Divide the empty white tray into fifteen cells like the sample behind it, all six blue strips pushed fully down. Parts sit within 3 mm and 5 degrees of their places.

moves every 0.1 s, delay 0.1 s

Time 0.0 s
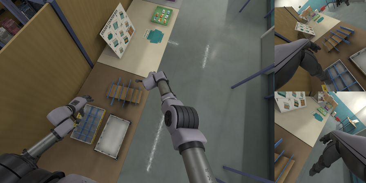C569 R524708352500600500536500593096t515488623i526605624m505606625r484606622l460602603e537608267 L417699301500600500464500407096t515512623i526395624m505394625r484394622l460398603e372623211

hold
B502498501
B509494505
B518487510
B527481515
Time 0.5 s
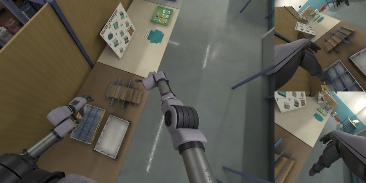C569 R525706349500600500535500594096t515488623i526605624m505606625r484606622l460602603e539605264 L419697297500600500465500406096t515512623i526395624m505394625r484394622l460398603e375621206

B536475519
B542471523
B548467526
B552465528
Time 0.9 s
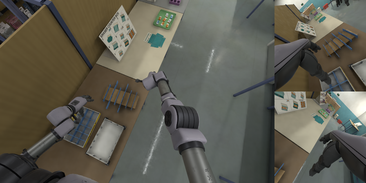C569 R525707352500600500534500594096t515488623i526605624m505606625r484606622l460602603e538607266 L419698300500600500466500406096t515512623i526395624m505394625r484394622l460398603e374622208

B554464529
B555463530
B554463530
B552465528
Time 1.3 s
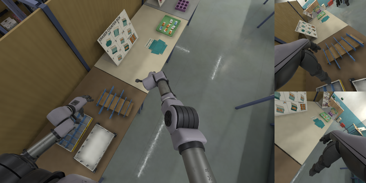C569 R531704354500600500533500594096t515488623i526605624m505606625r484606622l460602603e546604270 L425695301500600500467500406096t515512623i526395624m505394625r484394622l460398603e384619208

B548467526
B542471523
B535476520
B528481515
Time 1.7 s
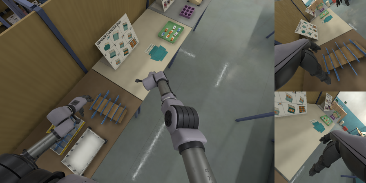C568 R524703354500600500535500594096t515488623i526605624m505606625r484606622l460602603e538603270 L418695302500600500465500406096t515512623i526395624m505394625r484394622l460398603e374619211

B520486511
B511492506
hold
hold
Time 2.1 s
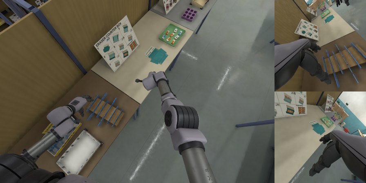C569 R523708348500600500534500594096t515488623i526605624m505606625r484606622l460602603e537608263 L416699296500600500465500406096t515512623i526395624m505394625r484394622l460398603e373623204

hold
hold
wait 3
Lr501507501l500501500
Lr503533498l504518506
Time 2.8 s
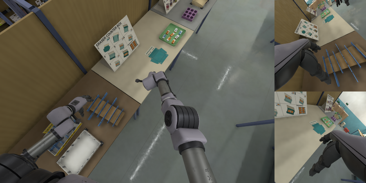C569 R523708348500600500534500594096t515488623i526605624m505606625r484606622l460602603e537608264 L416699296500600500465500406096t515512623i526395624m505394625r484394622l460398603e373623204

Lr505561474l510548499
Lr504553453l512561473
Lr501528451l508541454
Lr500506471l502514460
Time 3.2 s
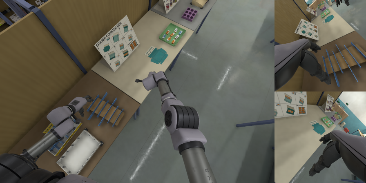C569 R523708348500600500534500594096t515488623i526605624m505606625r484606622l460602603e537608264 L416699296500600500465500406096t515512623i526395624m505394625r489458586l473458590e373623204

hold
Lr500500496l500499494
L500503502500498500500t500497501i500503501m500503500l500500498
L500508505501493500500t500494501i499506501m500507500
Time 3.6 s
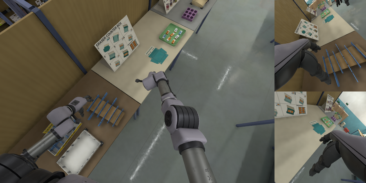C569 R523708348500600500534500594096t515488623i526605624m505606625r484606622l460602603e537608264 L416699296500600500466500406096t515512623i526395624m505394625r489460566l473462560e374624204

L501514507501488500500t500491501i499509501m500509500
L502518509501484500500t500490501i499510500m500510500
L502520511502481500500t500490500i499510500m500510500
L502520511502480500500t500489500i499510500m500511500
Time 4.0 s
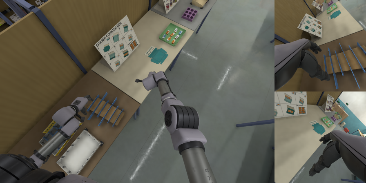C569 R523708348500600500534500594096t515488623i526605624m505606625r484606622l460602603e537608264 L417706299500600501485501401080t515501625i525407626m505405625r489460566l473462559e388636201

L502520510502481500500t500489500i499510500m500511500
L502520511502481500500t500489500i499510500m500511500
L503520511502480501500t500489500i499510500m500511500
L503520511502480501500t500490500i499510500m500511500
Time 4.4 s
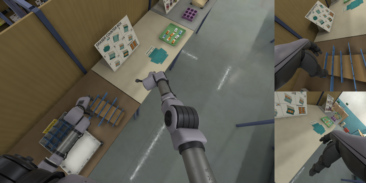C569 R523708348500600500534500594096t515488623i526605624m505606625r484606622l460602603e537608264 L417715304500600504514504401053t515488625i524420626m505419625r489460566l473462559e404645203

L502520511502480501500t500491500i499511500m500511500
L501520510502481501500t500491500m500511500
L502520510502481501500t500491500i499506500m500505500
L502521510502480501500t500496500i500505500m500504500
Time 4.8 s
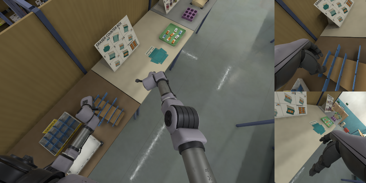C569 R523708348500600500534500594096t515488623i526605624m505606625r484606622l460602603e537608264 L418723309497600506543507410028t515476625i522432626m505433625r489460566l473462559e416651209

L502520510502481502500i500502500m500501500
L502521509502481502500t500494498i500505499m500505499r500500499
L502522508501480501500t500498500i500501500m500501500r500500501
L501522507501480501500r500500501
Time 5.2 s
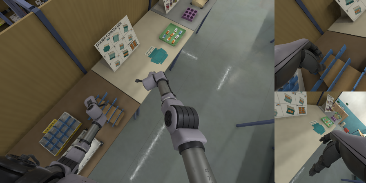C569 R523708348500600500534500594096t515488623i526605624m505606625r484606622l460602603e537608264 L419733313493599508567510426018t515470624i522437625m505437625r489460566l473462559e426654219

L501520505501483501500
L501517502501488501500i500499500
L500511501500493501500
L500505501500497501500
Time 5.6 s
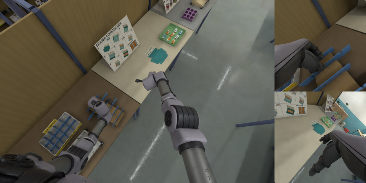C569 R523708348500600500534500594096t515488623i526605624m505606625r484606622l460602603e537608263 L419741315490599507581512443020t515471625i522436626m505436625r489460567l473462559e432655228

L500501500500499500500
hold
hold
hold
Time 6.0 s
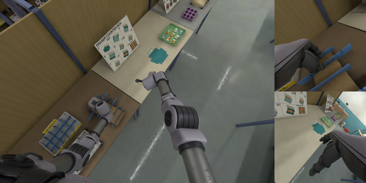C569 R523708348500600500534500594096t515488623i526605624m505606625r484606622l460602603e537608264 L419741315490599507582512445020t515471625i522435626m505436625r489460567l473462559e433655229

L500507500
L500514500
L500515500
L499514499
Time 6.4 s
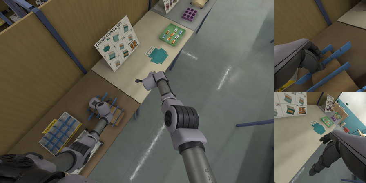C569 R523708348500600500534500594096t515488623i526605624m505606625r484606622l460602603e537608264 L419745315490599507582512445020t515471625i522435626m505436625r489460567l473462559e433655231

L499508499
hold
L500500500
Lt500495500i500505500m500504500
Lt500494500i499506500m500505500
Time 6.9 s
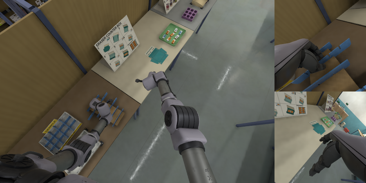C569 R523708348500600500534500594096t515488623i526605624m505606625r484606622l460602603e537608264 L419748315490599507582512445020t515471625i522435626m505436625r489460567l473462559e434655233

Lt500494500i499507500m500505500
Lt500494500i499507500m500505500
Lt500495500i499507500m500505500
Lt500494500i499506500m500505500
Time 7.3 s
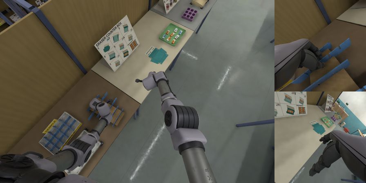C569 R523708348500600500534500594096t515488623i526605624m505606625r484606622l460602603e537608264 L419748315490599507582512445005t515463625i521444626m505443626r489460567l473462559e434655233

Lt500494500m500506500
Lt501493497i500506497m500502498r500500499
Lt502483493i499511495m500506496r500500497l500500498
Lt503473487i499516493m500510493
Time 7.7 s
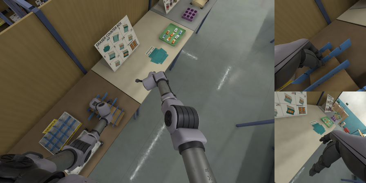C569 R523708348500600500534500594096t515488623i526605624m505606625r484606622l460602603e537608264 L419748315490599507582512445000t515461625i521447626m505447625r489460566l473462559e434655233

L500496501t504472487i499516493m500511494r500500497l500500497
L500490501i499518492r500500497
L500485500r500500497l500500498
L500482499r500500497l500500498
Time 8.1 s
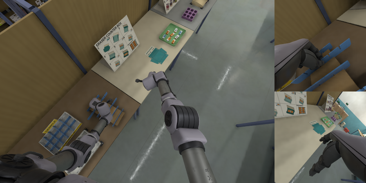C569 R523708348500600500534500594096t515488623i526605624m505606625r484606622l460602603e537608264 L419746315490599507582512445000t515459624i521447626m505448624r489460562l473462556e433655232

L500481498r500500497l500500498
L499481496
L497483494500502500500r500499497l500499498
L496485490499507499500
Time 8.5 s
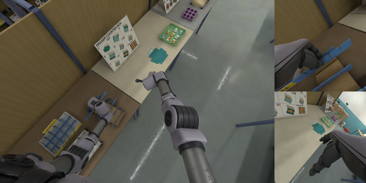C569 R523708348500600500534500594096t515488623i526605624m505606625r484606622l460602603e537608264 L419737314490599507582512444000t515459624i521447626m505448624r489460559l473462554e430655224

L494489486498512499500
L492493484498516498500r500499499l500499498
L492496483498518497500
L492498482498519497500
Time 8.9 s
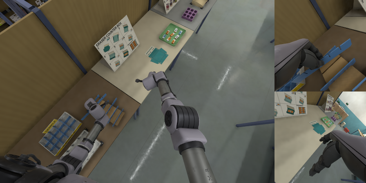C569 R523708348500600500534500594096t515488623i526605624m505606625r484606622l460602603e537608264 L416733307494600506570508429000t515459624i521447626m505448624r488458556l472461552e422653212

L493500482497519498500
L493500483497518498500
L493500483497518498500
L492500482497519498500
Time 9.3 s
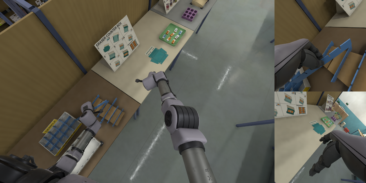C569 R523708348500600500534500594096t515488623i526605624m505606625r484606622l460602603e537608264 L413733300498600503548503412000t515459624i521447626m505448624r488458556l472461551e412649204

L492500482497519498500
L492499482498519499500
L493500482498519499500
L494500482497518499500
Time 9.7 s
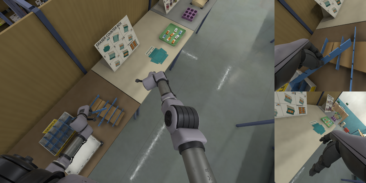C569 R523708348500600500534500594096t515488623i526605624m505606625r484606622l460602603e537608264 L410733292500600499521499402000t515459624i521447626m505448624r488458556l472461551e402643198

L493500483497519500500
L493500483498518500500
L493500482498518500500
L493500481498519500500
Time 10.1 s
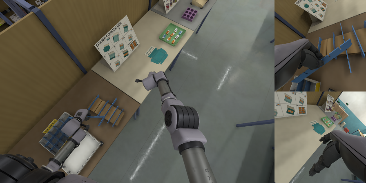C569 R523708348500600500534500594096t515488623i526605624m505606625r484606622l460602603e537608264 L407733284500600495493495400000t515459624i521447626m505448624r488458556l472461551e394637195

L493500482498519500500
L493500483498518500500
L493499482499519500500m500510495r500499500l500499500
L493500482499519500500
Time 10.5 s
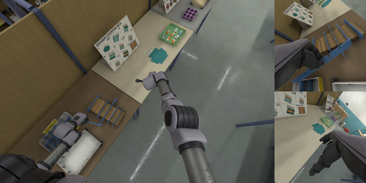C569 R523708348500600500534500594096t515488623i526605624m505606625r484606622l460602603e537608264 L404733276498600493466493406000t515459624i521447626m505448624r488458556l472461551e386631194

L493500482499519500500
L493500482499519500500
L493499482499519500500
L494499482499518500500
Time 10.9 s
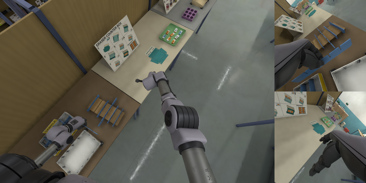C569 R523708348500600500534500594096t515488623i526605624m505606625r484606622l460602603e537608264 L401733268495600494440492420000t515459624i521447626m505447625r488457556l472460551e377624197

L493500482500519499500
L493500482500519499500
L492500482500519499500
L493500481500519499500
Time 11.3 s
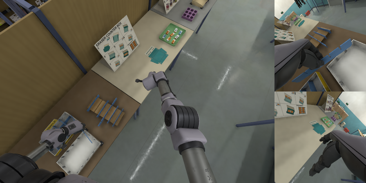C569 R523708348500600500534500594096t515488623i526605624m505606625r484606622l460602603e537608264 L398733260494600496421493440000t515459624i521447626m505447625r488457556l472460551e371618201

L493500482500519499500
L492500481500519498500
L492500482500519498500
L492500482500519498500
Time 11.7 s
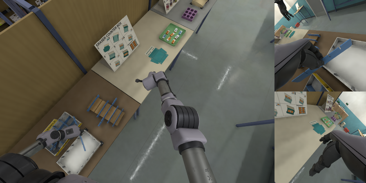C569 R523708348500600500534500594096t515488623i526605624m505606625r484606622l460602603e537608264 L395733252495600498407495464000t515459624i521447626m505447625r488457556l472460551e366614205

L493500482499519497500
L493500482499519497500
L493500482500519497500
L492500482500519497500
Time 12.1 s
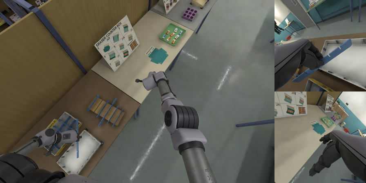C569 R523708348500600500534500594096t515488623i526605624m505606625r484606622l460602603e537608264 L393733244499600499400499492000t515459624i521447626m505447625r488457556l472460551e365613207

L492500482499519497500
L492500482499518497500
L493500482499518497500
L492500482498519497500
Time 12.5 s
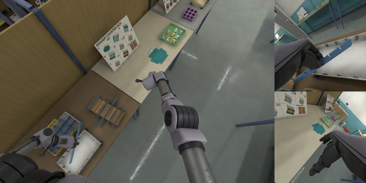C569 R523708348500600500534500594096t515488623i526605624m505606625r484606622l460602603e537608264 L390733236503600499402503520000t515459624i521447626m505447625r488457556l472460551e366614207

L493501482498519497500
L493503482498519497500
L493506484498519497500t505473487i498518492m500509496
L494509486498519497500
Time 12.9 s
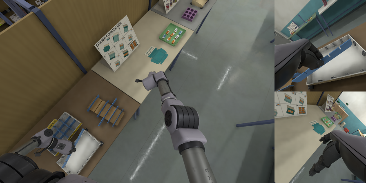C569 R523708348500600500534500594096t515488623i526605624m505606625r484606622l460602603e537608264 L387734228507600495412509547000t515459624i521447626m505447625r488457556l472460551e369618207

L496511489498516498500
L497513494498512499500
L499511498499506500500
L500505500499502500500
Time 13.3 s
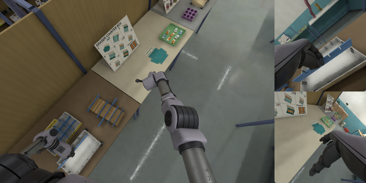C569 R523708348500600500534500594096t515488623i526605624m505606625r484606622l460602603e537608264 L385738224509599491424513564000t515459624i521447626m505447625r488457556l472460551e374625207

hold
hold
L500500500
hold
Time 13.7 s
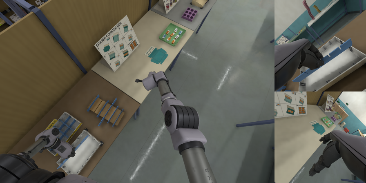C569 R523708348500600500534500594096t515488623i526605624m505606625r484606622l460602603e537608264 L385739224509599491425513565000t515459624i521447626m505447625r488457556l472460551e375626207

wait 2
L501501500501499500500
L502502500502497500500
L502502500503496499500
L501503500502496499500
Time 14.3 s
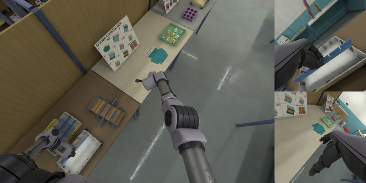C569 R523708348500600500534500594096t515488623i526605624m505606625r484606622l460602603e537608264 L386740224510599493423512563000t515459624i521447626m505447625r488457556l472460551e375625206

L500504500501498500500
L501505500
L501505500
L500505500
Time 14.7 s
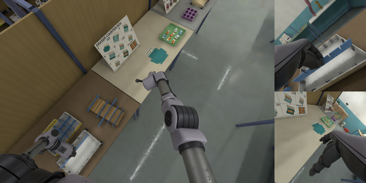C569 R523708348500600500534500594096t515488623i526605624m505606625r484606622l460602603e537608264 L386741224510599495421511561000t515459624i521447626m505447625r488457556l472460551e375626206

L500506500
L500506500
L500505500
L500505501
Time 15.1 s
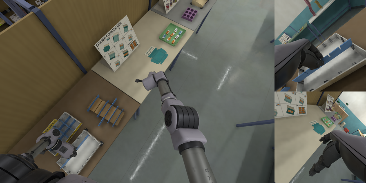C569 R523708348500600500534500594096t515488623i526605624m505606625r484606622l460602603e537608264 L386744224510599494421512561000t515459624i521447626m505447625r488457556l472460551e378629207

L500506500
L500506500
L500505500
L500505500
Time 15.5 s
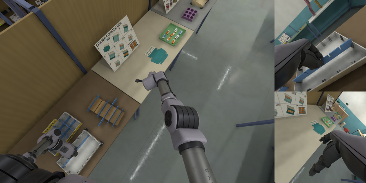C569 R523708348500600500534500594096t515488623i526605624m505606625r484606622l460602603e537608264 L386747224510599495421511561000t515459624i521447626m505447625r488457556l472460551e380632209

L500506500
L500506500
L500505500
L500505500
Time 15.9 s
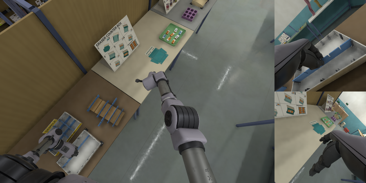C569 R523708348500600500534500594096t515488623i526605624m505606625r484606622l460602603e537608264 L386749224510599495421511561000t515459624i521447626m505447625r488457556l472460551e383634210

L500504500
L500500500
hold
hold
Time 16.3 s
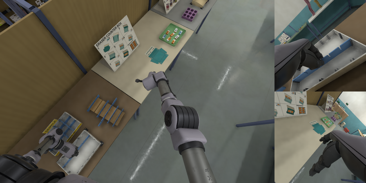C569 R523708348500600500534500594096t515488623i526605624m505606625r484606622l460602603e537608263 L386749224510599494422512561000t515459624i521447626m505447625r488457556l472460551e383634210

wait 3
Lt505475488
Lt502487496i499509497m500505498
Lt499500500i500499500m500500501
Lt500501500m500499500
hold
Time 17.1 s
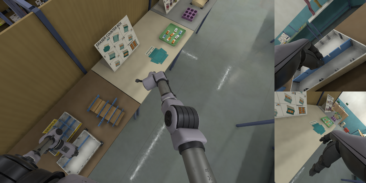C569 R523708348500600500534500594096t515488623i526605624m505606625r484606622l460602603e537608264 L386749224510599495421511561000t515461625i521446626m505446626r488457556l472460551e383634210

Lt500500499i500499499m500499499
Lt500501500i500499500m500498500
Lt500505500i501494500m500494500r500500501l500500501
Lt500509500i501491500m500492500r500502505l500501504
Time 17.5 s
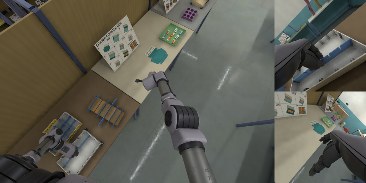C569 R523708348500600500534500594096t515488623i526605624m505606625r484606622l460602603e537608264 L386750224510599495421511561003t515462624i521444626m505444625r488457556l472460551e383634210

Lt500508500i501492499m500493500r500501505l500501504
Lr500501505l500501505
Lm500498500r500501505l500501504
Ll500501504
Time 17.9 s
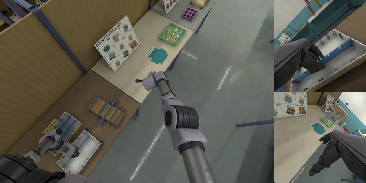C569 R523708348500600500534500594096t515488623i526605624m505606625r484606622l460602603e537608264 L386750224510599495421511561019t515470624i522436625m505436625r489459562l473461556e383634210

L500495500r500501503l500501502
L500486500l500501501
L502476505
L508468513
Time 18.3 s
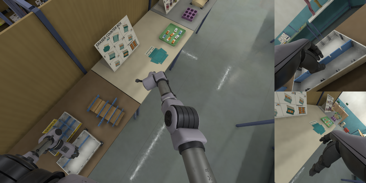C569 R523708348500600500534500594096t515488623i526605624m505606625r484606622l460602603e537608264 L386746224510599494421511561020t515471624i522435625m505436625r489460566l473462559e378629208

L518473525500499499500
L527486536
L533496544500499500500
L533499546500498500500
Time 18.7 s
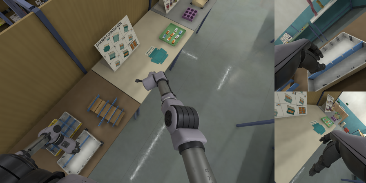C569 R523708348500600500534500594096t515488623i526605624m505606625r484606622l460602603e537608264 L395736237510599495421511560020t515471624i522435625m505436625r489460566l473463559e376628210

L533500545
L533500546499499500500
L533501546499499500500
L533500546500499500500
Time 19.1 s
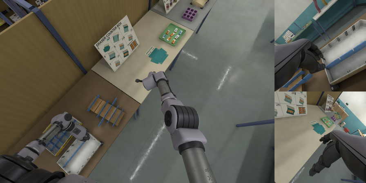C569 R523708348500600500534500594096t515488623i526605624m505606625r484606622l460602603e537608264 L409736256510599494420512558020t515471624i522435625m505436625r489460566l473463559e386638219

L533500546500499500500
L532500545
L533500546500499501500
L532500545500498501500
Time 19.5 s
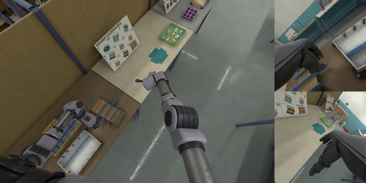C569 R523708348500600500534500594096t515488623i526605624m505606625r484606622l460602603e537608264 L423736276511599494419512557020t515471624i522435625m505436625r489460566l473463559e400646233

L531503543
L528506540500499500500
L520510527
L510513514
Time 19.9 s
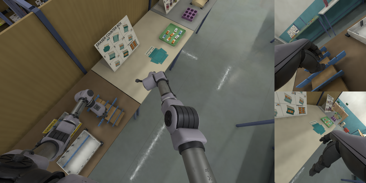C569 R523708348500600500534500594096t515488623i526605624m505606625r484606622l460602603e537608263 L435738294511599493418513555020t515471624i522435625m505436625r489460566l473463559e415649249

L503511504
L501505501
L500501500
hold
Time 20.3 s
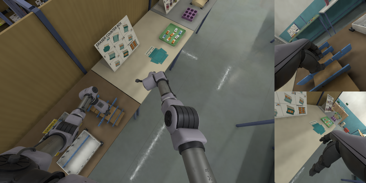C569 R523708348500600500534500594096t515488623i526605624m505606625r484606622l460602603e537608264 L437742296510599493418512556020t515471624i522435625m505436625r489460566l473463559e418649253

hold
L500501500
L500507500
L500513501
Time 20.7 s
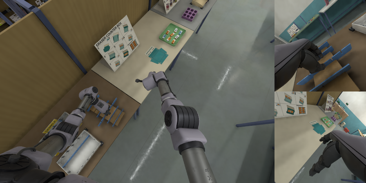C569 R523708348500600500534500594096t515488623i526605624m505606625r484606622l460602603e537608264 L437742296510599493418512556020t515471624i522435625m505436625r489460566l473463559e419648254

L500515501
L500513501
L500507500
hold
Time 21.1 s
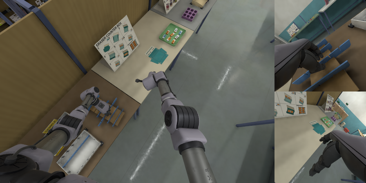C569 R523708348500600500534500594096t515488623i526605624m505606625r484606622l460602603e537608264 L437748296510599493418512555020t515471624i522435625m505436625r489460566l473463559e424646261

hold
Lt500498500i500501500m500502500
L500500500t500495500i500504500m500505500
Lm500505500
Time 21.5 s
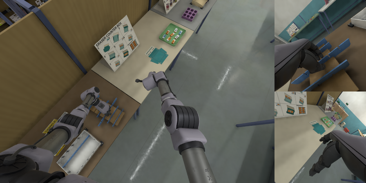C569 R523708348500600500534500594096t515488623i526605624m505606625r484606622l460602603e537608264 L437748296510599493418512556020t515471624i522435625m505436625r489460566l473463559e424646261

Lt500495500i500504500m500505500
Lt500496500i500504500m500505500
Lt500496500i500504500m500505500
Lt500496500i500504500m500505500
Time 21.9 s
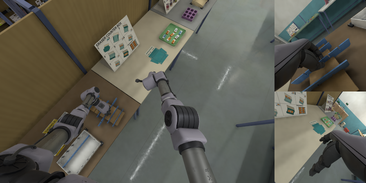C569 R523708348500600500534500594096t515488623i526605624m505606625r484606622l460602603e537608264 L437748296510599493418512556007t515464624i521441625m505444625r489460566l473463559e424646261

Lt500496500i500504500m500505500
Lt500495500i500504500
Lt501500500i500505500m500500499
Lt501494498i500502499m500504498
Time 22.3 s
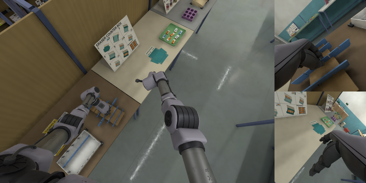C569 R523708348500600500534500594096t515488623i526605624m505606625r484606622l460602603e537608264 L437748296510599493418512556000t515461625i521445626m505447626r489460566l473463559e424646261

Lt502483494i499507497m500509496r500500498l500500498
Lt503473488i499511495m500513494r500500497
Lt503471486i499513494m500514492r500500497l500500497
L500499500m500515492r500500497
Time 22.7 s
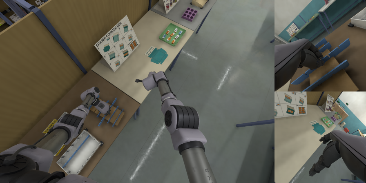C569 R523708348500600500534500594096t515488623i526605624m505606625r484606622l460602603e537608264 L437748296510599493418512556000t515459624i521446625m505448626r489460563l473463557e424646261

L500492500t504473487i499514494r500500497l500500498
L500484500r500500497l500500498
L499477498r500500497l500500498
L497472495
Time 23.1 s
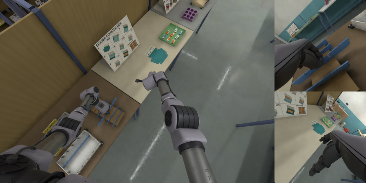C569 R523708348500600500534500594096t515488623i526605624m505606625r484606622l460602603e537608263 L437743296510599493418512556000t515459624i521446625m505448626r489460560l473463555e418649253

L490473481r500499498l500499498
L483479467
L479488457499501500500
L477496453499502499500r500499499l500499499
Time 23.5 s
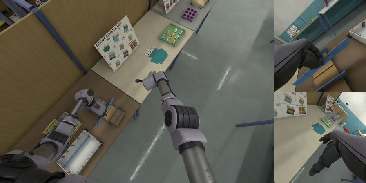C569 R523708348500600500534500594096t515488623i526605624m505606625r484606622l460602603e537608263 L432733286509599494418511556000t515459624i521446625m505448626r488459557l473462552e403648235

L476500452499502499500
L475501451499502500500
L475501452500502500500r500499499l500499499
L475500451500502499500
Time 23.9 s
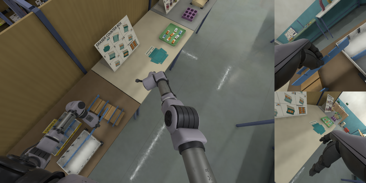C569 R523708348500600500534500594096t515488623i526605624m505606625r484606622l460602603e537608264 L422733266509599493420512558000t515459624i521446625m505448626r488458557l472461552e390641219

L475500451499502499500
L475500452499502500500
L475500452499502500500
L475500451500502500500
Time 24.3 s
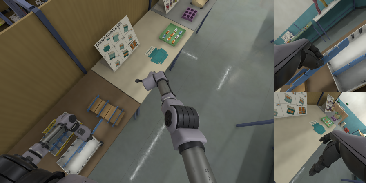C569 R523708348500600500534500594096t515488623i526605624m505606625r484606622l460602603e537608264 L411733244509599492421512561000t515459624i521446625m505448626r488457556l472460551e380631208

L476500452500502500500
L476501453499502499500
L478505458499502499500
L482511466500502500500
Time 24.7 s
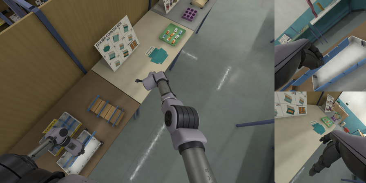C569 R523708348500600500534500594096t515488623i526605624m505606625r484606622l460602603e537608264 L402733226510599491423513563000t515459624i521446625m505448626r488457556l472460551e375624201

L490514479
L496513491499501500500
L499509498
L500503500500501501500
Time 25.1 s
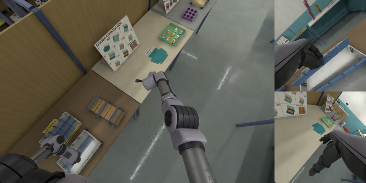C569 R523708348500600500534500594096t515488623i526605624m505606625r484606622l460602603e537608264 L397739216510599490425514564000t515459624i521446625m505448626r488457556l472460551e378626198

hold
hold
hold
hold
hold
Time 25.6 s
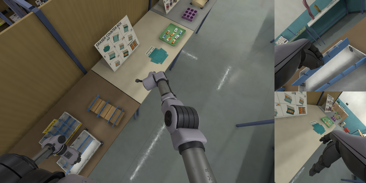C569 R523708348500600500534500594096t515488623i526605624m505606625r484606622l460602603e537608264 L397739216509599490425513565000t515459624i521446625m505448626r488457556l472460551e378626198

L501501500501500500500
L501502500503502499500
L500502500503503499500
L500503500502502499500
L500504500
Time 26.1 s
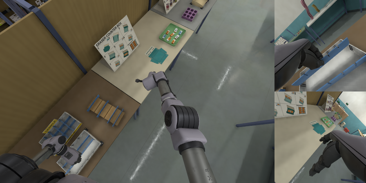C569 R523708348500600500534500594096t515488623i526605624m505606625r484606622l460602603e537608264 L397740216510599494427511567000t515459624i521446625m505448626r488457556l472460551e379626197

L500505500
L500505500
L501505500
L500505500
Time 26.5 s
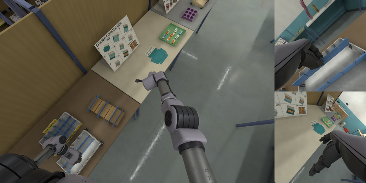C569 R523708348500600500534500594096t515488623i526605624m505606625r484606622l460602603e537608264 L397742216510599494427512567000t515459624i521446625m505448626r488457556l472460551e381628198

L500505500
L500506500
L500506500
L500505501
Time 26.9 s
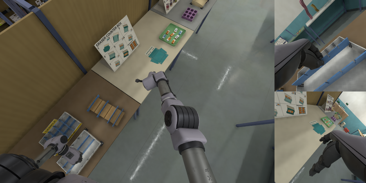C569 R523708348500600500534500594096t515488623i526605624m505606625r484606622l460602603e537608264 L397745216510599494427512567000t515459624i521446625m505448626r488457556l472460551e383630198

L500505500
L500506500t503473488m500515491
L500506500
L500505500
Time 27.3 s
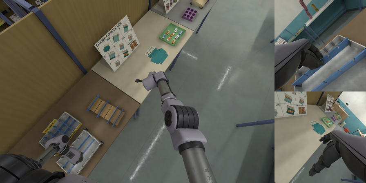C569 R523708348500600500534500594096t515488623i526605624m505606625r484606622l460602603e537608264 L397747216510599494427512567000t515459624i521446625m505448626r488457556l472460551e385632200

L500505500
L500506501
L500506501
L500504500
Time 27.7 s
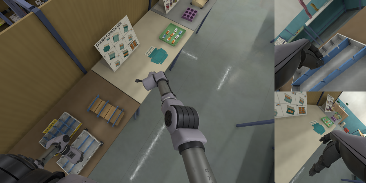C569 R523708348500600500534500594096t515488623i526605624m505606625r484606622l460602603e537608264 L397749216510599494427512567000t515459624i521446625m505448626r488457556l472460551e386634200

L500500500
hold
hold
hold
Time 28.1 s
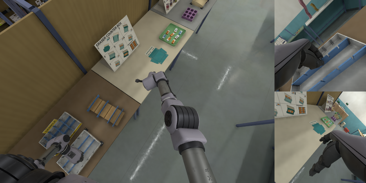C569 R523708348500600500534500594096t515488623i526605624m505606625r484606622l460602603e537608264 L397749216510599494427512567000t515460624i521446625m505448626r488457556l472460551e386634201

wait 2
Lt502478490i499511495m500512493
Lt501491497i500504498m500505498
Lt500501500i500499500m500499500
hold
Lt500501500
Li500499500m500499500
Lt500502500i500497500m500498500
Lt500506499i501493499m500492499r500501502l500501502
Lt500509499i501491500m500490499r500501505l500501504
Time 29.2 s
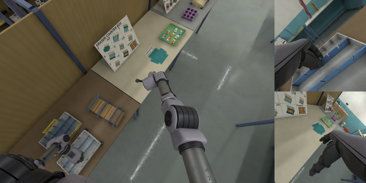C569 R523708348500600500534500594096t515488623i526605624m505606625r484606622l460602603e537608264 L397749216510599494427511567004t515462625i521443625m505445626r488457556l472460551e386634201

Lt500508500r500501505l500501504
Lt500504500i500497500r500501506l500501505
Lr500501505l500501504
Li500501500r500501504l500501504
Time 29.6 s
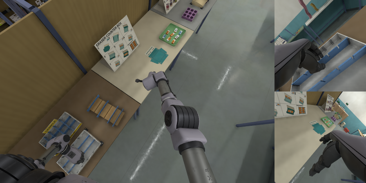C569 R523708348500600500534500594096t515488623i526605624m505606625r484606622l460602603e537608264 L397750216510599494427512567020t515470624i522435625m505436625r489459563l473462557e386634201

L500495500
L500489500
L500486500
L500486500
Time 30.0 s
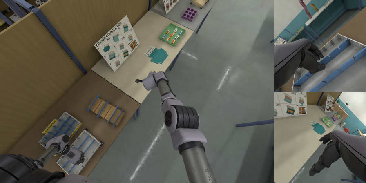C569 R523708348500600500534500594096t515488623i526605624m505606625r484606622l460602603e537608264 L397746216510599494427511567020t515470624i522436625m505436625r489460566l473462560e383631199

L501486500501496500500
L500485500502492501500
L500485500502488502500
L501485501502485503500
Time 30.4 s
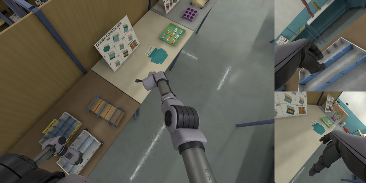C569 R523708348500600500534500594096t515488623i526605624m505606625r484606622l460602603e537608264 L397740216509600496421509561020t515470624i522436625m505436625r489460566l473462560e377623196

L503486502502483503500
L503487504502482503500
L504489506502482503500
L506490508502482503500
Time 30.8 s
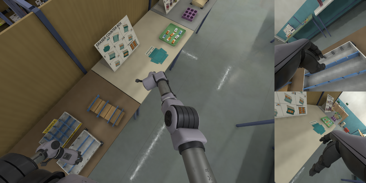C569 R523708348500600500534500594096t515488623i526605624m505606625r484606622l460602603e537608264 L398735217504600500410504543020t515470624i522436625m505436625r489460566l473462560e372616194

L507492510501482503500
L507494511501482503500
L508496512501482503500
L508498512500482503500
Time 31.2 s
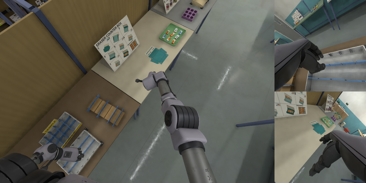C569 R523708348500600500534500594096t515488623i526605624m505606625r484606622l460602603e537608264 L401731222498600502401498513020t515470624i522436625m505436625r489460566l473462560e369610192

L508499513500482503500
L508499513500483503500
L508499513500483502500
L508500513500482502500
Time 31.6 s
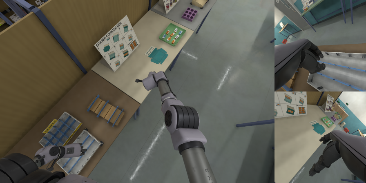C569 R523708348500600500534500594096t515488623i526605624m505606625r484606622l460602603e537608264 L404730228494600500401494487020t515470624i522436625m505436625r489460566l473462560e371610189

L508500513500482502500
L507500513500483503500
L507500514500482503500
L508500513499482502500
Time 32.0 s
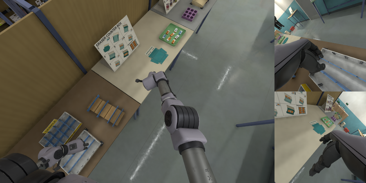C569 R523708348500600500534500594096t515488623i526605624m505606625r484606622l460602603e537608264 L407730233490599497409490461020t515470624i522436625m505436625r489460566l473462560e376613184

L508499513499482502500
L508499513499483502500
L508500513499482502500
L507500513500482501500
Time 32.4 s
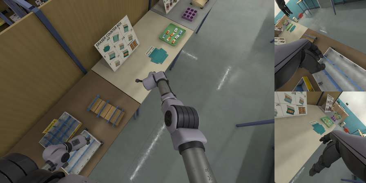C569 R523708348500600500534500594096t515488623i526605624m505606625r484606622l460602603e537608264 L410730239489599492423487438020t515470624i522436625m505436625r489460566l473462560e384618178

L507500512500482501500
L507500513499482501500
L507500513500483501500
L507500513500483500500
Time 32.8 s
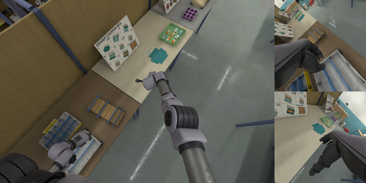C569 R523708348500600500534500594096t515488623i526605624m505606625r484606622l460602603e537608264 L413730245491599488442485420020t515470624i522436625m505436625r489460566l473462560e391622175

L507500512501482500500
L507500513502482500500
L507500512502482499500
L507500513502482499500
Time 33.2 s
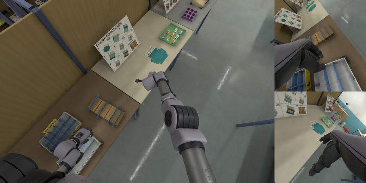C569 R523708348500600500534500594096t515488623i526605624m505606625r484606622l460602603e537608263 L416730250495599488466486407020t515470624i522436625m505436625r489460566l473462560e399627174

L507500512504482499500
L507500511505482500500
L507499512505482500500
L507499513506482499500
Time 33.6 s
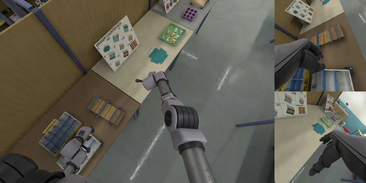C569 R523708348500600500534500594096t515488623i526605624m505606625r484606622l460602603e537608264 L419730256498600492492492401020t515470624i522436625m505436625r489460566l473462560e406631173

L507500512508482500500
L508500511508483501500
L508500511508483501500
L507500511508484501500
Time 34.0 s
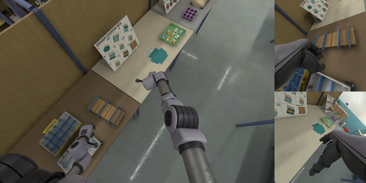C569 R523708348500600500534500594096t515488623i526605624m505606625r484606622l460602603e537608264 L422730261499600501515501401020t515470624i522436625m505436625r489460566l473462560e411633174

L506500510507487501500
L506499510505491501500
L504499507503496500500
L502500503501499500500
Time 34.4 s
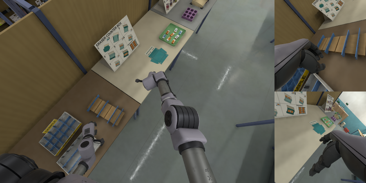C569 R523708348500600500534500594096t515488623i526605624m505606625r484606622l460602603e537608264 L425729266496599511535512407020t515470624i522436625m505436625r489460566l473462560e417637176

hold
hold
hold
B503497504
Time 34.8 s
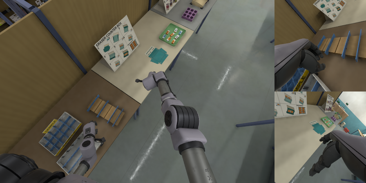C569 R523708348500600500534500594096t515488623i526605624m505606625r484606622l460602603e537608264 L425730266496599511535512407020t515470624i522436625m505436625r489460566l473462560e417637176

B510492512
B518485521
B526479530
B533474537
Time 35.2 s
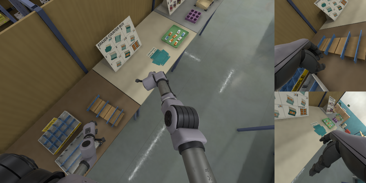C569 R525704350500600500534500594096t515488623i526605624m505606625r484606622l460602603e539604265 L427725268496599511535512407020t515470624i522436625m505436625r489460566l473462560e418632178

B539469544
B545465551
L501500500 B549463555
B552460560
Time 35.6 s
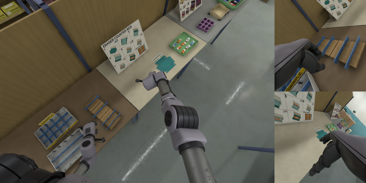C569 R526705358500600500531500595096t515488623i526605624m505606625r484606622l460602603e544605275 L432727272495599511538512408020t515470624i522436625m505436625r489460566l473462560e427634182

B553460560
B555459563
B553460560
B552460559
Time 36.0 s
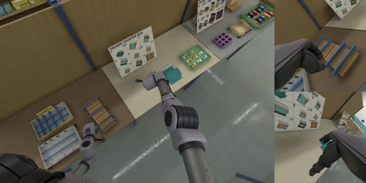C569 R520706355500600500531500595096t515488623i526605624m505606625r484606622l460602603e538606271 L426727269495599511538512408020t515470624i522436625m505436625r489460566l473462560e421635178

B548463555
B544466550
B539470545
B532475537
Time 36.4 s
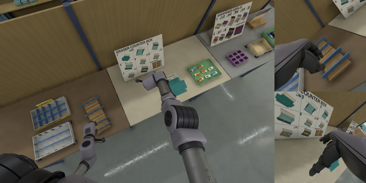C568 R522710354500600500532500595096t515488623i526605624m505606625r484606622l460602603e538610270 L426732270496599511537512408020t515470624i522436625m505436625r489460566l473462560e420639180

B526479531
B519485522
B511491513
hold
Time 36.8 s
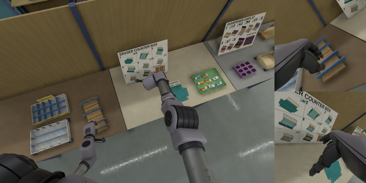C569 R524704351500600500534500594096t515488623i526605624m505606625r484606622l460602603e538604266 L427726269496599511535512407020t515470624i522436625m505436625r489460566l473462560e418633178

hold
hold
hold
hold
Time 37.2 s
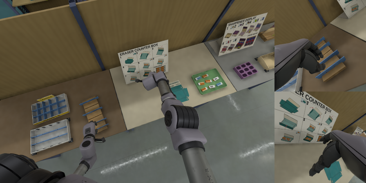C569 R524704349500600500535500594096t515488623i526605624m505606625r484606622l460602603e538604265 L426726269496599511534512407020t515470624i522436625m505436625r489460566l473462560e417633178

hold
R500501500 L500501500
R500507500e500507500 L500507500e500507500
R500515500e500514501 L500515500e500515500
R500521500e500521500 L500520500e500520500
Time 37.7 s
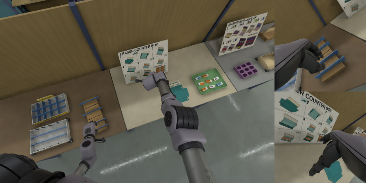C569 R524706349500600500535500594096t515488623i526605624m505606625r484606622l460602603e538607265 L426728269496599511534512407020t515470624i522436625m505436625r489460566l473462560e417635178

R500522500e500523499 L500522500e500522500
R500519500e500518501 L500519500e500520499
R500512501e500510502 L500512500e500513499
R500504501e500504501
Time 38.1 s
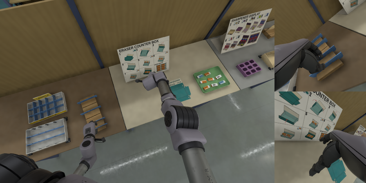C569 R521708347500600500535500594096t515488623i526605624m505606625r484606622l460602603e535608262 L423730266496599511534512407020t515470624i522436625m505436625r489460566l473462560e414637175

hold
hold
hold
hold
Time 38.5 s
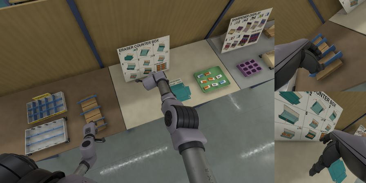C569 R521707347500600500535500594096t515488623i526605624m505606625r484606622l460602603e535607262 L423728266496599511534512407020t515470624i522436625m505436625r489460566l473462560e414636175

L498504499
L495509499
L495513499
L498514500
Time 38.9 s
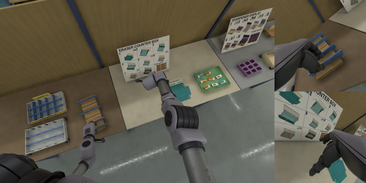C569 R521707347500600500535500594096t515488623i526605624m505606625r484606622l460602603e535607262 L422732266496599511534512407020t515470624i522436625m505436625r489460566l473462560e413636177

L500512500
L500509500
L499505499
hold
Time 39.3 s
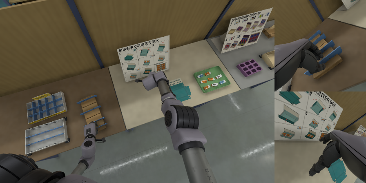C569 R521707347500600500535500594096t515488623i526605624m505606625r484606622l460602603e535607262 L421736265496599511534512407020t515470624i522436625m505436625r489460566l473462560e412638179

L500501500
Li500501500m500501500
Lt500496500i500504500m500505500
hold
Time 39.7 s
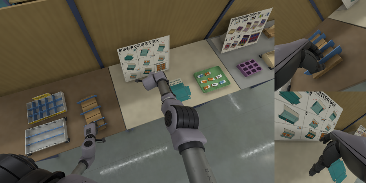C569 R521707347500600500535500594096t515488623i526605624m505606625r484606622l460602603e535607262 L421736265496599511534512407019t515470624i522436625m505436625r489460566l473462560e412638180

Li500504500m500505500
Lt500497500i500504500m500505500
Lt500497500i500504500m500505500
Lt500497500i500504500m500505500
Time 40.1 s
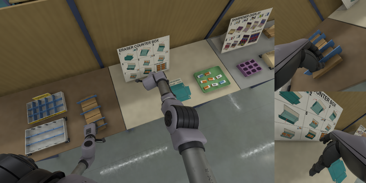C569 R521707347500600500535500594096t515488623i526605624m505606625r484606622l460602603e535607262 L421736265496599511534512407008t515466624i521442625m505443625r489460566l473462560e412638180

Lt500497500i500505500m500505500
Lt500497500i500505500m500504500
Lt500497500i500505500
Lt501496499i500502499m500502499
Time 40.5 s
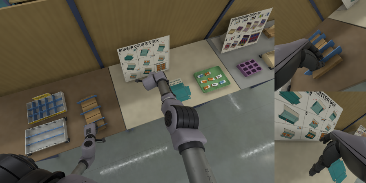C569 R521707347500600500535500594096t515488623i526605624m505606625r484606622l460602603e535607262 L422736266496599511534512407001t515463624i521447626m505448626r489460566l473462560e413638180

Lt502485495i499507497m500507496r500500498l500500498
Lt503476489i499511494m500511493r500500497
Lt503474488i499513494m500512493l500500497
L500498500t503474488i499514494m500513493r500500497
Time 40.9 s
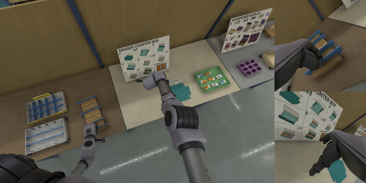C569 R521707347500600500535500594096t515488623i526605624m505606625r484606622l460602603e535607262 L421736265496599511534512407000t515460623i521447625m505449625r489460563l473462558e413638180

L500492500t503475489r500500497l500500498
L500484500l500500498
L498476500r500499497l500500498
L494471499500499500500
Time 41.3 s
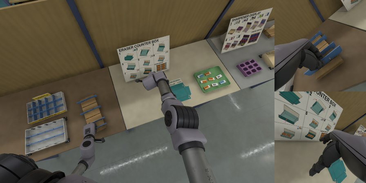C569 R521707347500600500535500594096t515488623i526605624m505606625r484606622l460602603e535607262 L421731265496599511534512407000t515460624i521448625m505449625r489460560l473462555e412637178

L479473496500495500500r500499497l500499498
L464478494500490500500
L452488492500485500500
L448496491500482500500r500499499l500499498
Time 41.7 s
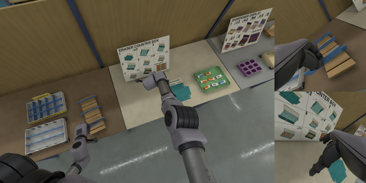C569 R521707347500600500535500594096t515488623i526605624m505606625r484606622l460602603e535607262 L408720263495599510546511412000t515460624i521448625m505449625r488459557l473461553e402629173

L446500491500481501500
L446500491500481501500
L446500491500480500500
L444500490500480500500
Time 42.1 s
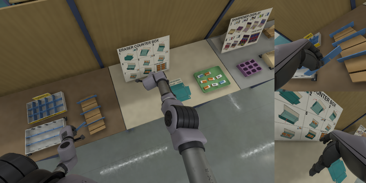C569 R521707347500600500535500594096t515488623i526605624m505606625r484606622l460602603e535607262 L387720259493599509566511426000t515460624i521448625m505449625r488458556l472461551e391624176

L446501491500481501500
L446501491500480501500
L446500491500480501500
L446500491500480501500
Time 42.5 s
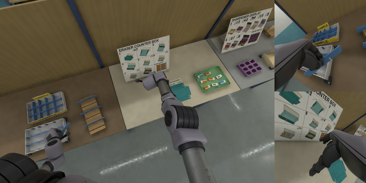C569 R521707347500600500535500594096t515488623i526605624m505606625r484606622l460602603e535607262 L364720255492599506585510448000t515460624i521448625m505449625r488458556l472461551e379618182

L444500490500480501500
L446500491500481501500
L445500491500481501500
L446500491500481501500
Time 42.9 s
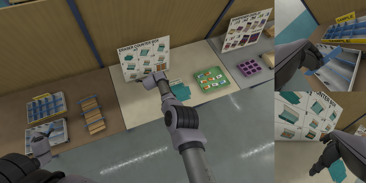C569 R521707347500600500535500594096t515488623i526605624m505606625r484606622l460602603e535607262 L340720251490599504596511475000t515460624i521448625m505449625r488458556l472461551e369612191

L447499491500481501500
L448500491500480501500
L453505492499480502500
L461511494499482502500
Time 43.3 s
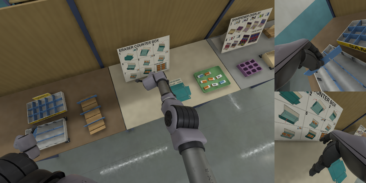C569 R521707347500600500535500594096t515488623i526605624m505606625r484606622l460602603e535607262 L314721246488599500599512508000t515460624i521448625m505449625r488458556l472461551e364612202

L477515497500486501500
L490514499500490501500
L498510499
hold
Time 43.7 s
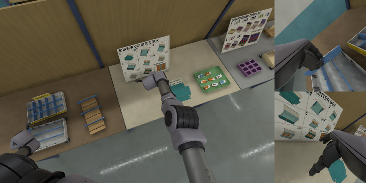C569 R522707347500600500535500594096t515488623i526605624m505606625r484606622l460602603e535607262 L308727246488599498597512523000t515460624i521448625m505449625r488458556l472461551e369620207

hold
hold
hold
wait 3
L499501499500501499500
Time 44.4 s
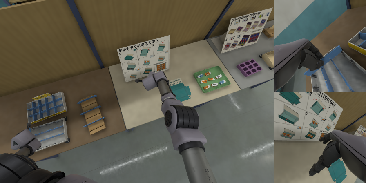C569 R521707347500600500535500594096t515488623i526605624m505606625r484606622l460602603e535607262 L308727245487599498597513522000t515460624i521448625m505449625r488458556l472461551e369621207

L498503499
L497503499499501499500
L499504500
L499505500
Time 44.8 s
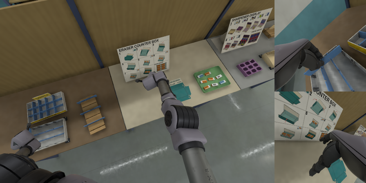C569 R521707347500600500535500594096t515488623i526605624m505606625r484606622l460602603e535607262 L307728245489599498597512521000t515460624i521448625m505449625r488458556l472461551e370622208

L501506500
L501506500
L500505500
L500505500
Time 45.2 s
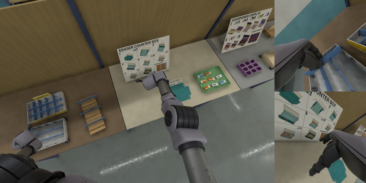C569 R521707347500600500535500594096t515488623i526605624m505606625r484606622l460602603e535607262 L307731245489599498597512521000t515460624i521448625m505449625r488458556l472461551e372625209

L500505500
L500506500
L500506500
L500506500
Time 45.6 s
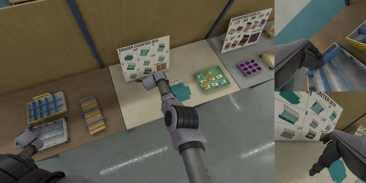C569 R521707347500600500535500594096t515488623i526605624m505606625r484606622l460602603e535607262 L307733245489599498597512521000t515460624i521447625m505449625r488458556l472461551e374627211

L500505500
L500505500
L500506500
L501506500
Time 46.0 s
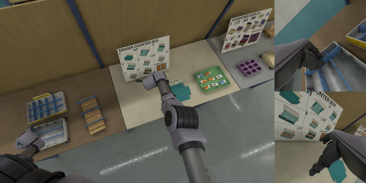C569 R521707347500600500535500594096t515488623i526605624m505606625r484606622l460602603e535607262 L307736245489599498597512521000t515460624i521447625m505449625r488458556l472461551e377630213

L501505500
L500505500
L500504501
L501503500
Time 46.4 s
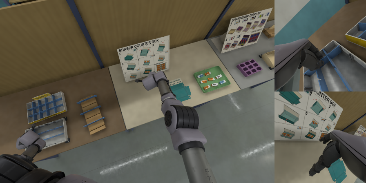C569 R521707347500600500535500594096t515488623i526605624m505606625r484606622l460602603e535607262 L307737245488599497597512521000t515460624i521447625m505449625r488458556l472461551e378632214

L501500500
hold
hold
hold
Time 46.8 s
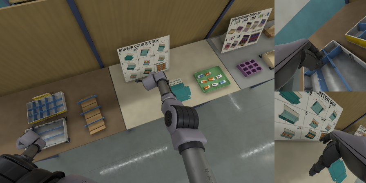C569 R521707347500600500535500594096t515488623i526605624m505606625r484606622l460602603e535607262 L307737245489599498597512521000t515460624i521447625m505449625r488458556l472461551e378632214

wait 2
Lt502481492i499511495m500510495l500499500
Lt501493498i500504499m500503499
Lt500501500i500499500m500499500l500501500
Ll500501500
Li500499500
Lt500500499i500499500m500499500
Lt500503500i500497500m500497500
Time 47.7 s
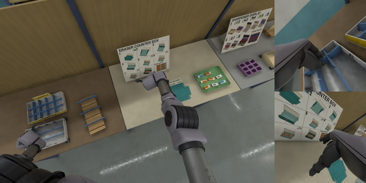C569 R521707347500600500535500594096t515488623i526605624m505606625r484606622l460602603e535607262 L307737245489599498597512521001t515462624i521445626m505447625r488458556l472461551e378632214

Lt500507500i501492499m500491499r500501503l500501502
Lt500510501i501491500m500489500r500501505l500501505
Lt500506500r500501505l500501506
Lt500502500r500501506l500501505
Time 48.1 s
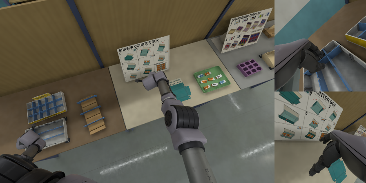C569 R521707347500600500535500594096t515488623i526605624m505606625r484606622l460602603e535607262 L307737245489599498597512521020t515471624i522436625m505436625r488459561l473462556e378632214

Lm500499500r500501505l500500503
L499499500l500500502
L499491500
L501482501500501500500r500500501
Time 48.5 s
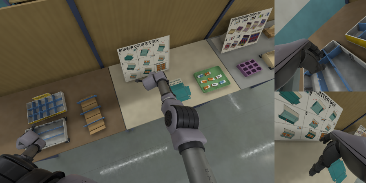C569 R522707347500600500535500594096t515488623i526605624m505606625r484606622l460602603e535607262 L307736245488599498597512521020t515471624i522436626m505436625r489460565l473462559e377630213

L508473502500505500500
L520469505500509499500
L536478509500514499500
L548491514500518499500
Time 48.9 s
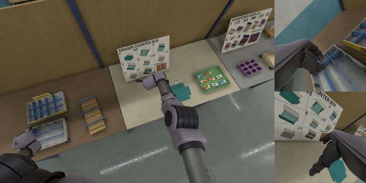C569 R521707347500600500535500594096t515488623i526605624m505606625r484606622l460602603e535607262 L315724248488599499599512508020t515471624i522436626m505435625r489460566l473462559e367616203

L555499515500519499500
L554500515500519499500
L554501516500519499500
L554501516501519499500
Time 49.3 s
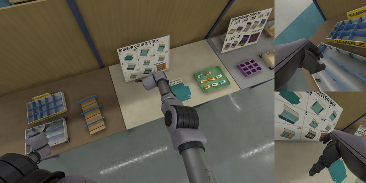C569 R521707347500600500535500594096t515488623i526605624m505606625r484606622l460602603e535607262 L339724254489599502597511480020t515471624i522436626m505435625r489460566l473462559e371617195

L555501516501520499500
L554501515500520499500
L553501516500519500500
L554501516500519500500
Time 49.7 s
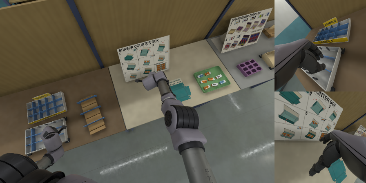C569 R521707347500600500535500594096t515488623i526605624m505606625r484606622l460602603e535607262 L362724261490599505588511453020t515471624i522436626m505435625r489460566l473462559e380623188

L555501516500519499500
L555500516501519499500
L553500515501519500500
L554501515500519500500
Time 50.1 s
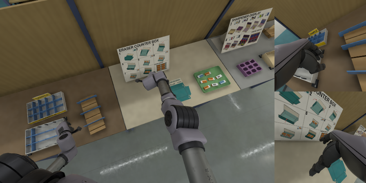C569 R521707347500600500535500594096t515488623i526605624m505606625r484606622l460602603e535607262 L383724267491599507573511433020t515471624i522436626m505435625r489460566l473462559e389629184

L555501516500519499500
L554501516501519499500
L548504514501519499500
L542509512500519499500
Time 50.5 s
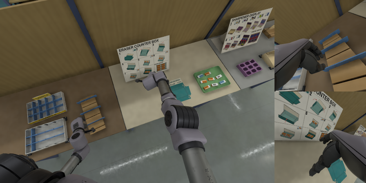C569 R521707347500600500535500594096t515488623i526605624m505606625r484606622l460602603e535607262 L406724274493599510552512415020t515471624i522436626m505435625r489460566l473462559e403635182

L526513507500515500500
L511514503500510499500
L502510500
hold
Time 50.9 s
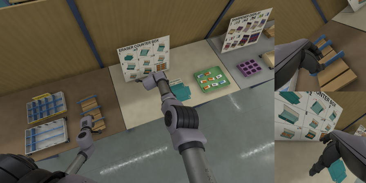C569 R521707347500600500535500594096t515488623i526605624m505606625r484606622l460602603e535607262 L416729277496599511534512407020t515471624i522436626m505435625r489460566l473462559e409639184

hold
L500500500500500500500
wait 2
L500507500
L500513500
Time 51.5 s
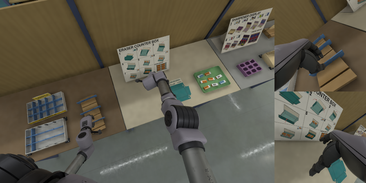C569 R521707347500600500535500594096t515488623i526605624m505606625r484606622l460602603e535607262 L416730277496599511534512407020t515471624i522436626m505435625r489460566l473462559e409640184

L500515500
L500513499
L500508499
L500503500
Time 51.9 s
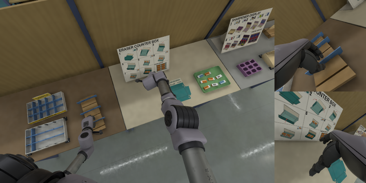C569 R521707347500600500535500594096t515488623i526605624m505606625r484606622l460602603e535607262 L416735277496599511534512407020t515471624i522436626m505435625r489460566l473462559e409641187

hold
Li500502500m500502500
Lt500496501i499506500m500505500
Lm500505500
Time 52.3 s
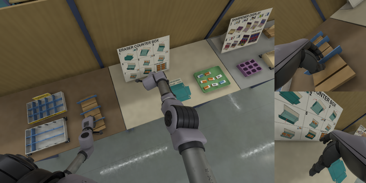C569 R521707347500600500535500594096t515488623i526605624m505606625r484606622l460602603e535607262 L416736277496599511534512407017t515470624i522438626m505438625r489460566l473462559e409641187

Lt500496500i499506500m500505500
Lt500494500i499506500m500505500
Lt500494500i499506500m500505500
Lt500495500i499506500m500505500
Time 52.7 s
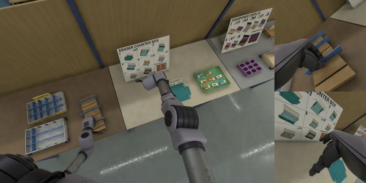C569 R521707347500600500535500594096t515488623i526605624m505606625r484606622l460602603e535607262 L416736277496599511534512407004t515463625i521445626m505444625r489460566l473462559e409641187

Lt500494500m500505500
Lt501494498i500505498m500502499
Lt502483493i499510495m500506496r500500497l500500498
Lt503474487i499515493m500510493
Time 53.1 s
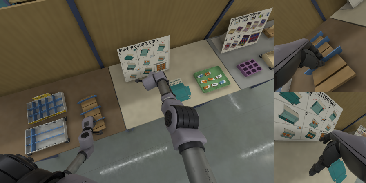C569 R521707347500600500535500594096t515488623i526605624m505606625r484606622l460602603e535607262 L416736277496599511534512407000t515461625i521447626m505448625r489460565l473462559e409641187

Lt504473487i499516493m500511494r500500497l500500497
L500498500i499517493m500511494r500500497
L500492500l500500498
L500485500r500500497l500500498
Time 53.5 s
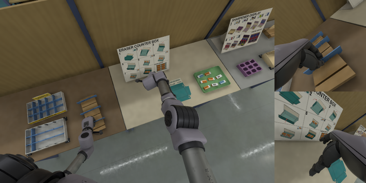C569 R521707347500600500535500594096t515488623i526605624m505606625r484606622l460602603e535607262 L416734277496599511534512407000t515460624i521447626m505448624r489460561l473462556e409641186

L499478500r500500497l500500498
L495473499
L483473496500495500500r500499497l500499498
L470477492500490500500
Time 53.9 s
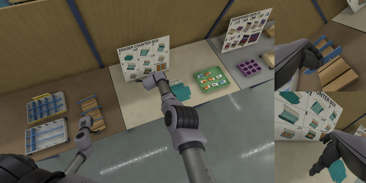C569 R521707347500600500535500594096t515488623i526605624m505606625r484606622l460602603e535607262 L413724276496599511537512408000t515460624i521448626m505448624r488459558l473462553e405636181

L460486488500486500500
L455495487500482500500r500499499l500499499
L453500487500480500500
L454501488500481501500
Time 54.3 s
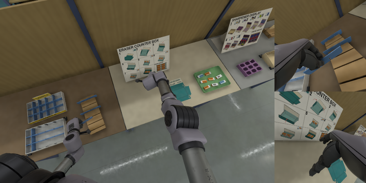C569 R521707347500600500535500594096t515488623i526605624m505606625r484606622l460602603e535607262 L394720271494599509559511420000t515460624i521448626m505448624r488458556l472461552e393630181

L453500487500481501500i499517492r500499500l500499499
L452500486500480500500
L453500487500480500500
L452500487500481501500
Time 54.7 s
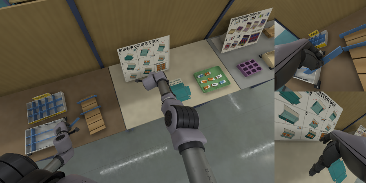C569 R521707347500600500535500594096t515488623i526605624m505606625r484606622l460602603e535607262 L374720265492599508579511440000t515460624i521448626m505448624r488457556l472460551e383624185

L452500486499481501500
L453500487499480501500
L453500487500480501500
L453500487500481501500
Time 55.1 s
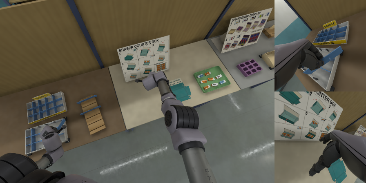C569 R521707347500600500535500594096t515488623i526605624m505606625r484606622l460602603e535607262 L353720259490599505593511465000t515460624i521448626m505448624r488457556l472460551e373618190

L453500487500481501500
L453500487500480501500
L453500487500481501500m500510495
L454501487500481501500
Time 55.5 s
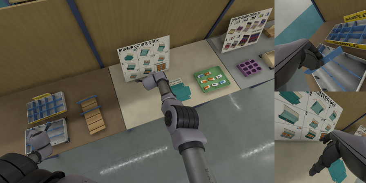C569 R521707347500600500535500594096t515488623i526605624m505606625r484606622l460602603e535607262 L333720253488599502599512493000t515460624i521448626m505448624r488457556l472460551e367613197

L458506488500481501500
L466511491500482501500
L481514495499486501500
L493514498499490501500
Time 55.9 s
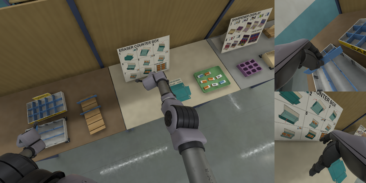C569 R521707347500600500535500594096t515488623i526605624m505606625r484606622l460602603e535607262 L318724249487599499597512518000t515460624i521448626m505448625r488457556l472460551e368618204

L500509500
hold
L500500500500500500500
hold
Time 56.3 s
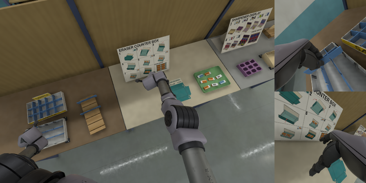C569 R521707347500600500535500594096t515488623i526605624m505606625r484606622l460602603e535607262 L318727249487599498597513523000t515460624i521448626m505448625r488457556l472460551e370621205

hold
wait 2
L500501500500499500500
L500502500500497499500
L500503500500496499500
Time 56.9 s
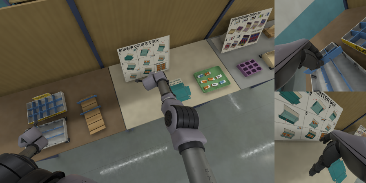C569 R521707347500600500535500594096t515488623i526605624m505606625r484606622l460602603e535607262 L318727249488599498596512524000t515460624i521448626m505448625r488457556l472460551e370621206

L500504500
L501505500500498500500
L501505500
L500505500
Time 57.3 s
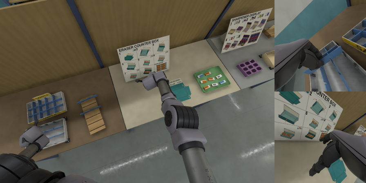C569 R521707347500600500535500594096t515488623i526605624m505606625r484606622l460602603e535607262 L318729249488599498595512528000t515460624i521448626m505448625r488457556l472460551e371623207

L500506500
L500506500
L500505500
L500505500
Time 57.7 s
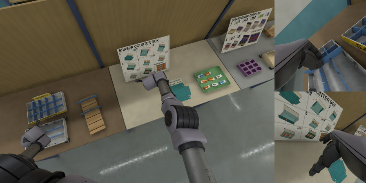C569 R521707347500600500535500594096t515488623i526605624m505606625r484606622l460602603e535607262 L318731249488599498595512528000t515460624i521448626m505448625r488457556l472460551e374626208

L500505500
L500505500
L500506500
L500506500
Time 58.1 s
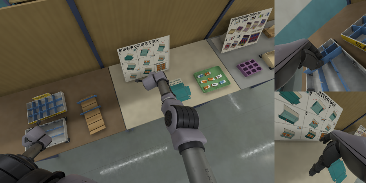C569 R521707347500600500535500594096t515488623i526605624m505606625r484606622l460602603e535607262 L318734249488599498595512528000t515460624i521448626m505448625r488457556l472460551e376629209

L500505500
L500505500
L500506500i499518492m500509495
L500506500
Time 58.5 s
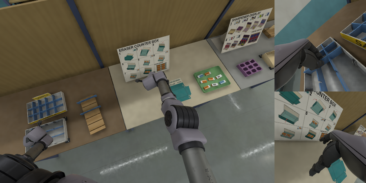C569 R521707347500600500535500594096t515488623i526605624m505606625r484606622l460602603e535607262 L318736249488599498595512527000t515460624i521448626m505448625r488457556l472460551e377630210

L500505500
L500504500
hold
L501500500
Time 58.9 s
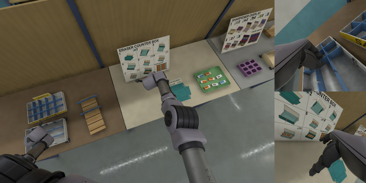C569 R521707347500600500535500594096t515488623i526605624m505606625r484606622l460602603e535607262 L318737249488599497595512528000t515460624i521448626m505448624r488457556l472460551e379632211

hold
hold
hold
hold
hold
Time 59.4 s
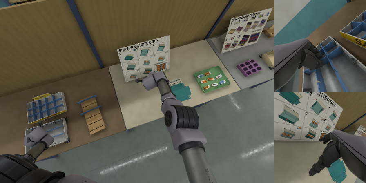C569 R521707347500600500535500594096t515488623i526605624m505606625r484606622l460602603e535607262 L318737249488599498595512528000t515460624i521448626m505448624r488457556l472460551e379632211

Lt503483493i499512495m500506497
Lt501496499i500503499m500502499
Lt500501500i500499500m500499500
hold
Li500499500m500499500
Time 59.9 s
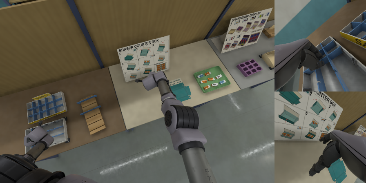C569 R521707347500600500535500594096t515488623i526605624m505606625r484606622l460602603e535607262 L318737249488599498595512528001t514462624i521446626m505446625r488457556l472460551e379632211

Lt500500499i500499500m500499500
Lt500503500i500497500m500496500
Lt500508500i501488500m500492500r500501504l500501503
Lt500510500i501490499m500491500r500501505l500501504
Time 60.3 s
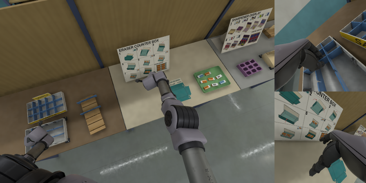C569 R521707347500600500535500594096t515488623i526605624m505606625r484606622l460602603e535607262 L318737249488599498595512528008t514465624i521442626m505442625r488457557l472460552e379632211

Lt500506500r500501505l500501504
Lr500501505l500501504
Li500500501r500501504l500501504
L500498500i500501500r500501504l500501503
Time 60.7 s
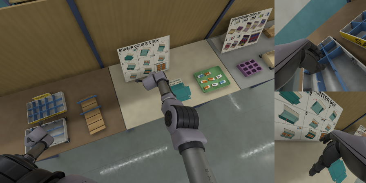C569 R521707347500600500535500594096t515488623i526605624m505606625r484606622l460602603e535607262 L318737249488599498595512528021t514471624i522435625m505436625r489459564l473462557e379632211

L500491500i500501500r500501502l500501502
L501481501500502500500
L506472503500506499500
L515470508500510499500
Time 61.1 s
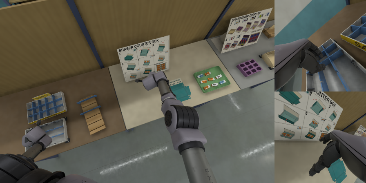C569 R521707347500600500535500594096t515488623i526605624m505606625r484606622l460602603e535607262 L319732249488599498596512525020t514471624i522436625m505436625r489460566l473463559e375628208

L526479515500514499500
L535490520500517498500
L540497522500518498500
L539500523500518499500
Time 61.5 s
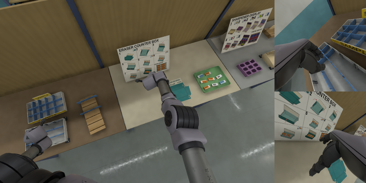C569 R521707347500600500535500594096t515488623i526605624m505606625r484606622l460602603e535607262 L333724257490599501599510500020t514471624i522436625m505436625r489460566l473463559e369619201

L539501523500518499500
L539501523500518499500
L539500522500518499500
L539500522500518499500
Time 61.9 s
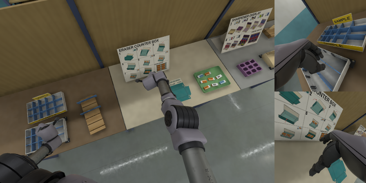C569 R521707347500600500535500594096t515488623i526605624m505606625r484606622l460602603e535607262 L350724267491600502596509474020t514471624i522436625m505436625r489460566l473463559e375624198

L539500523501518499500
L538501522501518500500
L539500523500518500500
L539500522500517500500
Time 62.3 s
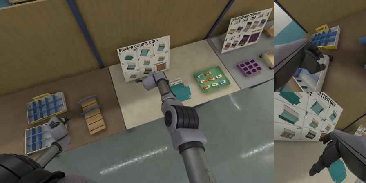C569 R521707347500600500535500594096t515488623i526605624m505606625r484606622l460602603e535607262 L367724277492600505585509449020t514471624i522436625m505436625r489460566l473463559e382630197

L540500523501518500500
L540501522501518500500
L539500523500518500500
L538500523500518500500
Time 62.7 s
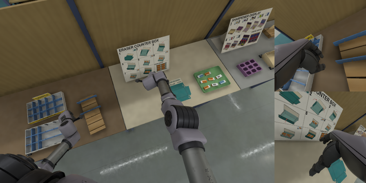C569 R521707347500600500535500594096t515488623i526605624m505606625r484606622l460602603e535607262 L384724287493599507569510428020t514471624i522436625m505436625r489460566l473463559e391637197

L538500522501518500500
L537501521501518500500
L535505520501518500500
L528510516501516500500
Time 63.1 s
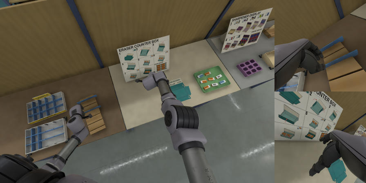C569 R521707347500600500535500594096t515488623i526605624m505606625r484606622l460602603e535607262 L401725297494599510546511412020t514471624i522436625m505436625r489460566l473463559e399642200

L517513509501513500500
L507512503501508500500
L501507501
L500502500500501499500
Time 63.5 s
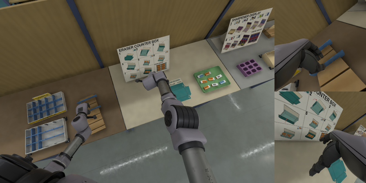C569 R521707347500600500535500594096t515488623i526605624m505606625r484606622l460602603e535607262 L405729299495599511534512407020t514471624i522436625m505436625r489460566l473463559e402644202

hold
hold
hold
L500507500
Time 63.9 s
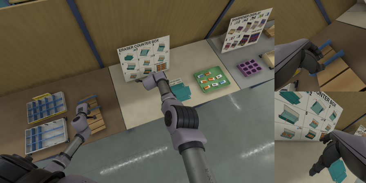C569 R521707347500600500535500594096t515488623i526605624m505606625r484606622l460602603e535607262 L405729299496599511534512407020t514471624i522436625m505436625r489460566l473463559e402644202

L499513500
L500515500
L500513501
L500508500
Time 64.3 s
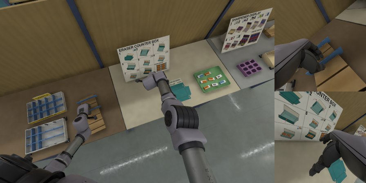C569 R521707347500600500535500594096t515488623i526605624m505606625r484606622l460602603e535607262 L405735299496599511534512407020t514471624i522436625m505436625r489460566l473463559e404646205

hold
hold
Li500502500m500501501
Lt501496501i499505500m500504501
Li499505500m500505500
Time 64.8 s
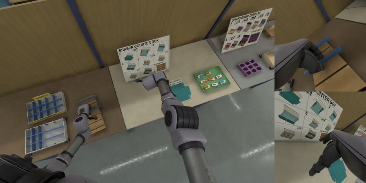C569 R521707347500600500535500594096t515488623i526605624m505606625r484606622l460602603e535607262 L405736299496599511534512407020t514471624i522436625m505436625r489460566l473463559e404646205

Lt500495500i499506500m500506500
Lt500494500i499506500m500506500
Lt500494500i499506500m500505500
Lt500495500i499506500m500506500
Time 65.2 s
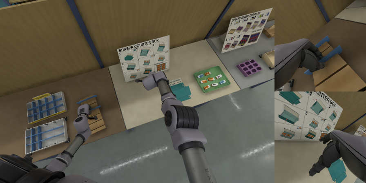C569 R521707347500600500535500594096t515488623i526605624m505606625r484606622l460602603e535607262 L405736299496599511534512407006t515465625i521444626m505444626r489460566l473463559e404646205

Lt500494500m500505500
Lt501494498i500504498m500502498
Lt502484494i499509496m500506496r500500498l500500498
Lt503474488i499514493m500510493r500500497
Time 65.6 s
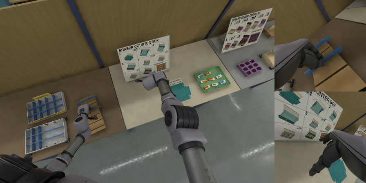C569 R521707347500600500535500594096t515488623i526605624m505606625r484606622l460602603e535607262 L405736299496599511534512407000t515462625i521447626m505448626r489460566l473463559e404646205

Lt503473487i499516493m500512494r500500497l500500497
L500499501t504473487i499517492m500512493r500500497
L500493500r500500497l500500498
L500485500r500500497l500500498
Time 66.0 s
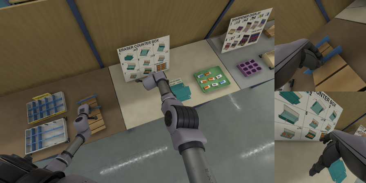C569 R521707347500600500535500594096t515488623i526605624m505606625r484606622l460602603e535607262 L405736299496599511534512407000t515459624i521447626m505448625r489460562l473463556e404646205

L499477499r500500497l500500498
L496473498500499500500
L487473492500495500500m500512494r500499498l500499498
L477478486500490500500
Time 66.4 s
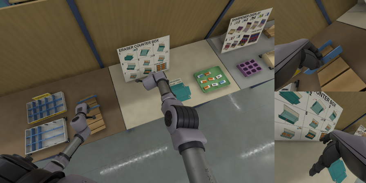C569 R521707347500600500535500594096t515488623i526605624m505606625r484606622l460602603e535607262 L404725298496599511536512407000t515459624i521447626m505448625r489460558l473463554e398641199

L470487482500486500500
L466495480500482500500r500499499l500499499
L464499478500481500500
L465500478499481500500
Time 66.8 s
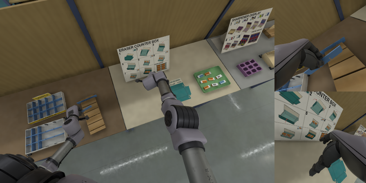C569 R521707347500600500535500594096t515488623i526605624m505606625r484606622l460602603e535607262 L391720290494599510556512418000t515460624i521447626m505448625r488458557l473461552e389635195

L464500478499480500500r500499499l500499499
L464500479500480500500
L464500478500481500500
L464500478500481501500
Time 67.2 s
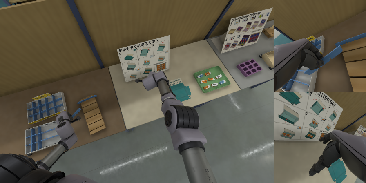C569 R521707347500600500535500594096t515488623i526605624m505606625r484606622l460602603e535607262 L375720281492599508577511437000t515460624i521447626m505448625r488457556l472460551e382629194

L464500478500481501500
L466501479500481500500
L465500479499481500500
L464500479499481501500
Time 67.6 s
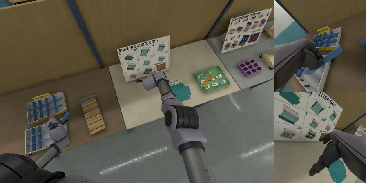C569 R521707347500600500535500594096t515488623i526605624m505606625r484606622l460602603e535607262 L359720271491599505592511462000t515460624i521447626m505448625r488457556l472460551e376624196

L465500478500481501500
L465500478500481501500
L464500478500481501500
L465501479500481501500
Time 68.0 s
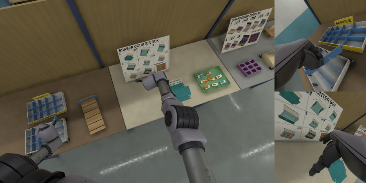C569 R521707347500600500535500594096t515488623i526605624m505606625r484606622l460602603e535607262 L344720261489599503599511489000t515460624i521447626m505448625r488457556l472460551e370619198

L468506481499480501500
L473511485499481501500
L485514491500486501500
L494514495500491501500
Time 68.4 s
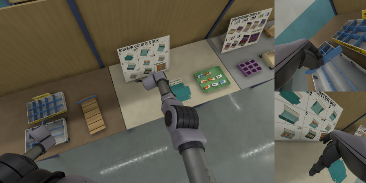C569 R521707347500600500535500594096t515488623i526605624m505606625r484606622l460602603e535607262 L331724254487599499598513517000t515460624i521447626m505448625r488457556l472460551e371621203

L499509498
L500502501500499500500
L500500501
hold
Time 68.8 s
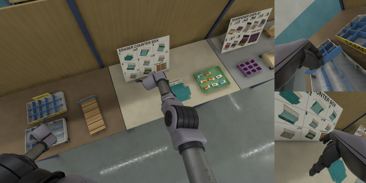C569 R521707347500600500535500594096t515488623i526605624m505606625r484606622l460602603e535607262 L330727253487599499597513523000t515460624i521447626m505448625r488457556l472460551e372623204

hold
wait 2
L501500499499499500500
L501501499499498499500
L501503500
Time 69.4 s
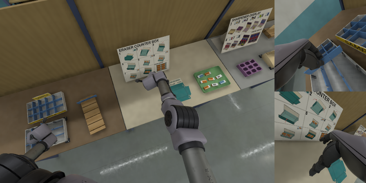C569 R521707347500600500535500594096t515488623i526605624m505606625r484606622l460602603e535607262 L330727253487599498596513524000t515460624i521447626m505448625r488457556l472460551e373624204

L500504500499499499500
L501504499
L501505500
L500506500
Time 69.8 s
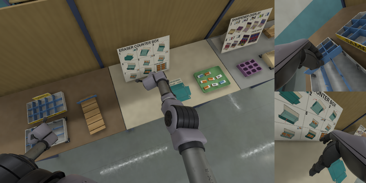C569 R521707347500600500535500594096t515488623i526605624m505606625r484606622l460602603e535607262 L331728253489599497596512525000t515460624i521447626m505448625r488457556l472460551e374626205

L500506500
L500505500
L500505500
L500505500
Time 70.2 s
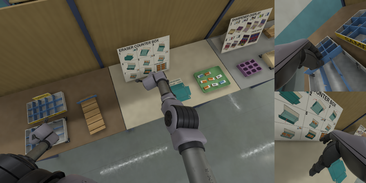C569 R521707347500600500535500594096t515488623i526605624m505606625r484606622l460602603e535607262 L331731253489599497596512525000t515459624i521447626m505448625r488457556l472460551e376628206

L500506500
L500506500
L500505500
L500505500
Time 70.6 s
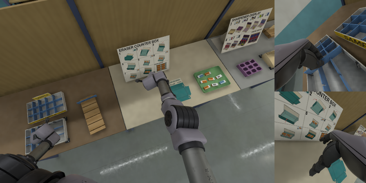C569 R521707347500600500535500594096t515488623i526605624m505606625r484606622l460602603e535607262 L331734253489599497596512525000t515459624i521447626m505448625r488457556l472460551e378630206

L500506500
L501506500
L500505500i499518492m500511494
L500505500
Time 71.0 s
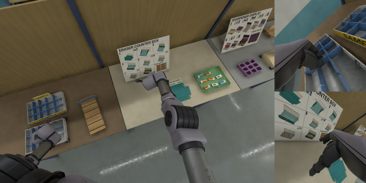C569 R521707347500600500535500594096t515488623i526605624m505606625r484606622l460602603e535607262 L331736253489599496596512525000t515459624i521447626m505448625r488457556l472460551e380632208

L500505500
L500504500
hold
L501500500
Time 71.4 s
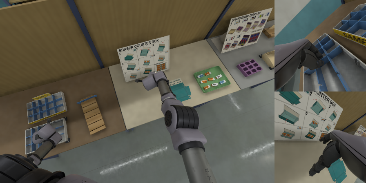C569 R521707347500600500535500594096t515488623i526605624m505606625r484606622l460602603e535607262 L330737253489599497596512525000t515460624i521447626m505448625r488457556l472460551e381633208

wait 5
Lt504476489i499517492m500510495
Lt502489496i499508497m500505498
Lt500501500i500499500m500500499
Lm500499500
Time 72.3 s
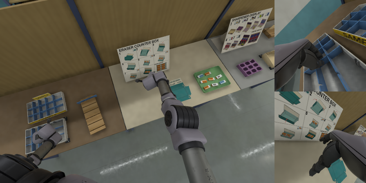C569 R521707347500600500535500594096t515488623i526605624m505606625r484606622l460602603e535607262 L331737253489599497596512525000t515461624i521447626m505447625r488457556l472460551e381633208

Li500499500
Lt500500499m500499500
Lt500502500i500499500m500498500
Lt500506500i501494499m500494500r500501502l500501501
Lt500510500i501487499m500491500r500501505l500501504
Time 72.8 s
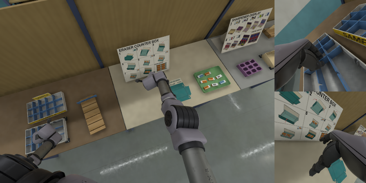C569 R521707347500600500535500594096t515488623i526605624m505606625r484606622l460602603e535607262 L331737253489599497596512525005t515464624i521444626m505444625r488458556l472460551e381633208

Lt500507500i501491499m500492500r500501505l500501504
Li500496500r500501506l500501505
Lr500501505l500501504
Lr500501504l500501504
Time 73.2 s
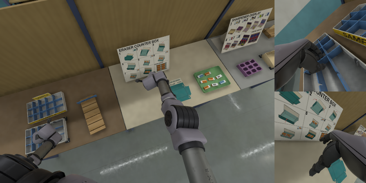C569 R521707347500600500535500594096t515488623i526605624m505606625r484606622l460602603e535607262 L331737253489599497596512525020t515471624i522435625m505436625r489459564l473462557e381633208

L500495500
L500487500
L502477504500503500500
L507469509500508499500
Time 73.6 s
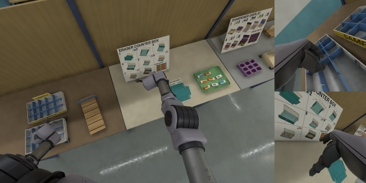C569 R521707347500600500535500594096t515488623i526605624m505606625r484606622l460602603e535607262 L331732253488599497597512523020t515471624i522435625m505436625r489460566l473462559e376628205

L516474517500514499500
L525485526500518499500
L531495532500519499500
L532499535500519499500
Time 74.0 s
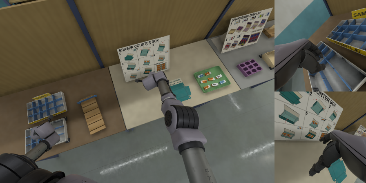C569 R521707347500600500535500594096t515488623i526605624m505606625r484606622l460602603e535607262 L341724264489599499599511499020t515471624i522435625m505436625r489460566l473462559e373624203

L532500535500519499500
L533500535501520499500
L532500534501520499500
L531500534500519500500
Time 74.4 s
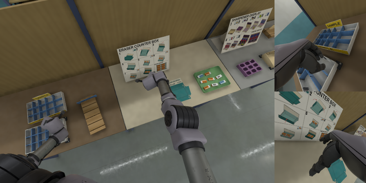C569 R521707347500600500535500594096t515488623i526605624m505606625r484606622l460602603e535607262 L355724279491600502595510470020t515471624i522435625m505436625r489460566l473462559e379630204

L532500535500519500500
L532500534501519499500
L531500533501519500500
L531500533501519500500
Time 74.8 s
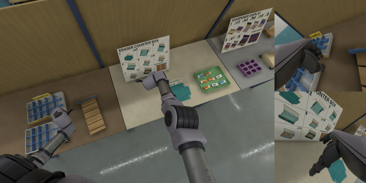C569 R521707347500600500535500594096t515488623i526605624m505606625r484606622l460602603e535607262 L367724292491600505584510447020t515471624i522435625m505436625r489460566l473462559e384635207

L532500534501519500500
L532500535501520500500
L531500534501519500500
L531500533501519500500
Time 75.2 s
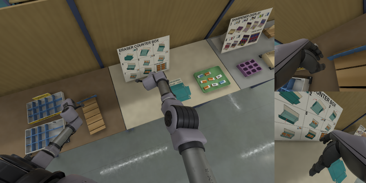C569 R521707347500600500535500594096t515488623i526605624m505606625r484606622l460602603e535607262 L383724309493599508563511423020t515471624i522435625m505436625r489460566l473462559e393642214

L529503531501519500500
L526508528501519500500
L518512519501516500500
L508513509501511500500
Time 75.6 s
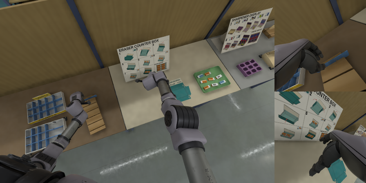C569 R522707347500600500535500594096t515488623i526605624m505606625r484606622l460602603e535607262 L394727321495599511539512409020t515471624i522435625m505436625r489460566l473462559e399646221

L502510502500506500500
L500503500500502499500
hold
hold
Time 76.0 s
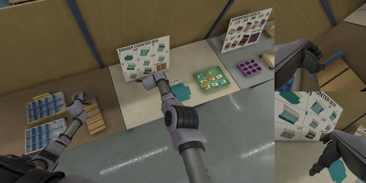C569 R521707347500600500535500594096t515488623i526605624m505606625r484606622l460602603e535607262 L395729322496599511534512407020t515471624i522435625m505436625r489460566l473462559e400647222

hold
L500507500
L500514500
L501515501
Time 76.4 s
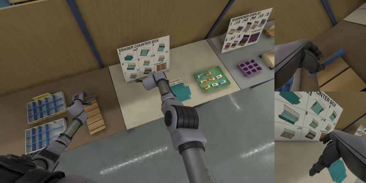C569 R521707347500600500535500594096t515488623i526605624m505606625r484606622l460602603e535607262 L395732322496599511534512407020t515471624i522435625m505436625r489460566l473462559e401647223

L500513501
L499508500
hold
hold
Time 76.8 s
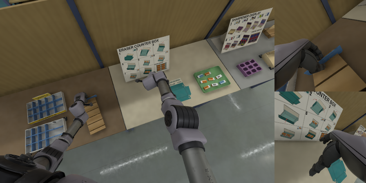C569 R521707347500600500535500594096t515488623i526605624m505606625r484606622l460602603e535607262 L394736322496599511534512407020t515471624i522435625m505436625r489460566l473462559e403648225

Lt500499500i500501500m500502500
Lt500496500i500504500m500505500
Li500504500
Lt500496500i500505500m500505500
Lt500497500i500505500m500505500
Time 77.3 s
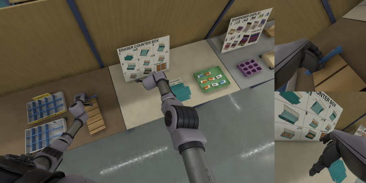C569 R521707347500600500535500594096t515488623i526605624m505606625r484606622l460602603e535607262 L394736322496599511534512407012t515467624i522439625m505441625r489460566l473462559e403648225

Lt500497500i500505500m500505500
Lt500497500i500505500m500505500
Lt500496500i500505500m500505500
Lt500496500i500505500m500504500
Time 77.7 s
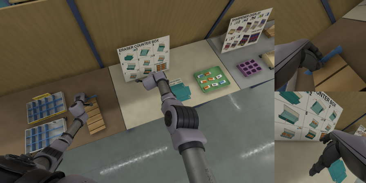C569 R521707347500600500535500594096t515488623i526605624m505606625r484606622l460602603e535607262 L394736322496599511534512407003t515464624i521445625m505446625r489460566l473462559e403648225

Lt500498500
Lt501491497i500505498m500505497r500500499l500500499
Lt503480491i499509495m500509494r500500497l500500497
L500499500t504473487i499513493m500512492
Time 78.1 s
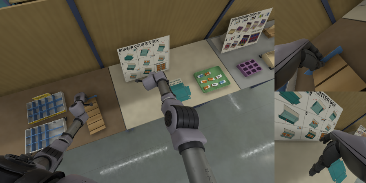C569 R521707347500600500535500594096t515488623i526605624m505606625r484606622l460602603e535607262 L394736322496599511534512407000t515461624i521448625m505449625r489460564l473462558e403648225

L501492500r500500497l500500498
L500485500t503475489i499514494m500513493r500500497l500500498
L499478499l500500498
L497473497500499500500r500500497l500500498
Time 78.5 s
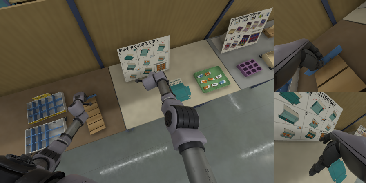C569 R521707347500600500535500594096t515488623i526605624m505606625r484606622l460602603e535607262 L394730322496599512534512407000t515460623i521448625m505449625r489460561l473462555e400647222

L492473489500495500500
L485478480500491500500r500499497l500499498
L480488474500486500500
L478496472499482500500
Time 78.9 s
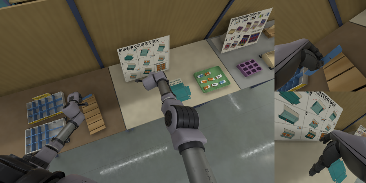C569 R521707347500600500535500594096t515488623i526605624m505606625r484606622l460602603e535607262 L390721316495599511543512411000t515460623i521448625m505449625r488459558l473462553e393643216

L477499470499481500500r500499499l500499498
L477500470500481500500
L476500470500481500500
L476500470500481500500
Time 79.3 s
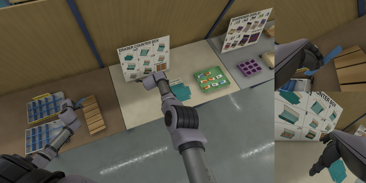C569 R521707347500600500535500594096t515488623i526605624m505606625r484606622l460602603e535607262 L378720301492599509569512429000t515460623i521448625m505449625r488458556l472461551e387638208

L476500470500481500500
L476501470499480500500
L477501470499480500500
L477500470500481500500
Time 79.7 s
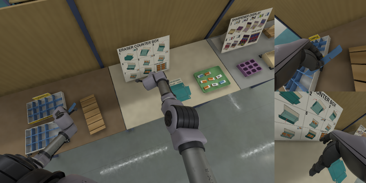C569 R521707347500600500535500594096t515488623i526605624m505606625r484606622l460602603e535607262 L368720288491599506587511452000t515460623i521448625m505449625r488458556l472461551e383633203

L476500469500481501500
L476500470500481501500
L476500470500481500500
L476500470499481500500
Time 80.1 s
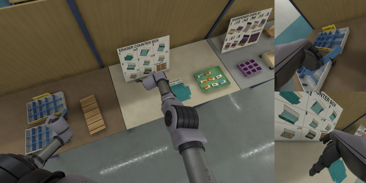C569 R521707347500600500535500594096t515488623i526605624m505606625r484606622l460602603e535607262 L358720275489599504597511479000t515460623i521448625m505449625r488458556l472461551e379629200

L477500470499481501500
L478501471500481501500
L478507473500481501500
L481512477499482501500
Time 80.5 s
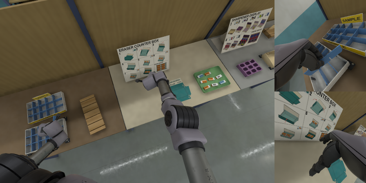C569 R521707347500600500535500594096t515488623i526605624m505606625r484606622l460602603e535607262 L347722262488599501599512507000t515460623i521448625m505449625r488458556l472461551e375625200

L490514486499486501500
L496513494500490501500
L499508499500495500500
hold
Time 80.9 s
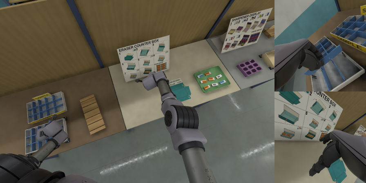C569 R522707347500600500535500594096t515488623i526605624m505606625r484606622l460602603e535607262 L345727258487599498596513523000t515460623i521448625m505449625r488458556l472461551e378629202

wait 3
L500500500
hold
hold
L500501500
L500502499499501500500
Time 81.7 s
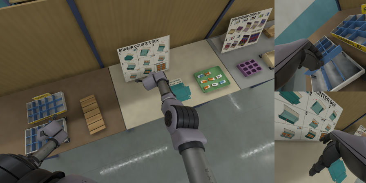C569 R521707347500600500535500594096t515488623i526605624m505606625r484606622l460602603e535607262 L344727258487599498597513523000t515460623i521448625m505449625r488458556l472461551e378629202

L501503499
L501504499500501500500
L500504499
L500505499
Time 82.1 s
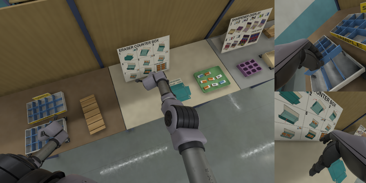C569 R521707347500600500535500594096t515488623i526605624m505606625r484606622l460602603e535607262 L345728257487599498597513521000t515460623i521448625m505449625r488458556l472461551e380630202

L500505500
L501505501
L500505500
L500506500
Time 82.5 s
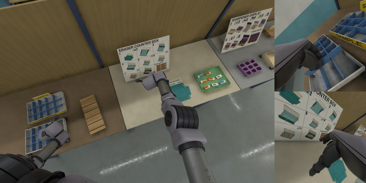C569 R521707347500600500535500594096t515488623i526605624m505606625r484606622l460602603e535607262 L345730257487599498597513521000t515460623i521448625m505449625r488458556l472461551e381631203

L500506500
L500506500
L500505500
L500505500
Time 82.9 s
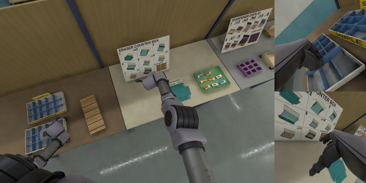C569 R521707347500600500535500594096t515488623i526605624m505606625r484606622l460602603e535607262 L345733257487599498597513521000t515460623i521448625m505449625r488458556l472461551e383634204

L500505500
L500506500
L500506500
L500505500
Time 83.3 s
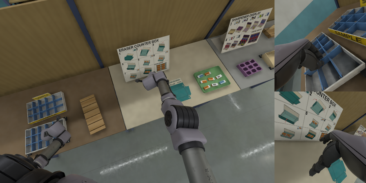C569 R521707347500600500535500594096t515488623i526605624m505606625r484606622l460602603e535607262 L345736257487599498597513521000t515460623i521448625m505449625r488458556l472461551e385635205

L500505500
L500506500
hold
L500500500
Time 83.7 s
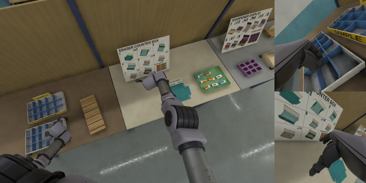C569 R521707347500600500535500594096t515488623i526605624m505606625r484606622l460602603e535607262 L344737257487599498597513521000t515460623i521448625m505449625r488458556l472461551e386637206

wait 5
Lt502479491i499512495m500510495r500499499l500499500
Lt501491497i500505498m500504498
Lt500501500i500499500m500500499r500501500l500501500
Lm500499500r500501501l500501500
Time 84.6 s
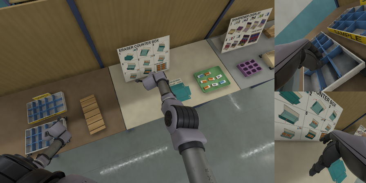C569 R521707347500600500535500594096t515488623i526605624m505606625r484606622l460602603e535607262 L344737257487599498597513521000t515461624i521447625m505449625r488457556l472460551e386636206

hold
Lt500501500i500499500m500499500
Lt500502500i500498500m500498500
Lt500506500i501493500m500492500r500501502l500500502
L501500500t500509500i501491500m500489500r500501505l500501504
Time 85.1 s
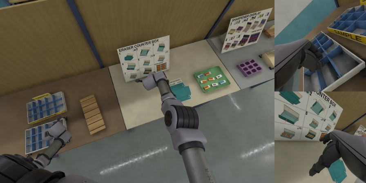C569 R521707347500600500535500594096t515488623i526605624m505606625r484606622l460602603e535607262 L344737257487599498597513521004t515464624i521444625m505446625r488458557l472461551e386636206

Lt500507500r500501505l500501506
Lt500503500r500501506
Lr500501505l500501504
hold
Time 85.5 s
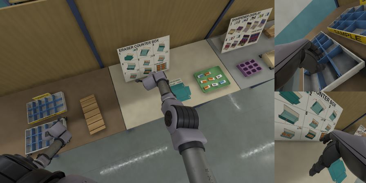C569 R521707347500600500535500594096t515488623i526605624m505606625r484606622l460602603e535607262 L345737257487599498597513521020t515471624i522436625m505436625r489460563l473462557e386637206

L500494499
L500487499t500500501l500500501
L500477500
L502468499
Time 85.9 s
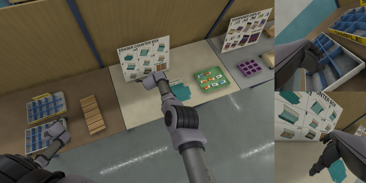C569 R521707347500600500535500594096t515488623i526605624m505606625r484606622l460602603e535607262 L345733257487599498597513521020t514471624i522436625m505436625r489460566l473463559e382633203

L507463497
L513462494
L518466492499500499500
L519470492
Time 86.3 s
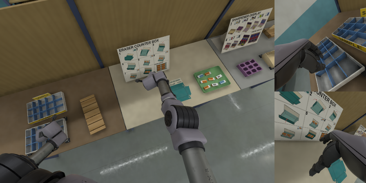C569 R521707347500600500535500594096t515488623i526605624m505606625r484606622l460602603e535607262 L349717255487599498597513521020t514471625i522436625m505436625r489460566l473463560e372620198

L515478494
L510485495
L506493497
L502498499
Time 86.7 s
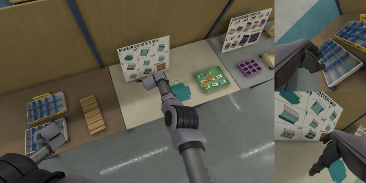C569 R521707347500600500535500594096t515488623i526605624m505606625r484606622l460602603e535607262 L354709253487599497597513521020t514471625i522436625m505436625r489460566l473463560e369616196

hold
hold
hold
hold
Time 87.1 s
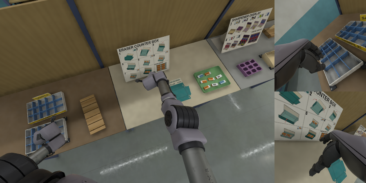C569 R521707347500600500535500594096t515488623i526605624m505606625r484606622l460602603e535607262 L355709253488599497597513521020t514471625i522436625m505436625r489460566l473463560e369615196

hold
hold
hold
hold
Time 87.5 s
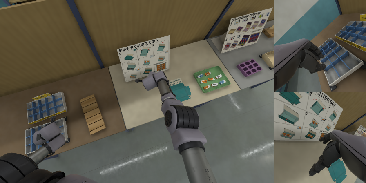C569 R521707347500600500535500594096t515488623i526605624m505606625r484606622l460602603e535607262 L355709253488599497597513521020t514471625i522436625m505436625r489460566l473463560e369615196

done
